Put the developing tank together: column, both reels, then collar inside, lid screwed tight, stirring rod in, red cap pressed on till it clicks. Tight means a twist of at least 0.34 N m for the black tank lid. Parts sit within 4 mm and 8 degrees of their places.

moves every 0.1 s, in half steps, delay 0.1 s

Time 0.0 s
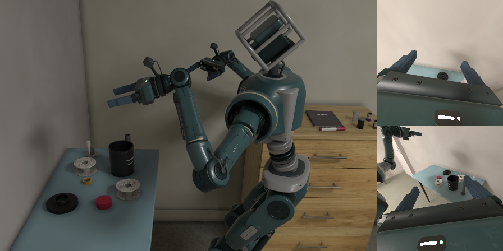C524 R512631668434520428426493566110e601667733 L440609532404527496497505600110e516651491

hold
R500494500 L500494500
R500482500e500482500 L500482500e500482500
R500470500e502468500 L500468500e500470500
R500466500e504464500 L500466500e500468502
R500478500e502476500 L500478500e500478502
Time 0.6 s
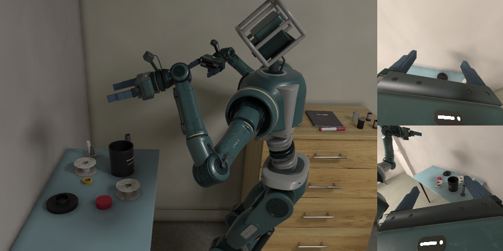C524 R512626668434520428426493566110e601663733 L440604532404527496497505600110e516647491

hold
hold
hold
R500498500
hold
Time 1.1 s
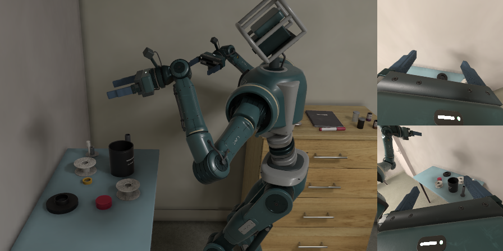C524 R512624668434520428426493566110e601660733 L440602532404527496497505600110e516644491

B501501500
B504505502
B509511505
B514518508
B519524510
B523529512
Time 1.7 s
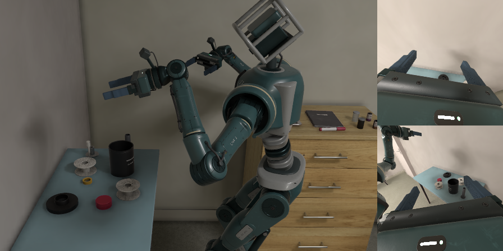C524 R506624664435520427425493566110e594660731 L437602528404527494496505600110e512644487

B526532513
B528534514
B528535515
B527535515
B526533514
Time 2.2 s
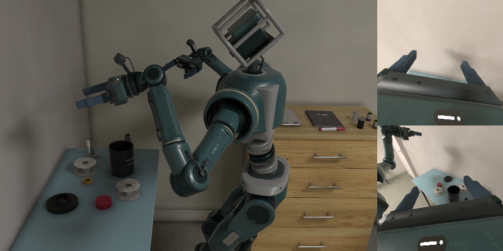C524 R483624649438520424422493562110e568660720 L421602509404527489491505599110e499644473

B524530512
B521526511
B517521509
B512515506
B507508503
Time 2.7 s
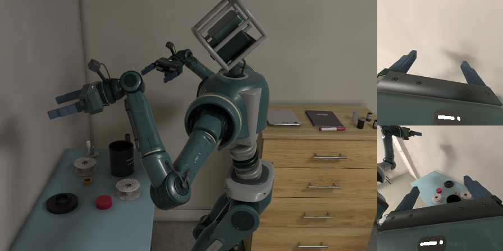C524 R464624635442520421419493558110e546660710 L408602492405527485486505599110e487644460

hold
hold
hold
hold
hold
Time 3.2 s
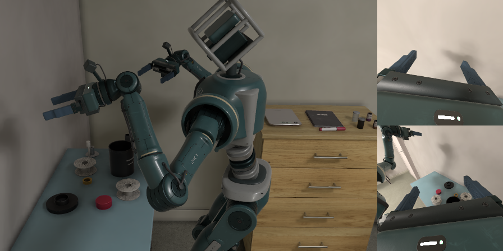C524 R462624634442520421419493558110e543660708 L406602491405527485486505599110e486644458

hold
hold
hold
Le483514511
Le470528521
Le466530525
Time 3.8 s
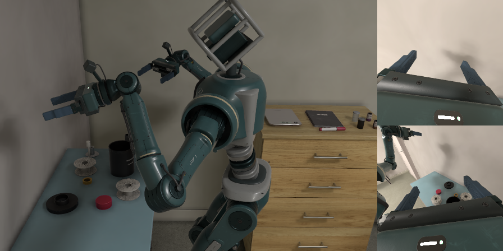C524 R462624633442520421419493558110e543660708 L406602490405527485486505599110e485645459

Le466528527
Le461530533
L500498502e453532540
Le453530544
Le463522537
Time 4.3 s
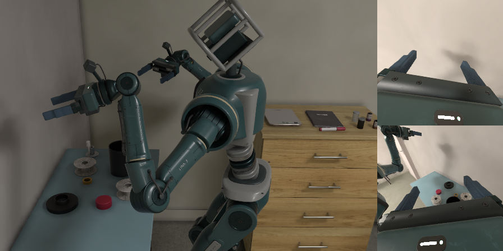C524 R462624633442520421419493558110e543660708 L406602490405527485486505599110e474654467

hold
hold
hold
R485520489502500498500 L496516524498506496500e515496487
R468544477506500496500 L492534551493514493500e530490473
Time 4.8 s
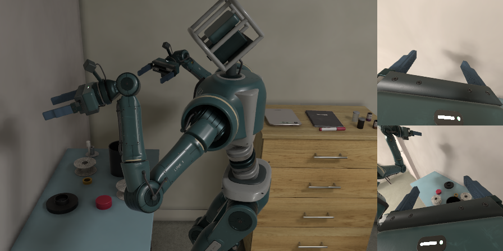C524 R461624633442520421419493558110e543660708 L406602491405527485486505599110e469657472

R455564462507502493500 L488552573491522487500e526488476
R450574452507502491500 L487564587491526483500e507496491
R457580443509502491500 L488566593491528483500e494502504
R467582435509502491500 L488566595491528483500e487506511
R480580429509502491500 L488566593491528483500e479508518
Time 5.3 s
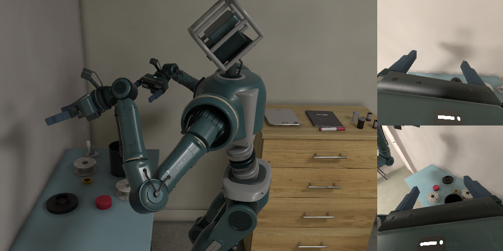C524 R450643621443529423419495558110e532665704 L403617512408539502508515599110e473655469

R490582429509502489500 L490566593491528483500
R502582428509502489500 L490566593491528483500
R510582429509502491500 L489566591491528485500
R514584431511502491500 L489568591491528483500
R517586436509502491500 L489568589491528483500
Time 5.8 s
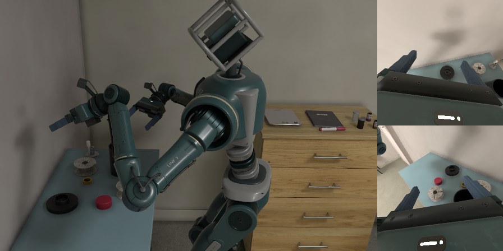C524 R449664602445540427419497559110e523676694 L400636537418554520536520591110e466658476

R515590439509502491500 L491568591491528483500
R511592443509502491500 L491568591491528485500
R506594445509502491500 L491568589491528485500
R500596448509502491500 L491570587491526483500
R490596449509502491500 L493570587491526483500
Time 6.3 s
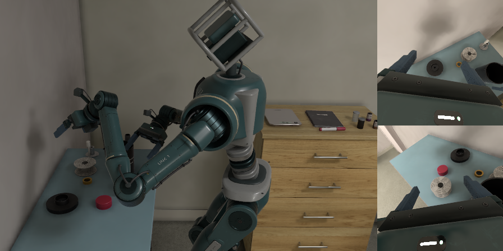C524 R452689586447550432421499561110e523688680 L397654561435569533561520577110e458663489

R482590453509502491500 L493570587491528483500e479520562
R481572461507500493500 L493572585491528483500e481518566
R482550471506500496500 L493572585489528483500
R489526485 L493572581489526485500
L495572581491526485500
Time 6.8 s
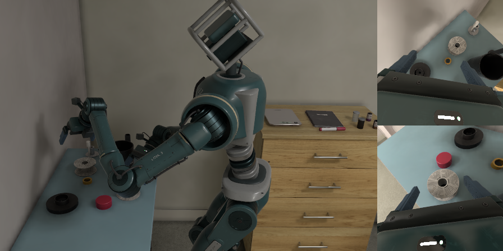C524 R447708575450558436421500561110e521694668 L395674585457581539581515557110e452667506

L494574577491526485500
L494576577491528485500
R500500500500500498500 L494580573491526483500
L493578567491526485500
L496566548493522489500
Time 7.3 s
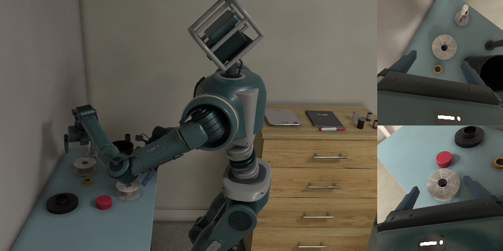C524 R447708575450558436421500561110e521694667 L393695605481590539594505534110e448667525

L499554532495516490500
L497530514
L498510504498502498500
hold
hold
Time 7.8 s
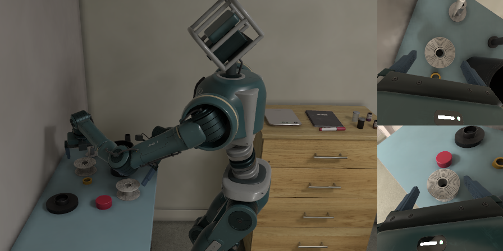C524 R447708575450558436421500561110e520694667 L393704611490592537597501524110e447665536

hold
R488512495500502500500
R479524488498502502500
R479528484
R483528483
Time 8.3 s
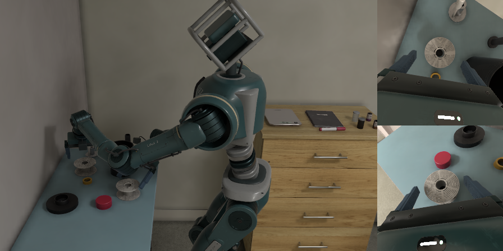C524 R444711573449557436422500562110e520695665 L393704611490592537597501524110e447665536

R485524483
R489522485
R493512491
hold
hold
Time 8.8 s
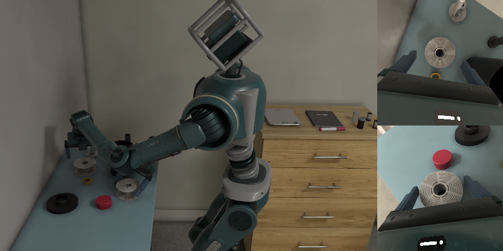C524 R441716570449557436422500562110e518696661 L393704611490592537597501524110e447665536

hold
R500500502500502500478
hold
hold
hold
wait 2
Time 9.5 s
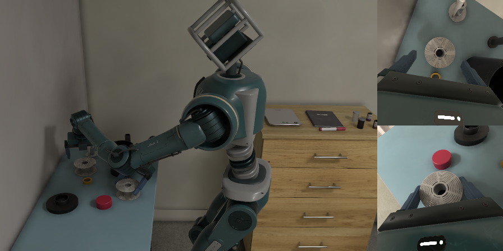C524 R441716570448557436422500563091e519696661 L393704611490592537597501524110e447665536

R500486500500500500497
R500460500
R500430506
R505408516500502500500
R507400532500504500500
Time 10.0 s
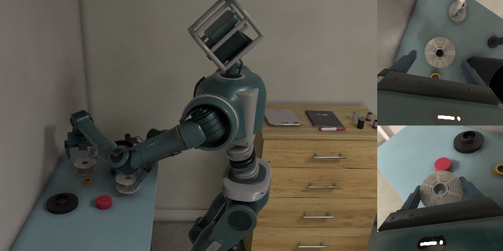C524 R441706571448557436422500563090e517695661 L393704611490592537597501524110e447665536

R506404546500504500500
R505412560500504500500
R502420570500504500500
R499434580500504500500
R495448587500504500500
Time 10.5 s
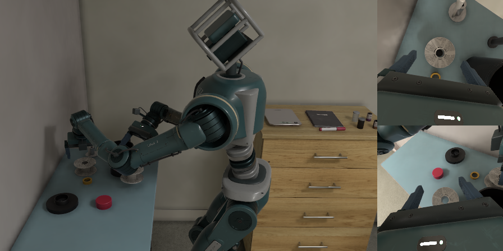C524 R443682586446557438425500566087e512689670 L393704611490592537597501524110e447665536

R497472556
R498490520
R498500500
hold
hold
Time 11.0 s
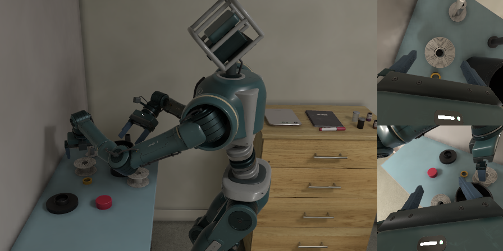C524 R442677596445557439426500567087e514684679 L393704611490592537597501524110e447665536

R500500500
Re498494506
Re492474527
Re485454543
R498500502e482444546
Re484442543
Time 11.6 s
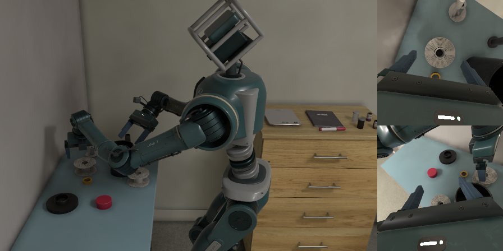C524 R442677596445557439426500567087e512679684 L393704611490592537597501524110e447665536

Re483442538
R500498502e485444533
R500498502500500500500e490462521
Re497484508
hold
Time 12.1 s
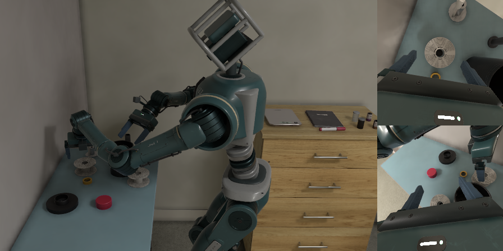C524 R442677596445557439426500567087e508665693 L393704611490592537597501524110e447665536

hold
hold
R508504497502508496522
R517508493505518490500
R525514490507524485500
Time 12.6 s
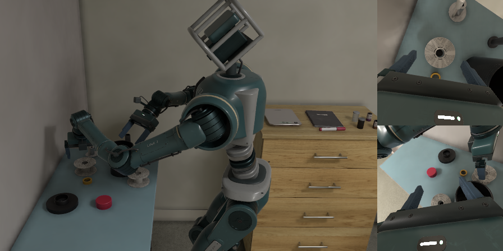C524 R444678595444560443430501571098e507666691 L393704611490592537597501524110e447665536

R531518491507528481500
R532522493508530481500
R532526493508532481500
R528530494508532479500
R524536496508532479500
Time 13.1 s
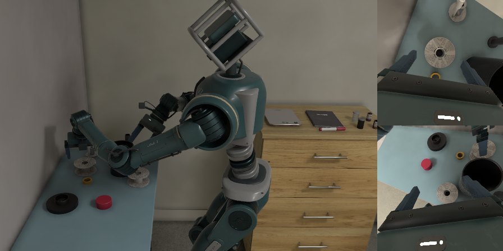C524 R451683594442572462450506587109e502670683 L393704611490592537597501524110e447665536

R518540499508530479500
R512542501508530479500e481512461
R506542503508530481500e473494470
R502542504508532481500e466478477
R500542504508532481500e462468479
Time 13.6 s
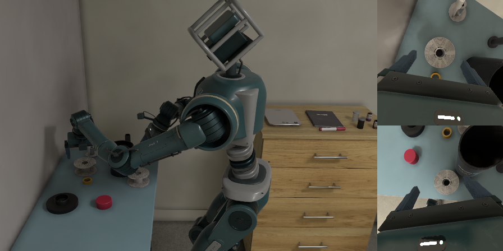C524 R455694594449584483478506597109e496673673 L393704611490592537597501524110e447665536

R496540504508530481500e464466481
R495532506507524483500e473470484
R496522504505518488500e479476488
R498512502e488486495
R500504500500502498500
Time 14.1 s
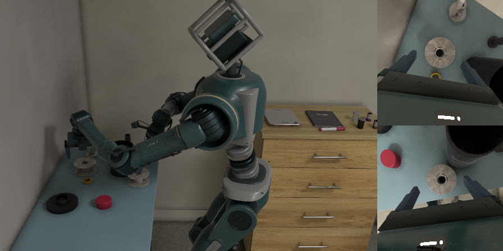C524 R454703595460592499501502600109e488666668 L393704611490592537597501524110e447665536

hold
hold
hold
R496518500
R492538503
R490546505
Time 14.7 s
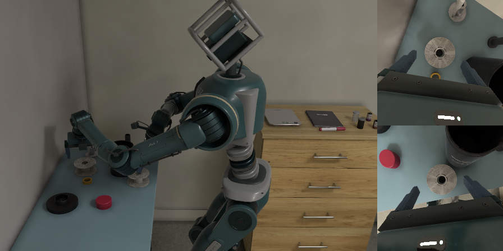C524 R454704595460592499502502600109e488666668 L393704611490592537597501524110e447665536

R490542503
R490538501
R490532499
R494520498
R498506500
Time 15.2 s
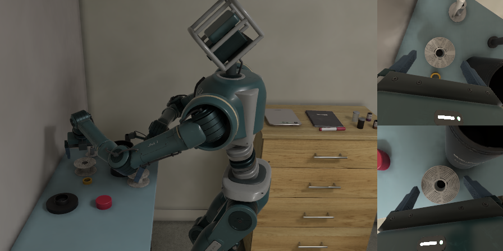C524 R451715595461592499502502600109e490669669 L393704611490592537597501524110e447665536

hold
hold
R500500500500500500478
hold
hold
hold
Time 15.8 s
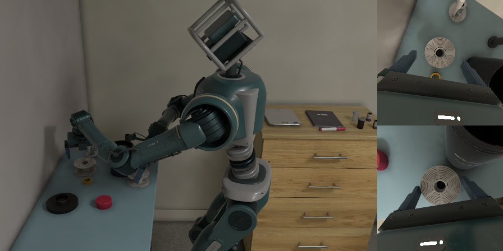C524 R451716595461592499502502600091e491670669 L393704611490592537597501524110e447665536

hold
hold
R500484500
R500456500500496500500
R502426500500492500500
R502402502500488500500
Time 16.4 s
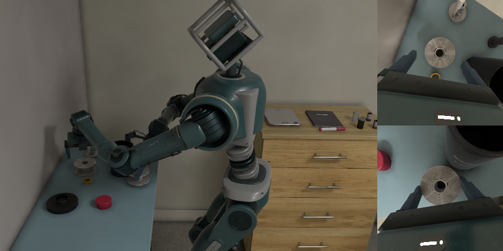C524 R451712595460592498500502600091e490668669 L393704611490592537597501524110e447665536

R504390504500484500500
R507388507502484500500
R511390515502484500500e478424520
R514392523500484500500e485408533
R515400537500486500500e500404550
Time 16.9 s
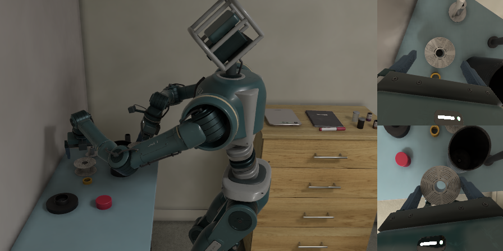C524 R453684597461592494487501599091e484653672 L393704611490592537597501524110e447665536

R517414555500486500500e521422562
R508440576500486500500
R494468593500484500500
R472492599500484500500
R454508596500486500500
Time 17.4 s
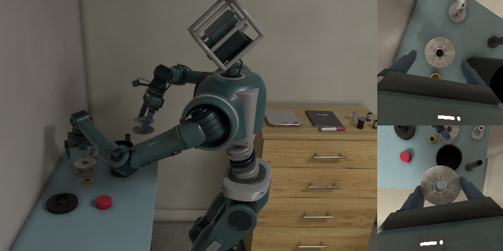C524 R455665614461591488472500596091e492637690 L393704611490592537597501524110e447665536

R441520591500486500500
R435530584500484500500e542524527
R438544575502484500500e534528519
R446562571502484502500e531530513
R462568555500486502500
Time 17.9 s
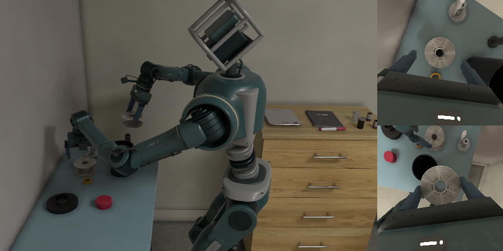C524 R440671637464592483459501591091e506642701 L393704611490592537597501524110e447665536

R481564536500490502500
R493544517502494500500
R498520506
R500504500500498500500
hold
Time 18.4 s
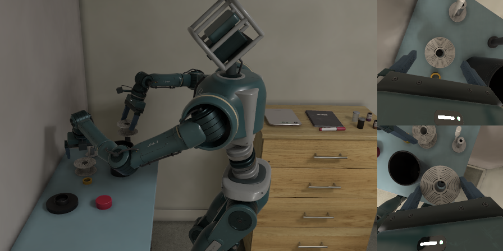C524 R434684646465592481452500588091e511648703 L393704611490592537597501524110e447665536

hold
hold
R498504498 L498518506
R498512496498500500500 L497534514
R498520498 L497542516500500498500
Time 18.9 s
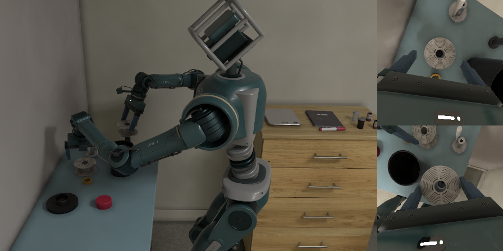C524 R434685646465592480451500587091e511648703 L392707612490592537597501524110e448665536

R500524500 L499540512
R500538500 L499536510
R500552500 L497530508
R500566500 L498518506
R502576500
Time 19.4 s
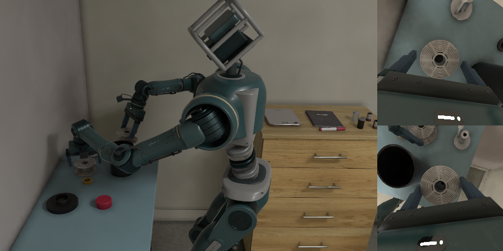C524 R434695645465591480451501587091e512652702 L392716615491592537597500524110e449667541

R502578500
R500576500
R500558500
R500538500
R500518500
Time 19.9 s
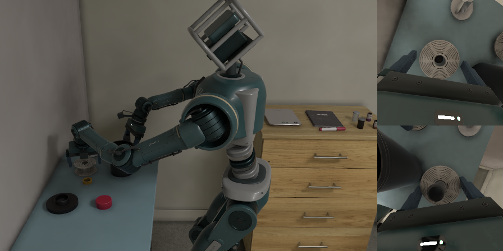C524 R434715645465591479451501587091e515660700 L392716616491592537597500524110e449667541

hold
hold
R502502500500500498513 L498500500500500500478
hold
hold
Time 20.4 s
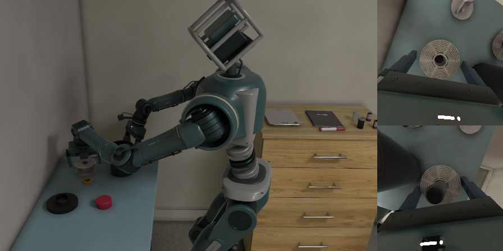C524 R434715645465592480451501587104e515660699 L392716615491592537597500524100e449667541

hold
hold
hold
R502486502500500502500 L502486500
R504460504498500504500 L502458502
R509434509495498508460 L506428503
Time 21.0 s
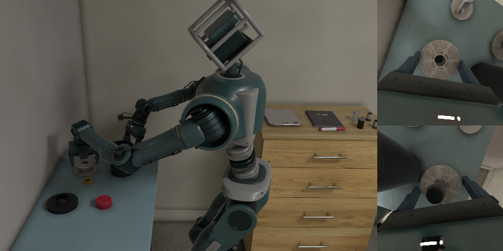C524 R434713646465591479451501587104e515659701 L392714616491592537597500524090e448666541

R510416521489496517460 L513406509
R507412540486496523460 L524398518e488476503
R503422562484496527460 L536398527
R490440579482494528465 L547408536
R477452586482494528500 L554416544
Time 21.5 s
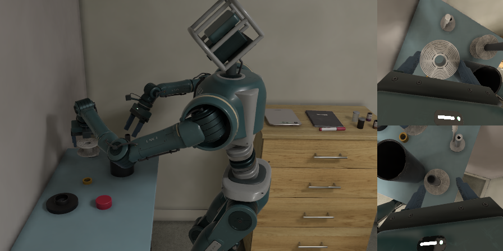C524 R436694654451582470449501586072e528652708 L397692619491592537597500524090e446661541

R463462587484494525500 L564430549
R451466586484494525500 L573442554
R452472574486496523500e498504498 L579460558
R460478555490496519500e492506497 L583480563
R475484532493498513500 L583506563
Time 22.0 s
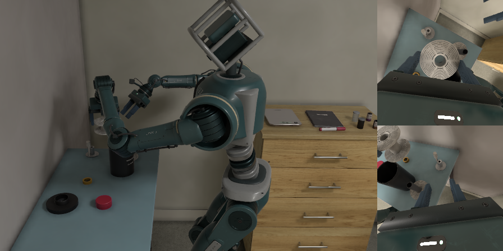C524 R425683678435561455444501583046e535650711 L417673635490592537597500524090e446655552

R487494513 L579534558
R496498502500500502500 L562550547e529534530
L541552531
L519540514
L506518503
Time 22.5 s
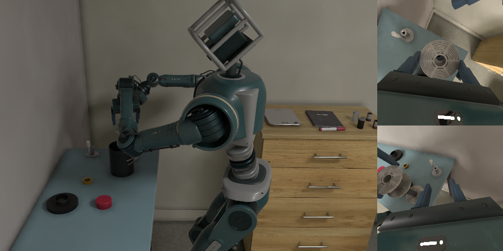C524 R422681681433558453443500582046e534651711 L433682647491592537597500525090e452661559

L502504500
L500500500
hold
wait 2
L500504500
L500510498502500500500
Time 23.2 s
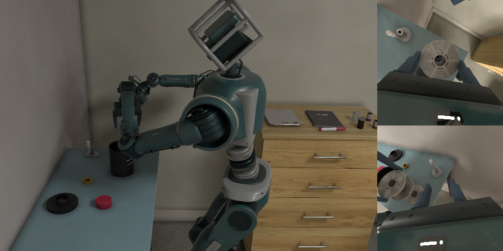C524 R422681681433558454443500582046e534651711 L433685647491592537597500524090e452662559

L500518498
L500524500
L498534500
L498546498
L500560498
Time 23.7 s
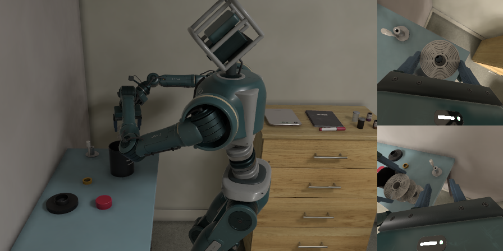C524 R422681681433558454443500582046e534651711 L433690647491592538597500524090e453665557

L502564500
L500554500
L500536498
L500516498
hold
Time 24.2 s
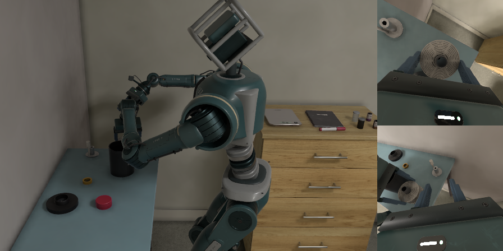C524 R422681681433558454443500582046e534651711 L433704647491592538597500524090e456670555

hold
R500502500 L500504500498500500514
hold
L500500500500500500500
L500498500
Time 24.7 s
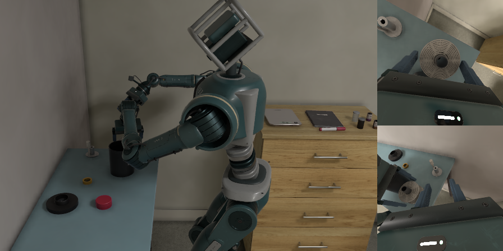C524 R422682681433558453443500582046e534651711 L433705647491592537597500524104e456671555

L500494500
L502476496
R502498498 L499452490502500500460e494492495
R514496481502500498500 L488432473504498502460
R529492462502498496500 L474424456506496502460
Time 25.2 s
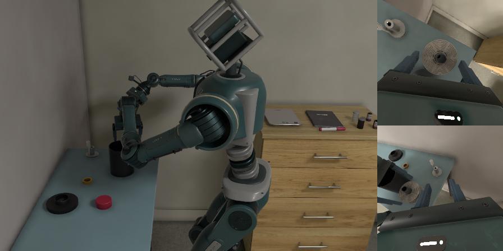C524 R423681680433558454443500582046e534651711 L433698645490592539597500525094e455670554

R541488442502498496500 L461432443506496502466
R550490428504498496500 L452444434508496503500
R550500420503498494500 L446462428508496503500
R543508416503496494500 L441478423506496502500e491504435
R531526417503496494500 L441494419506496502500
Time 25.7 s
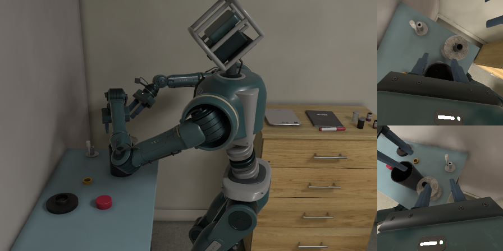C524 R435680663437562454442500581046e540647713 L421683628486588545596501528056e449666541

R518540422504498496500 L445508418508496501500
R505544441502498496500 L449522418508496503500
R497538464502498496500 L455532417506496503500
R495524486 L459542419506496502500
L466554425508496501500
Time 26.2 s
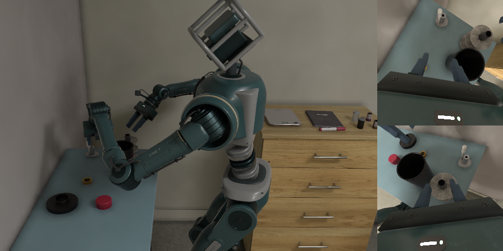C524 R438690647440566455440501580046e535652710 L406689603482584550595500532056e452671516

L472566430508496503500e539532439
L477574438506496503500
L480584457506496503500
L484588477508496501500
L488576497506496502500
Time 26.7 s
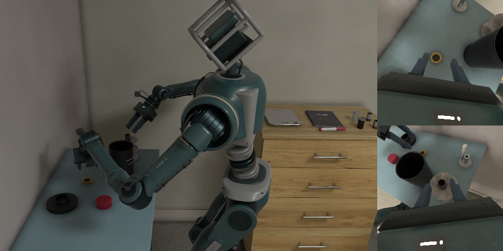C524 R438690647440566455440501580046e535653710 L401707590479581555594501535056e460677505

L491554509504496502500
L495526510
L500508504
L500500500
hold
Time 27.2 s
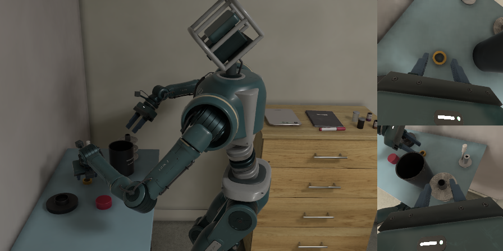C524 R438690647440566455440501580046e535653710 L399717591477579557593500537056e463681506

hold
hold
R492514497
R485528493
R483532491
R485530491
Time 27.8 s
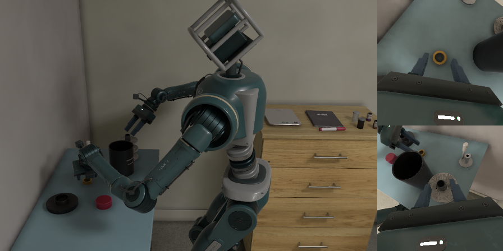C524 R436693646440566455440501580046e534654709 L399717591477579557593500537056e463681506

R487528491
R489522491
R494514497
hold
hold
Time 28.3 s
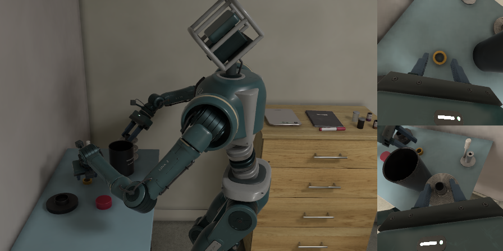C524 R433699644440566455440501580046e531658707 L399717591477579557593500537056e463681506

hold
R500500500500500500473
hold
hold
hold
hold
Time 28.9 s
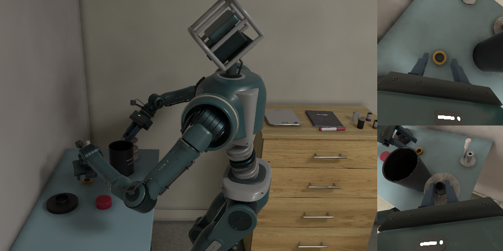C524 R433699644440566455440501580024e531658707 L399717591477579557593500537056e463681506

hold
R500486500500500500494
R500460500500498500500
R500426500
R500404498500496500500
R500394496500496500500e487458511
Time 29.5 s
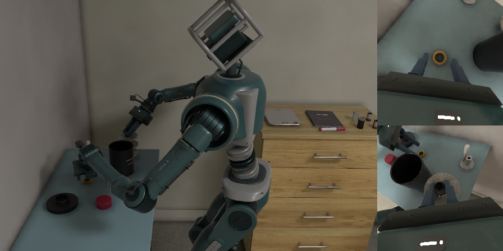C524 R433691645440566454440501580024e530655708 L399717591477579557593500537056e463681506

R500390496500496502500
R502392494500494500500
R501392492500494500500
R501398484
R500406476500496502500
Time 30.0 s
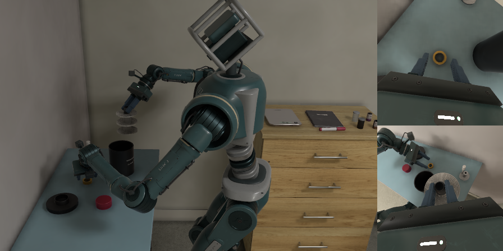C524 R433660643443567452436500577024e524643710 L399717591477579557593500537056e463681506

R501430460
R497460442498496500500
R494492424498496500500
R491518410500496500500
R489546415500496502500e453520470
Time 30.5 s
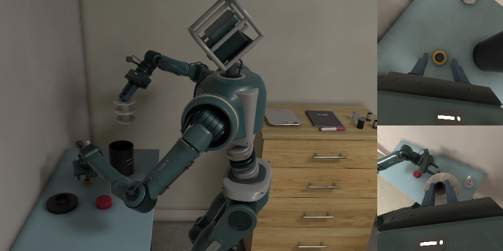C524 R433648631444566450433500575024e514641706 L399717591477579557593500537056e463681506

R488572433500494500500e470530474
R492580456
R496568476498498500500
R499546488
R500520498500498500500
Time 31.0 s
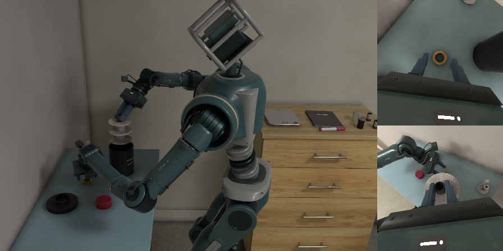C524 R431664615446566447431501572024e506649699 L399717591477579557593500537056e463681506

hold
hold
hold
hold
R500502500 L499514508
R500508500502500500500 L495526514500502500500
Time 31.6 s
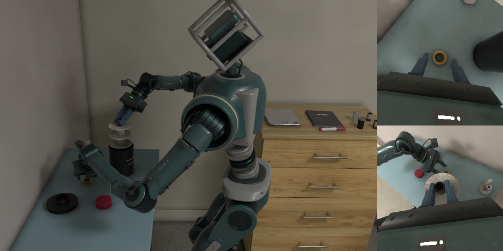C524 R431667614447566447430501571024e507650699 L399717591477579557593500537056e463681506

R500516502 L495530516
R500524500 L495524512
R500540500 L497514506
R502554500 L498504502
R502568500
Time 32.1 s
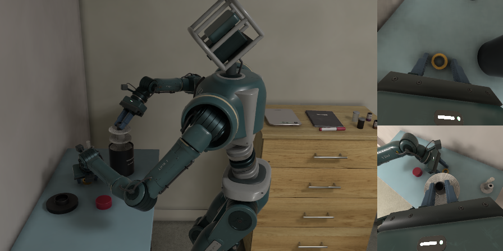C524 R430674614447566447430500571024e508654699 L398723594478579557593500536056e463683510

R500576500
R500580502
R500576500
R500558500
R502540500e504510498
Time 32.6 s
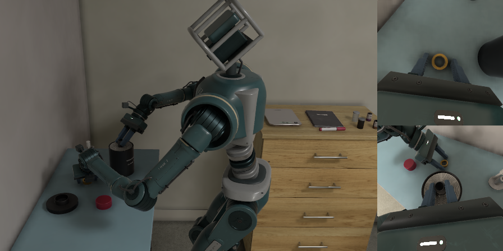C524 R430694614447566447430500571024e512663697 L398723594478579557593500536056e463683510

R500518500
R500504500
hold
hold
R500500500500500500510 L500500500500500500473
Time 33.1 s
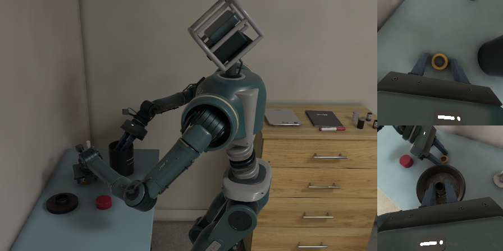C524 R430698614446566447430500572024e512663697 L398723594478579557593500536056e463683510

hold
hold
hold
hold
hold
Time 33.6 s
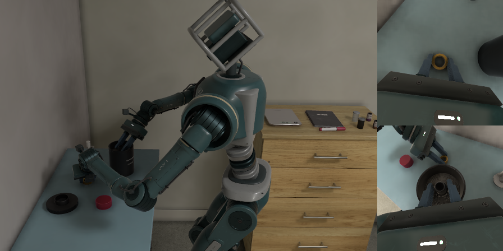C524 R430698614446566447430500572034e512663697 L398723594478579557593500536036e463683510

R504486504 L502488500
R509462509 L502464502500502500500
R520442518498500500500 L508436505500506500500
R532430527496500502500 L519416512500510500500
R549436540495498506540 L530408522500512500500
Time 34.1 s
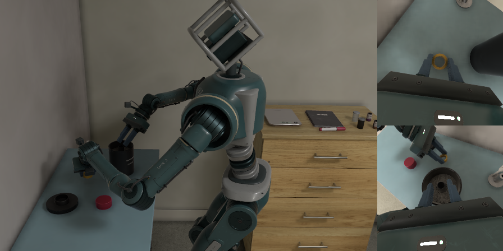C524 R434689617446565447430501572034e514660700 L399713595479579558594500534036e461681509

R567456553493496509540 L538408527500512500500e481482510
R569480553491498509540 L545412532500512500500
R556494544493498507540 L551416538500514500500
R536502527496498504540 L560430541500514498500
R513502513498500502540 L566446547500512498500
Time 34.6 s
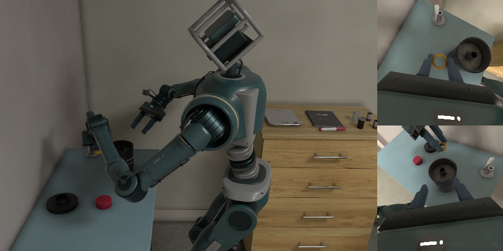C524 R450681630443558442429500570072e537650711 L413688604486579560598500521036e455674512

R502500502498500500538 L573468552500512500500
R500500500 L575498554500512500500
L564522545500510500500
L543536531502508500500
L521532516502506500500
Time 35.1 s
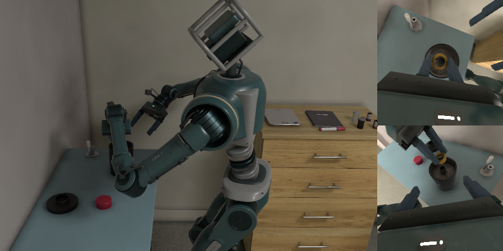C524 R450681630443557441429500570110e538650711 L429687616492579560599501513036e455676519

L508518505
hold
hold
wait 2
L498504500
L496508500498500500500
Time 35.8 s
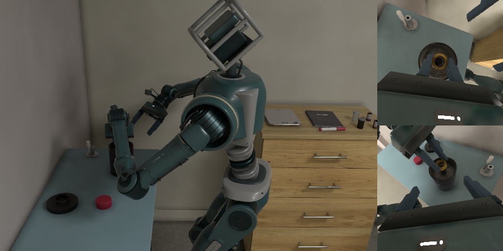C524 R450681630443558442429500570110e538650711 L431691617493579561599500511036e456678519

L498516500
L500518500
L500524500
L500526500
L500538498498500498500e516516499
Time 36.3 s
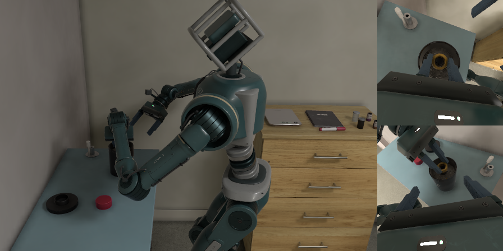C524 R450681630443557442429500570110e538650711 L430694618493579561599501511036e457679519

L500554498
L500564496490500497500
L500562494488500497500
L500550496
L500538496492498499490
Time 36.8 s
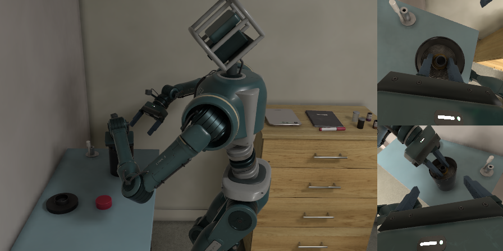C524 R450681630443557442429500570110e538650711 L430699618493579561599501510036e460681519

L500522496494498498500
L500506496498498498500
L500502498
L500502498
hold
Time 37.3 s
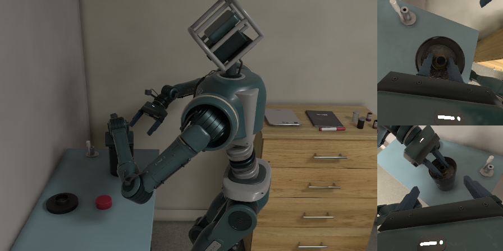C524 R450681630443558441429500570110e538650711 L430699618493579561599500511036e460681518

hold
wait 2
L500502500498500500510
L500502500498500500508
hold
hold
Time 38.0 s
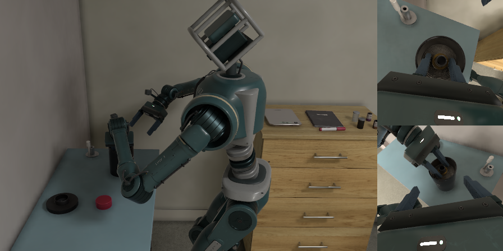C524 R450681630443558442429500570110e538650711 L430700617493579560599501511044e459681518

R496514500498498502500 L502486496
R490534501493496509500 L501460490
R484552499485494513500 L499446484500496498500
R480564500481494514500 L499448484500488496500
R476566498481494516500 L497456484498484494526
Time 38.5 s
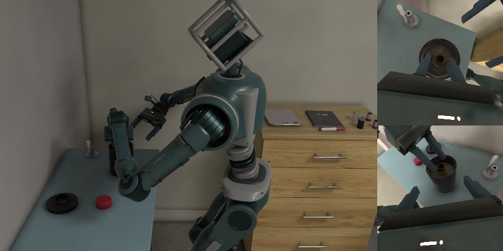C524 R447689630441549435426501568110e539653711 L430691615492580560599500513044e457679518

R469568488482494520500e499580464 L492458481497478490500
R462570475480492520500e503618436 L488458475497470488500
R465558469481492518500e502612428 L481462469495466488500
R471536466483496515500e495582436 L475464464495466488500
R480516476491498511500e493546460 L470472458495466486500
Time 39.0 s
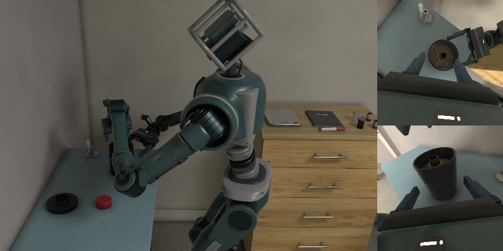C524 R438706625439527425422501563110e539676698 L427680608485582555592492538070e454675518

L468478454495464486500
L466486453495466488500
L466490453495466488500
L466496453495464488500
R500500498 L466500453495466488500e501498492
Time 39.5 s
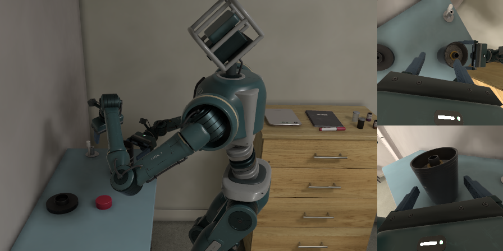C524 R437707623439523424422500563110e538681693 L418675596479587545573484566070e452672514

L466502453495466488500e501496490
L468506452495466486500e494480474
L466510453495464486500e492476471
L464512453495464488500
L466516455495466488500
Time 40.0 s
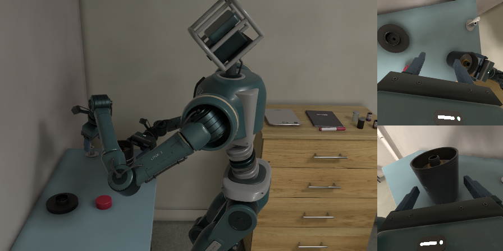C524 R437707622439523424422500563110e538681693 L409677583476591534545480587070e451668509

L466518455495466488500e496482478
L468520454495466488500e496478476
L466522457495464486500
L469526460495466486500
L469528460495466488500
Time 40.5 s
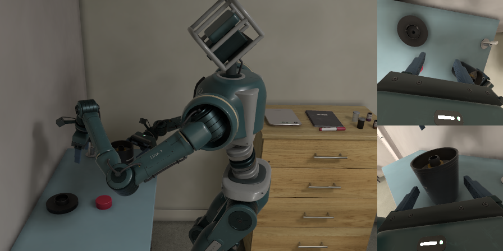C524 R437707622439523424422500563110e538681693 L400682571478595522512480597070e451665505

L469530462495466488500
L469534464495464488500
L471536468495464488500
L471538468495466488500
L473540470495466488500
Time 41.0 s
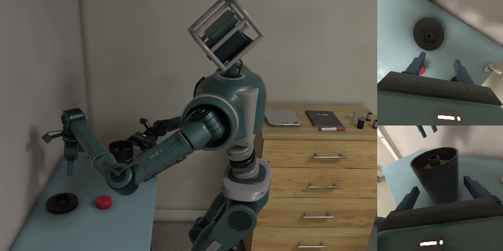C524 R437707622439523424422500563110e538681693 L392691561484598511478485596070e451665505

L474544474495466488500
L476546478495466488500
L478546482495466488500
L483548483495464488500
L487550487495464488500
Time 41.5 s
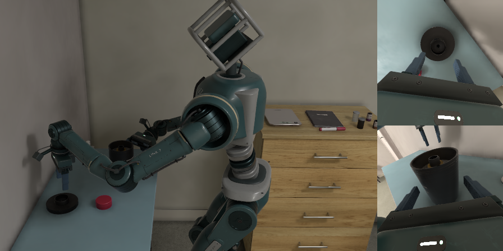C524 R437707622439523424422500563110e538681693 L386703555493600503447494585070e449665510

L491546491495470490500
L496536496497478492500
L498520498498488496500
L500508500
L500502500500498500500
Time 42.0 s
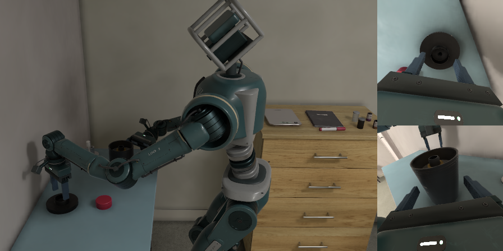C524 R437707622439523424422500563110e538681693 L384713553500600500430501572070e448666516

hold
hold
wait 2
Le495484486
Le490474479
Le488470479
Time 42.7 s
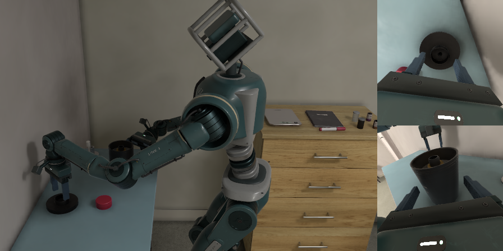C524 R437707623439523424422500563110e538681693 L384713553500600500430501571070e447663514

Le490472481
Le491470483
hold
hold
hold
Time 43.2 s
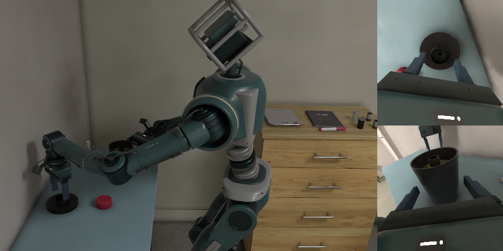C524 R437707622439523424422500563110e538681693 L384713553500600500430500571070e446658510

L502518500
L504532500500502500500
L504538500
L500530502
L500518502
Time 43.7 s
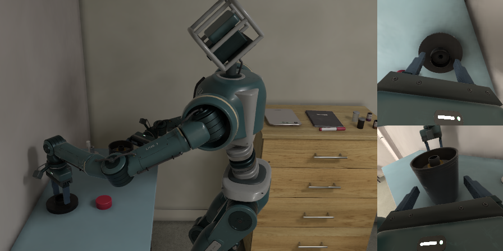C524 R437707622439523424422500563110e538681693 L385719553500600500431500572070e446660511

L500506500
hold
hold
L500500500500500500475
hold
hold
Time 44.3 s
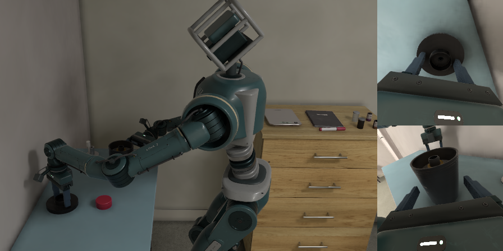C524 R437707623439523424422500563110e538681693 L385720553500600500431500572070e447661511

hold
hold
hold
L500496500
L502472502500500500494
L505444508
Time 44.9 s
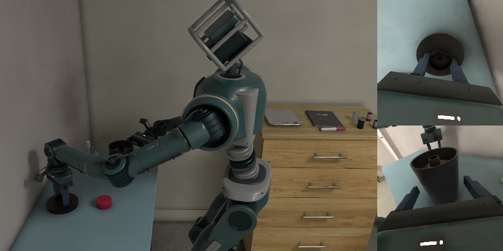C524 R437707622439523424422500563110e538681693 L385720553500600500431500572050e447661511

L514426527
L526422548
L532430570
L533440584
L531452590
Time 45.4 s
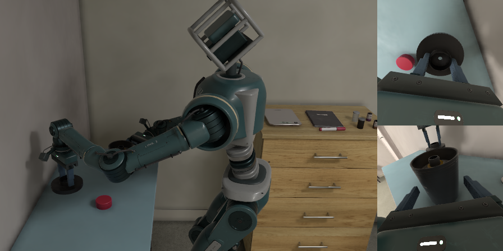C524 R437707622439523424422500563110e538681693 L390702563500600500431500572050e444656512

L532456594
L532458596
L534460596
L538460593
L544460591e493462559
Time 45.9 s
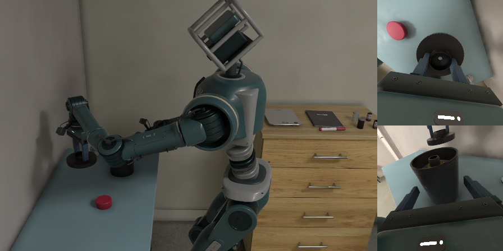C524 R437707622439523424422500563110e538681693 L398690588500600500431500572050e441652529

L553462586e494456549
L563464577e495458543
L576470568e497460532
L583478555e498464520
L587498537e499484510
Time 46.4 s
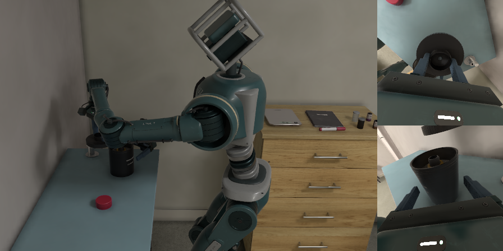C524 R437707622439523424422500563110e538681693 L414681610500600500431500572050e440641542

L580518522e502510504
L557536509
L530542504
L512530499
L502510500
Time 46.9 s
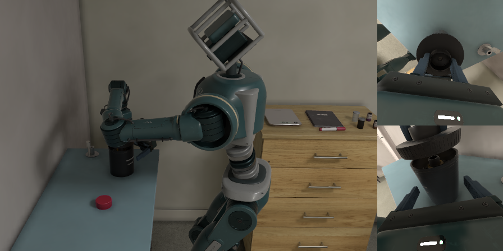C524 R437707623439523424422500563110e538681693 L431686616500600500431500572050e440643543

hold
hold
hold
R489504487 L498502502
R480508472500498500500 L494508502
R475508466 L494512502
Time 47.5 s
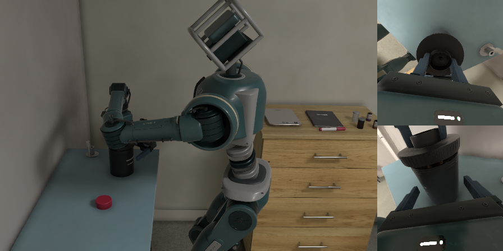C524 R436707621439523424422500563110e537682693 L432687616500600500431500572050e440644543

R475508468 L498514502
R478508474 L502514500
R482508477 L500514500
R489506487 L500508500
hold
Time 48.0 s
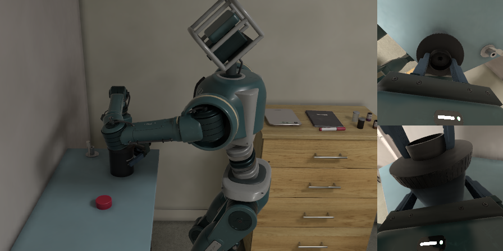C524 R430709614440523424421500562110e530684688 L431691617500600500431500572050e441645543

hold
hold
R500500500500500500488
hold
hold
hold
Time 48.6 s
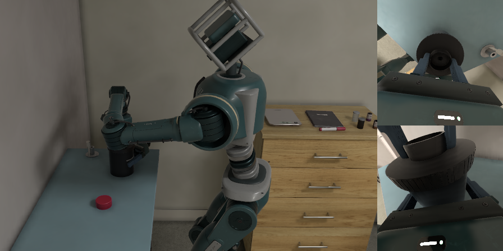C524 R429710613440523424422500562104e529685687 L431691617500600500431500572050e441645543

L500506500500524500500
R500500500500500500494 L500506500500566500500
L500506500500596500500
L500506500500608500500
L500506500500610500500
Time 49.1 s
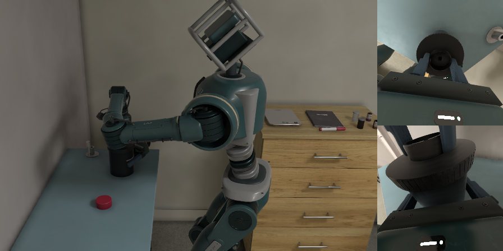C524 R429710613440523424422500562103e529685687 L431691617500600500465500594050e440644543

L500506500500610500500
L500506500500610500500
L500506500500610500500
L500506500500610500500
L500506500500608500500
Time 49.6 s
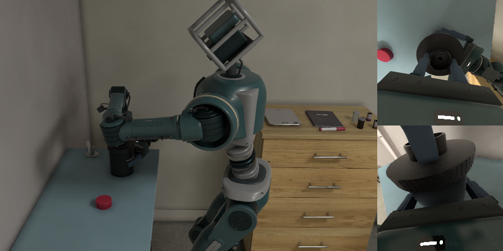C524 R429710613440523424422500562103e529685687 L431691617500600500560500580050e440641543

L500506500500610500500
L500506500500608500500
L500506500500610500500
L500506500500608500500
L500506500500610500500
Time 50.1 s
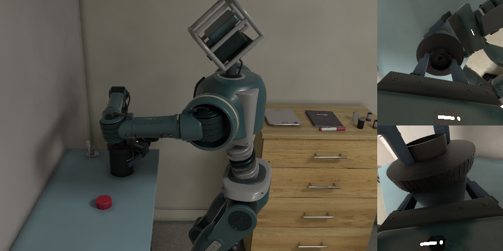C524 R429710613440523424422500562103e529684687 L431691617500600500600500493050e439638542

L500506500500608500500
L500506500500610500500
L500506500500608500500
L500506500500610500500
L500506500500608500500
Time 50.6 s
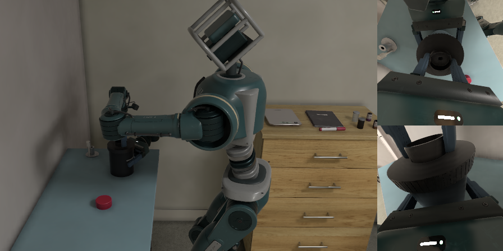C524 R429710613440523424422500562103e529684687 L431691617500600500547500412050e439636542

L500506500500610500500
L500506500500610500500
L500506500500610500500
L500506500500608500500
L500506500500608500500
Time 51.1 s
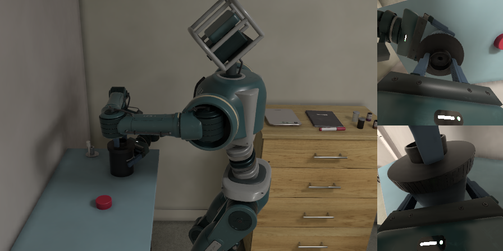C524 R429710613440523424422500562103e529684687 L431691617500600500451500413050e439635542

L500506500500608500500
L500506500500584500500
L500506500500544500500
hold
hold
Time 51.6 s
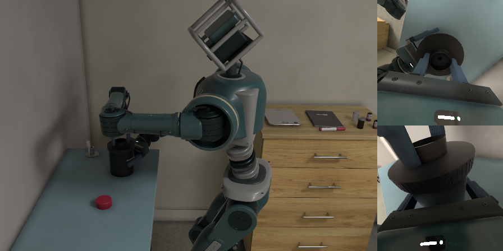C524 R429710613440523424422500562103e529684687 L431691617500600500404500472050e439634542

L500500500500500500510
L500496500500500500514
L500494500
L500496498500492500500
L500500498500456500500
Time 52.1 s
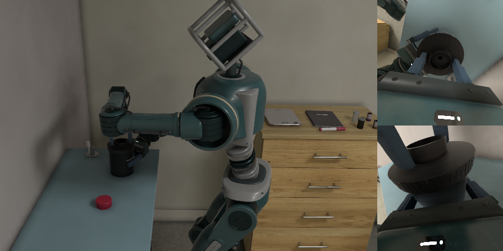C524 R429710613440523424422500562103e529684687 L431691617500600500404500473064e439634542

L500500500500418500500
L500500500500400500500
L500500500500396500500
L500500500500394500500
L500500500500394500500
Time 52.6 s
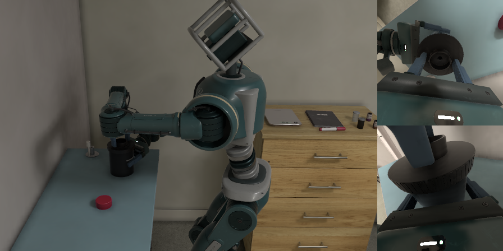C524 R429710613440523424422500562103e529684687 L431691617500600500453500412064e439634542

L500500500500394500500
L500500500500394500500
L500500500500394500500e502514500
L500502500500396500500
L500502500500394500500
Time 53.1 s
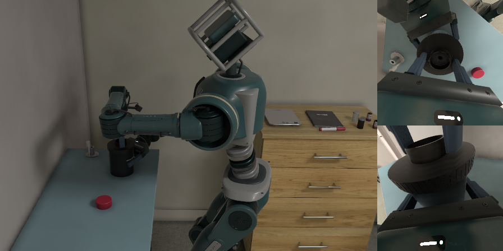C524 R429710613440523424422500562103e529684687 L431691617500600500547500412064e439637542

L500500500500396500500
L500500500500394500500
L500500500500394500500
L500500500500394502500
L500500500500394500500
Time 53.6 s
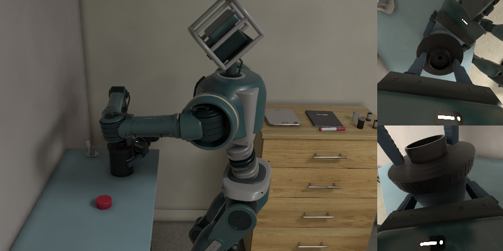C524 R429710613440523424422500562103e529684687 L431691617500600500598500480064e439638542

L500500500500394500500
L500500500500392500500
L500500500500394500500
L500500500500396500500
L500500500500396500500
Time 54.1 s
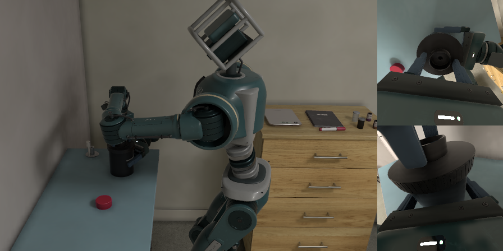C524 R429710613440523424422500562103e529684687 L431691617500600500571500571064e440640542

L500500502500394500496
L500500500500394500500
L500500500500400500500
L500500500500438500500
hold
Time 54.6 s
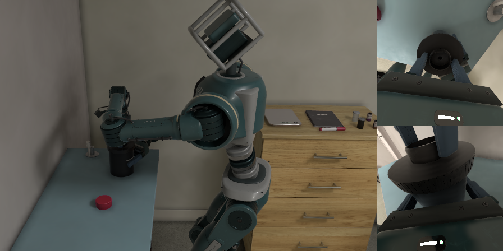C524 R429710613440523424422500562103e529684687 L431691617500600500483500598060e440642543

hold
L500500500500500500485
hold
hold
hold
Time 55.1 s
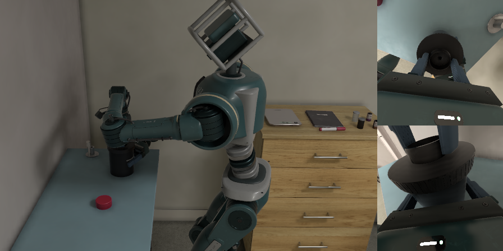C524 R429710613440523424422500562103e529684687 L431691617500600500473500596052e440643543

L500500500500506500500
L500502500500540500493
L500502500500578500504
L500502500500596500500
L500502500500600500500
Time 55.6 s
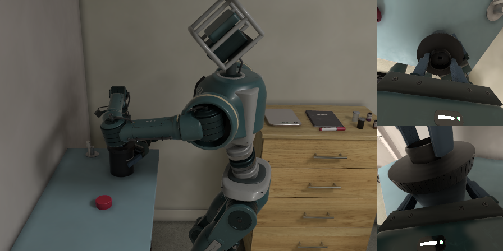C524 R429710613440523424422500562103e529684687 L431691617500600500502500600050e440642543

L500502500500600500500
L500502500500600500500
L500502500500600500500
L500502500500598500500
L500502500500598500500
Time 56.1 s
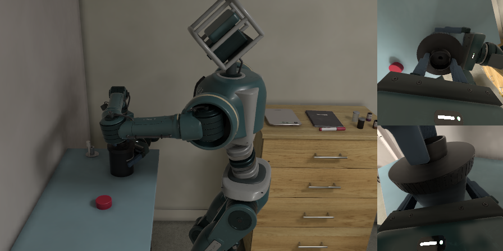C524 R429710613440523424422500562103e529684687 L431691617500600500581500558050e440639542

L500502500500600500500
L500502500500600500500
L500502500500598500500
L500502500500598500500
L500502500500600500500
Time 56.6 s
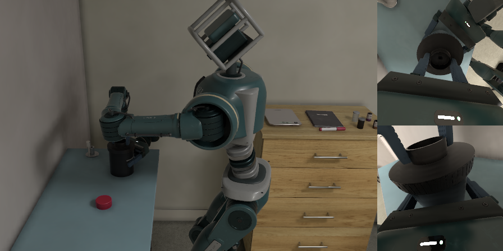C524 R429710613440523424422500562103e529684687 L431691617500600500595500470050e439637542

L500502500500600500500
L500502500500600500500
L500502500500600500500
L500502500500600500500
L500502500500600500500
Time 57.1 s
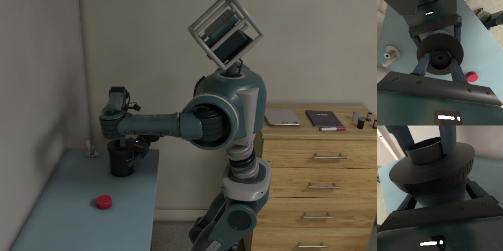C524 R429710613440523424422500562103e529684687 L431691617500600500534500406050e439636542

L500502500500598500500
L500502500500586500500
L500502500500570500500
L500502500500564500500
L500502500500566500500
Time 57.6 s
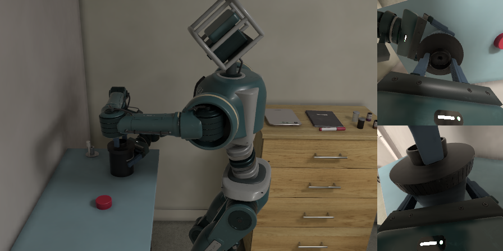C524 R429710613440523424422500562103e529684687 L431691617500600500454500411050e439635542

L500502500500566500500
L500500500500562500500
L500500500500542500500
hold
hold
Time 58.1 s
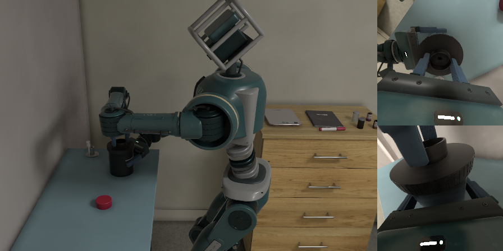C524 R429709614435523427425500566103e530684688 L431691617500600500419500441051e439634542

hold
R506500496500486498510 L502500500498514500514
hold
hold
hold
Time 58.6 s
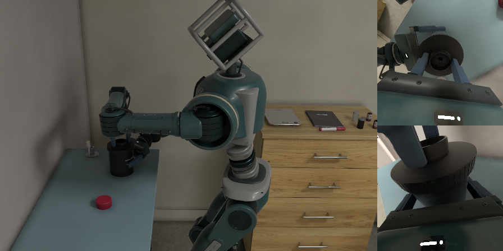C524 R429710613438523425423501564110e530684688 L431691617500600500417500445061e439634543

R507496507 L500500500500478500500
R520490526 L500500500500434500500
R536484547500502500500 L500500500500402500500
R545476563504504498500 L500500500500392502500
R542466573505506494460 L500500500500388502500
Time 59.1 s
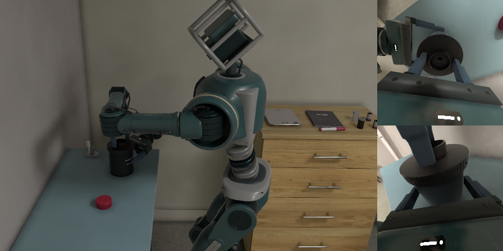C524 R433708618439523424422501563110e534682691 L431691617500600499445500417064e439634543

R530450576507508491460 L500500500502388500500e500514500
R506440570507510491460 L500500500502390500500
R481434564507510491460 L498500498500390500500
R457440558507508491460 L498500500500390500500
R434452554509508491460 L500502500500390500500
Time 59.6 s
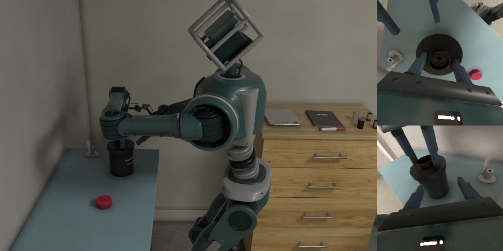C524 R438694637436533431427502569079e541665706 L431691617500600500543500410064e439637542

R420472549509510491466 L500500500500392500500
R411490545509510491500 L500500500500390500500
R409510538507510491500 L500500500500390500500
R406522532507510491500 L500500500500390500500
R407534520509510491500 L500486498502412502500
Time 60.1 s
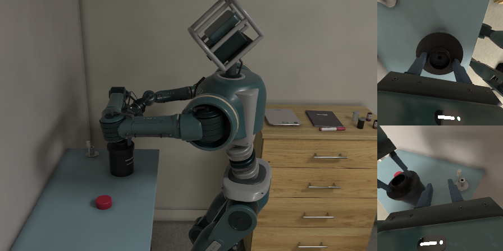C524 R417688650434543439433502574035e525661704 L431691617500600500599500490064e439638542

R408540508509510493500 L499464492506456503500
R423540494509510493500 L498448474512486505516
R445538486508508495500 L496446448519496507500
R467526487504506498500 L494458422525496510500
R487512493 L492476406527494512500
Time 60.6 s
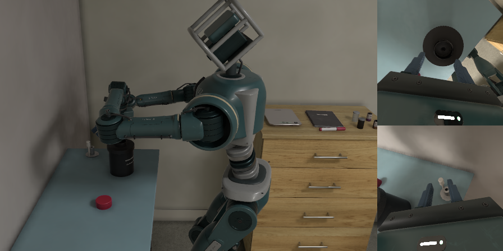C524 R395698651432552448439501580036e506662693 L430682611496600509595501531077e438636532

L494496400529494512500
L494512400529494510500
L494526402529494510500
L494538404527492512500
L494546408527492512500
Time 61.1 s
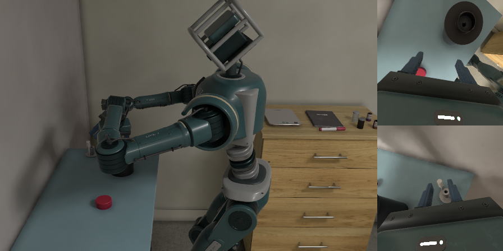C524 R394700650432553449441501580036e505663692 L428682585484593534593503537080e447640492

L493552410529494512500
L493558414529494512500
L493564420529492512500
L492568428527492512500
L493572434527494510500
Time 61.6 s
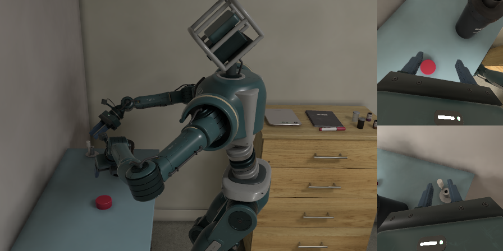C524 R394700650432553449441501580036e505663692 L427696561471578555590503544080e474640464

L492568450525494510500
L490558473521494508500
L491538491512498505500
L494516498
hold
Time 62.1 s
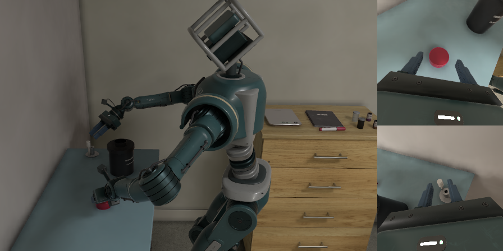C524 R394700650432553449441501580036e505663692 L425713550463563568588501548080e481640459

hold
hold
hold
R491508493
R485516485502498500500 L500500500
R480522482
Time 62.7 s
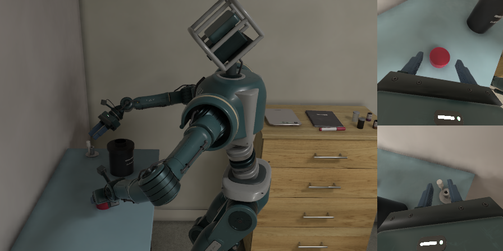C524 R392701649432553449440501580036e504663691 L425713550463563568588501548080e481640459

R481522484
R483520485
R485516489
R492510495
hold
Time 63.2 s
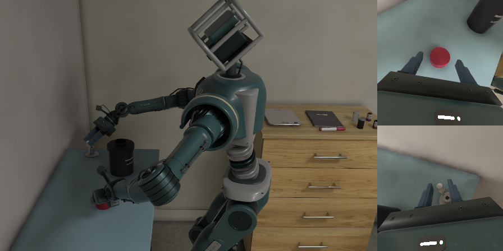C524 R388706645432553449440500580036e499665685 L424713550463563568588501548080e481640459

hold
hold
R500500500500500500475
hold
hold
hold
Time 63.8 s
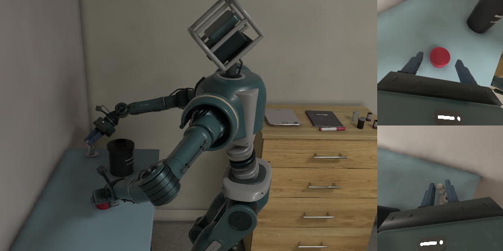C524 R388706645432553449440500580021e499665684 L424713550463563568588501548080e481640459

hold
hold
R500486500
R500460500
R502432498
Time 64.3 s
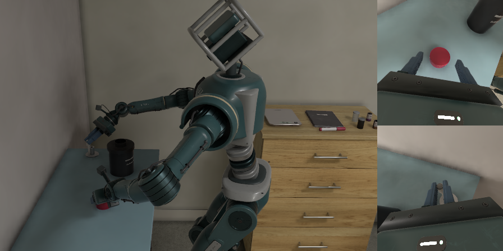C524 R388704645432553449440500580015e499665684 L424713550463563568588501548080e481640459

R509416491500498498500
R523408484500494498500
R536408473500494500500
R549412462500494500500e523454540
R557420455500494500500
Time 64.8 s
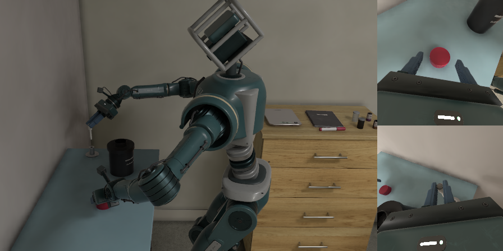C524 R394681641434553447438500578015e501655693 L424713550463563568588501548080e481640459

R564428451500492500500
R572438446498492498500
R576450444498494498500
R581466439500494498500
R583490439500494500500
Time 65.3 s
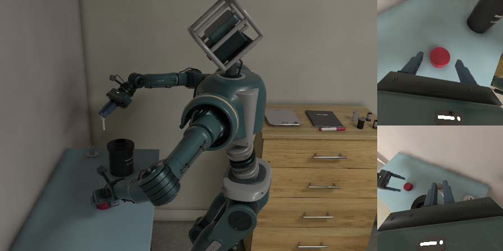C524 R413664627437554443433501574015e507646701 L424713550463563568588501548080e481640459

R581516439500492500500
R566534450
R543544466500496498500
R523536484500496498500
R509518493
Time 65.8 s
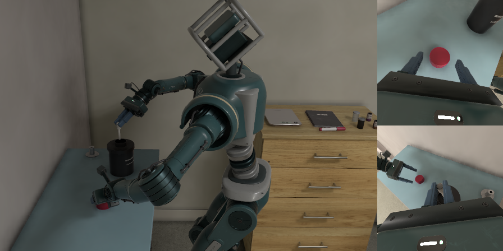C524 R430671614441554440429501571015e513649703 L424713550463563568588501548080e481640459

hold
hold
hold
hold
R498510502500500504500 L497512510502498502500
R498518504500500506500 L493526519
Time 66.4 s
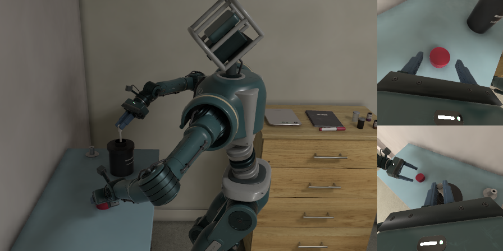C524 R431671614441554440429501571015e513650703 L424713550462563568588501548080e481640459

R498520504 L492532521
R498518502500500502500 L490530519
R500518500e502502500 L489526517
R500516500 L491522515
R500512500 L495512508
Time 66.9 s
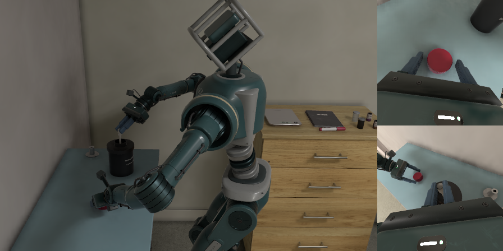C524 R430677615439552440429499571015e514652703 L422721556461562568587501549080e477649464

L498504502
R500500500
hold
R500504500 L500500500
R500524500
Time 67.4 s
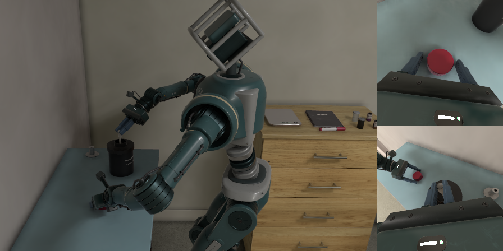C524 R430678615439552440429499571015e514652703 L421722556461562568587501549080e477649464

R500544500
R498548500
R500538500
R500522500
hold
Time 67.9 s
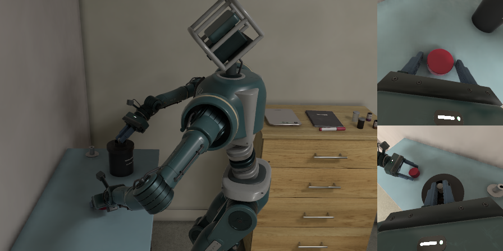C524 R430687615439552440429499571015e516657702 L421722556461562568587501549080e477649464

hold
R500502500500500500510 L500500500500500500469
R500502500500500500507
hold
hold
hold
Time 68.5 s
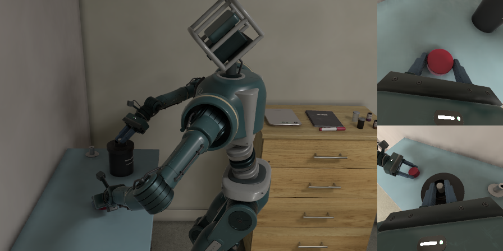C524 R430688615439552440429499571022e516657702 L421722556461562568587501549059e477649464

hold
R500496500 L500496500
R506478505 L500476504
R513458515502502498540 L499452510500502500500
R521442532502502496540 L500430528500506500500e488474501
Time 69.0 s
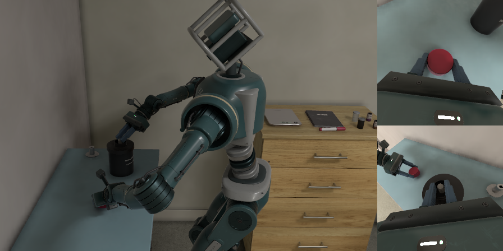C524 R432683616439553441430499571028e517655703 L421717557462562568588501548058e477647463

R526434548502500496540e533444533 L500422548500508500500e480478506
R529434560502500494540 L501418560500510500500
R531442562502502494534 L505420566500510500500
R526454552502502496500 L508422570500510500500
R519470537502500498500 L508426572502508500500
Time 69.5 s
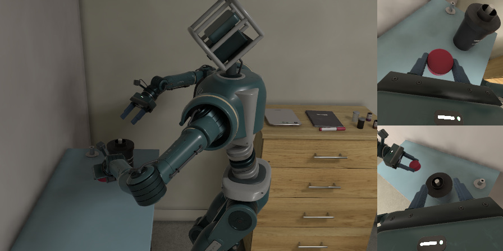C524 R438669629441556442430500572068e526644710 L422698571467563571591501542058e472644466

R510486519 L508430574502508500500
R503496508 L510434575500510500500
L513438579500510500500
R500500500 L513444587500508500500e441506565
L515458591500508500500e442506573
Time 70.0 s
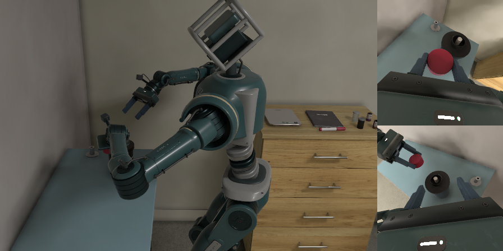C524 R440666633441557443430500572080e530641712 L425680591473562574594500534058e460647477

L516472595500510502500
L518498593502510502500
L515520587502508500500
L511536563500506500500
L507538538500504500500
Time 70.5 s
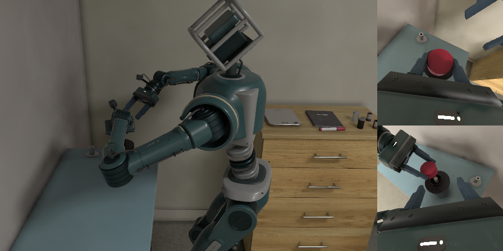C524 R440666633441557443430500572080e530641712 L429678616479562576597501526058e448652498

L503524516
L500508504
hold
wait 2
L500508500
L500518500498500500500
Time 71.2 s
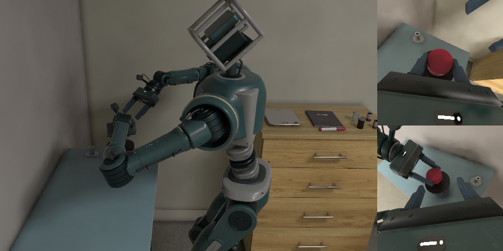C524 R440666633441557443430500572080e530641712 L429682619480562576597501525058e447655503

L500522500
L500522500
L500522500e500500502
L500524500498500498500
L498526498496500498500
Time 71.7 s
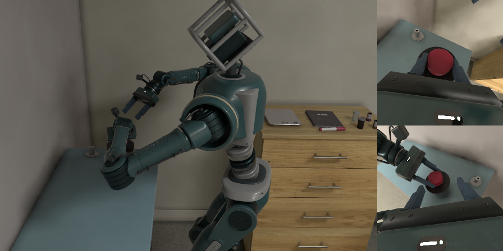C524 R440666633441557443430500572080e530641712 L430688619480562575597501525058e447657503

L500536496492500497500
L500548496490500497500
R496502502500500498500 L500556496488500495500
L500558496
hold
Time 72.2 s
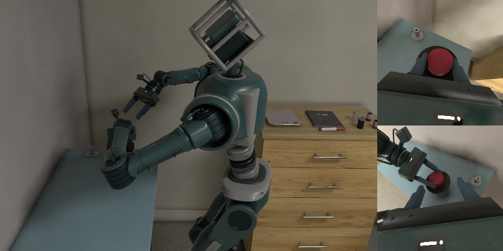C524 R441665633441557443430500572080e530641712 L429688619480562576597501524058e448657503

hold
L500534498492500497500
L500512498496500498500
L500498498498500500500
L500490500500500500500
L500488500
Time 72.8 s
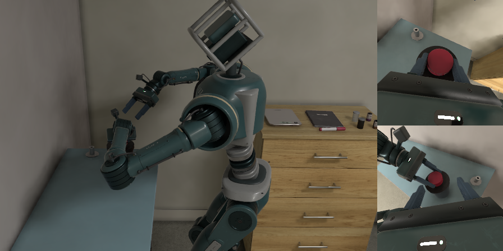C524 R440666633442558443430501572080e530641712 L429688619481562576597501524058e448657503

hold
hold
hold
hold
L500496500
hold
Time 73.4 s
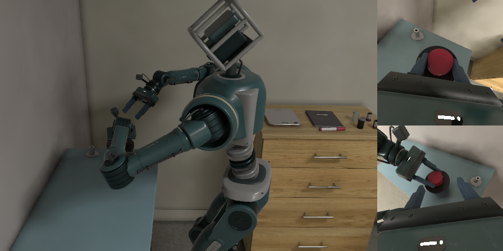C524 R440666633442558443430501572080e530641712 L429687619481563576597501524058e447657503

hold
L500504500
L500510500500500500517
hold
L502502498
hold
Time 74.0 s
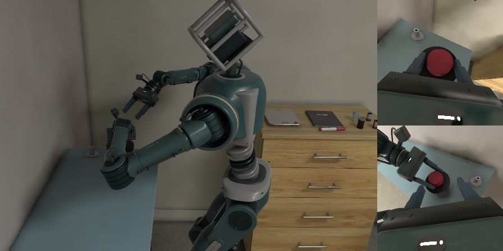C524 R440666633442558443430501572080e530641712 L429688619481562576597501524073e448657503

L500500498500500500500
L502484494
L503462486
L504440480502500500500
L506426477504500500505
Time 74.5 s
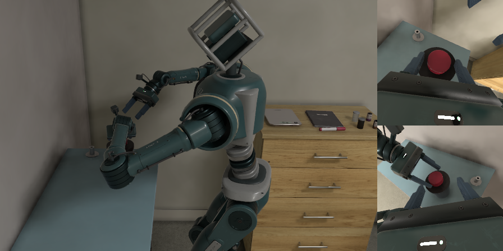C524 R440666633442558443430501572080e530641712 L430683617480562576597501524075e448655501

L508418477504500502500e496458476
L508422477504498502500
L505436482
L503458488502500500500
L502476496
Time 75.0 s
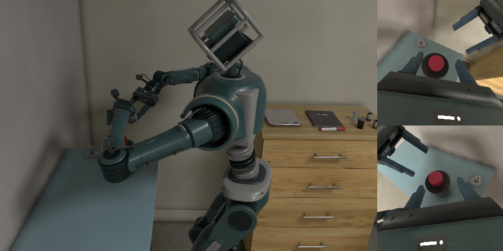C524 R440666633442558443430501572080e530641712 L432663611479559578597501525080e447646495

hold
hold
L500500500
hold
hold
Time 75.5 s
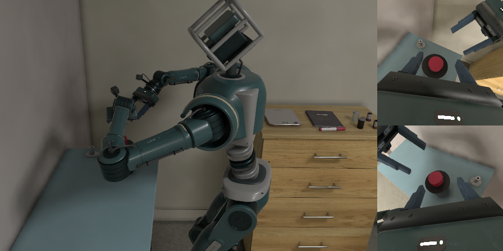C524 R440666633442558443430501572080e530641712 L432661611479559578597501525080e447645495

hold
hold
hold
hold
hold
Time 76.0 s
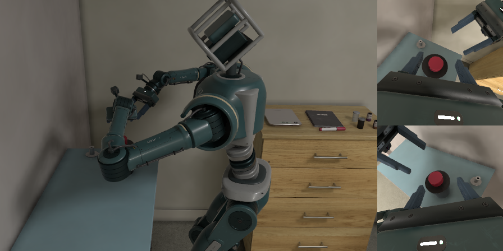C524 R440666633442558443430501572080e530641712 L432661611479559578597501525080e447645495

done
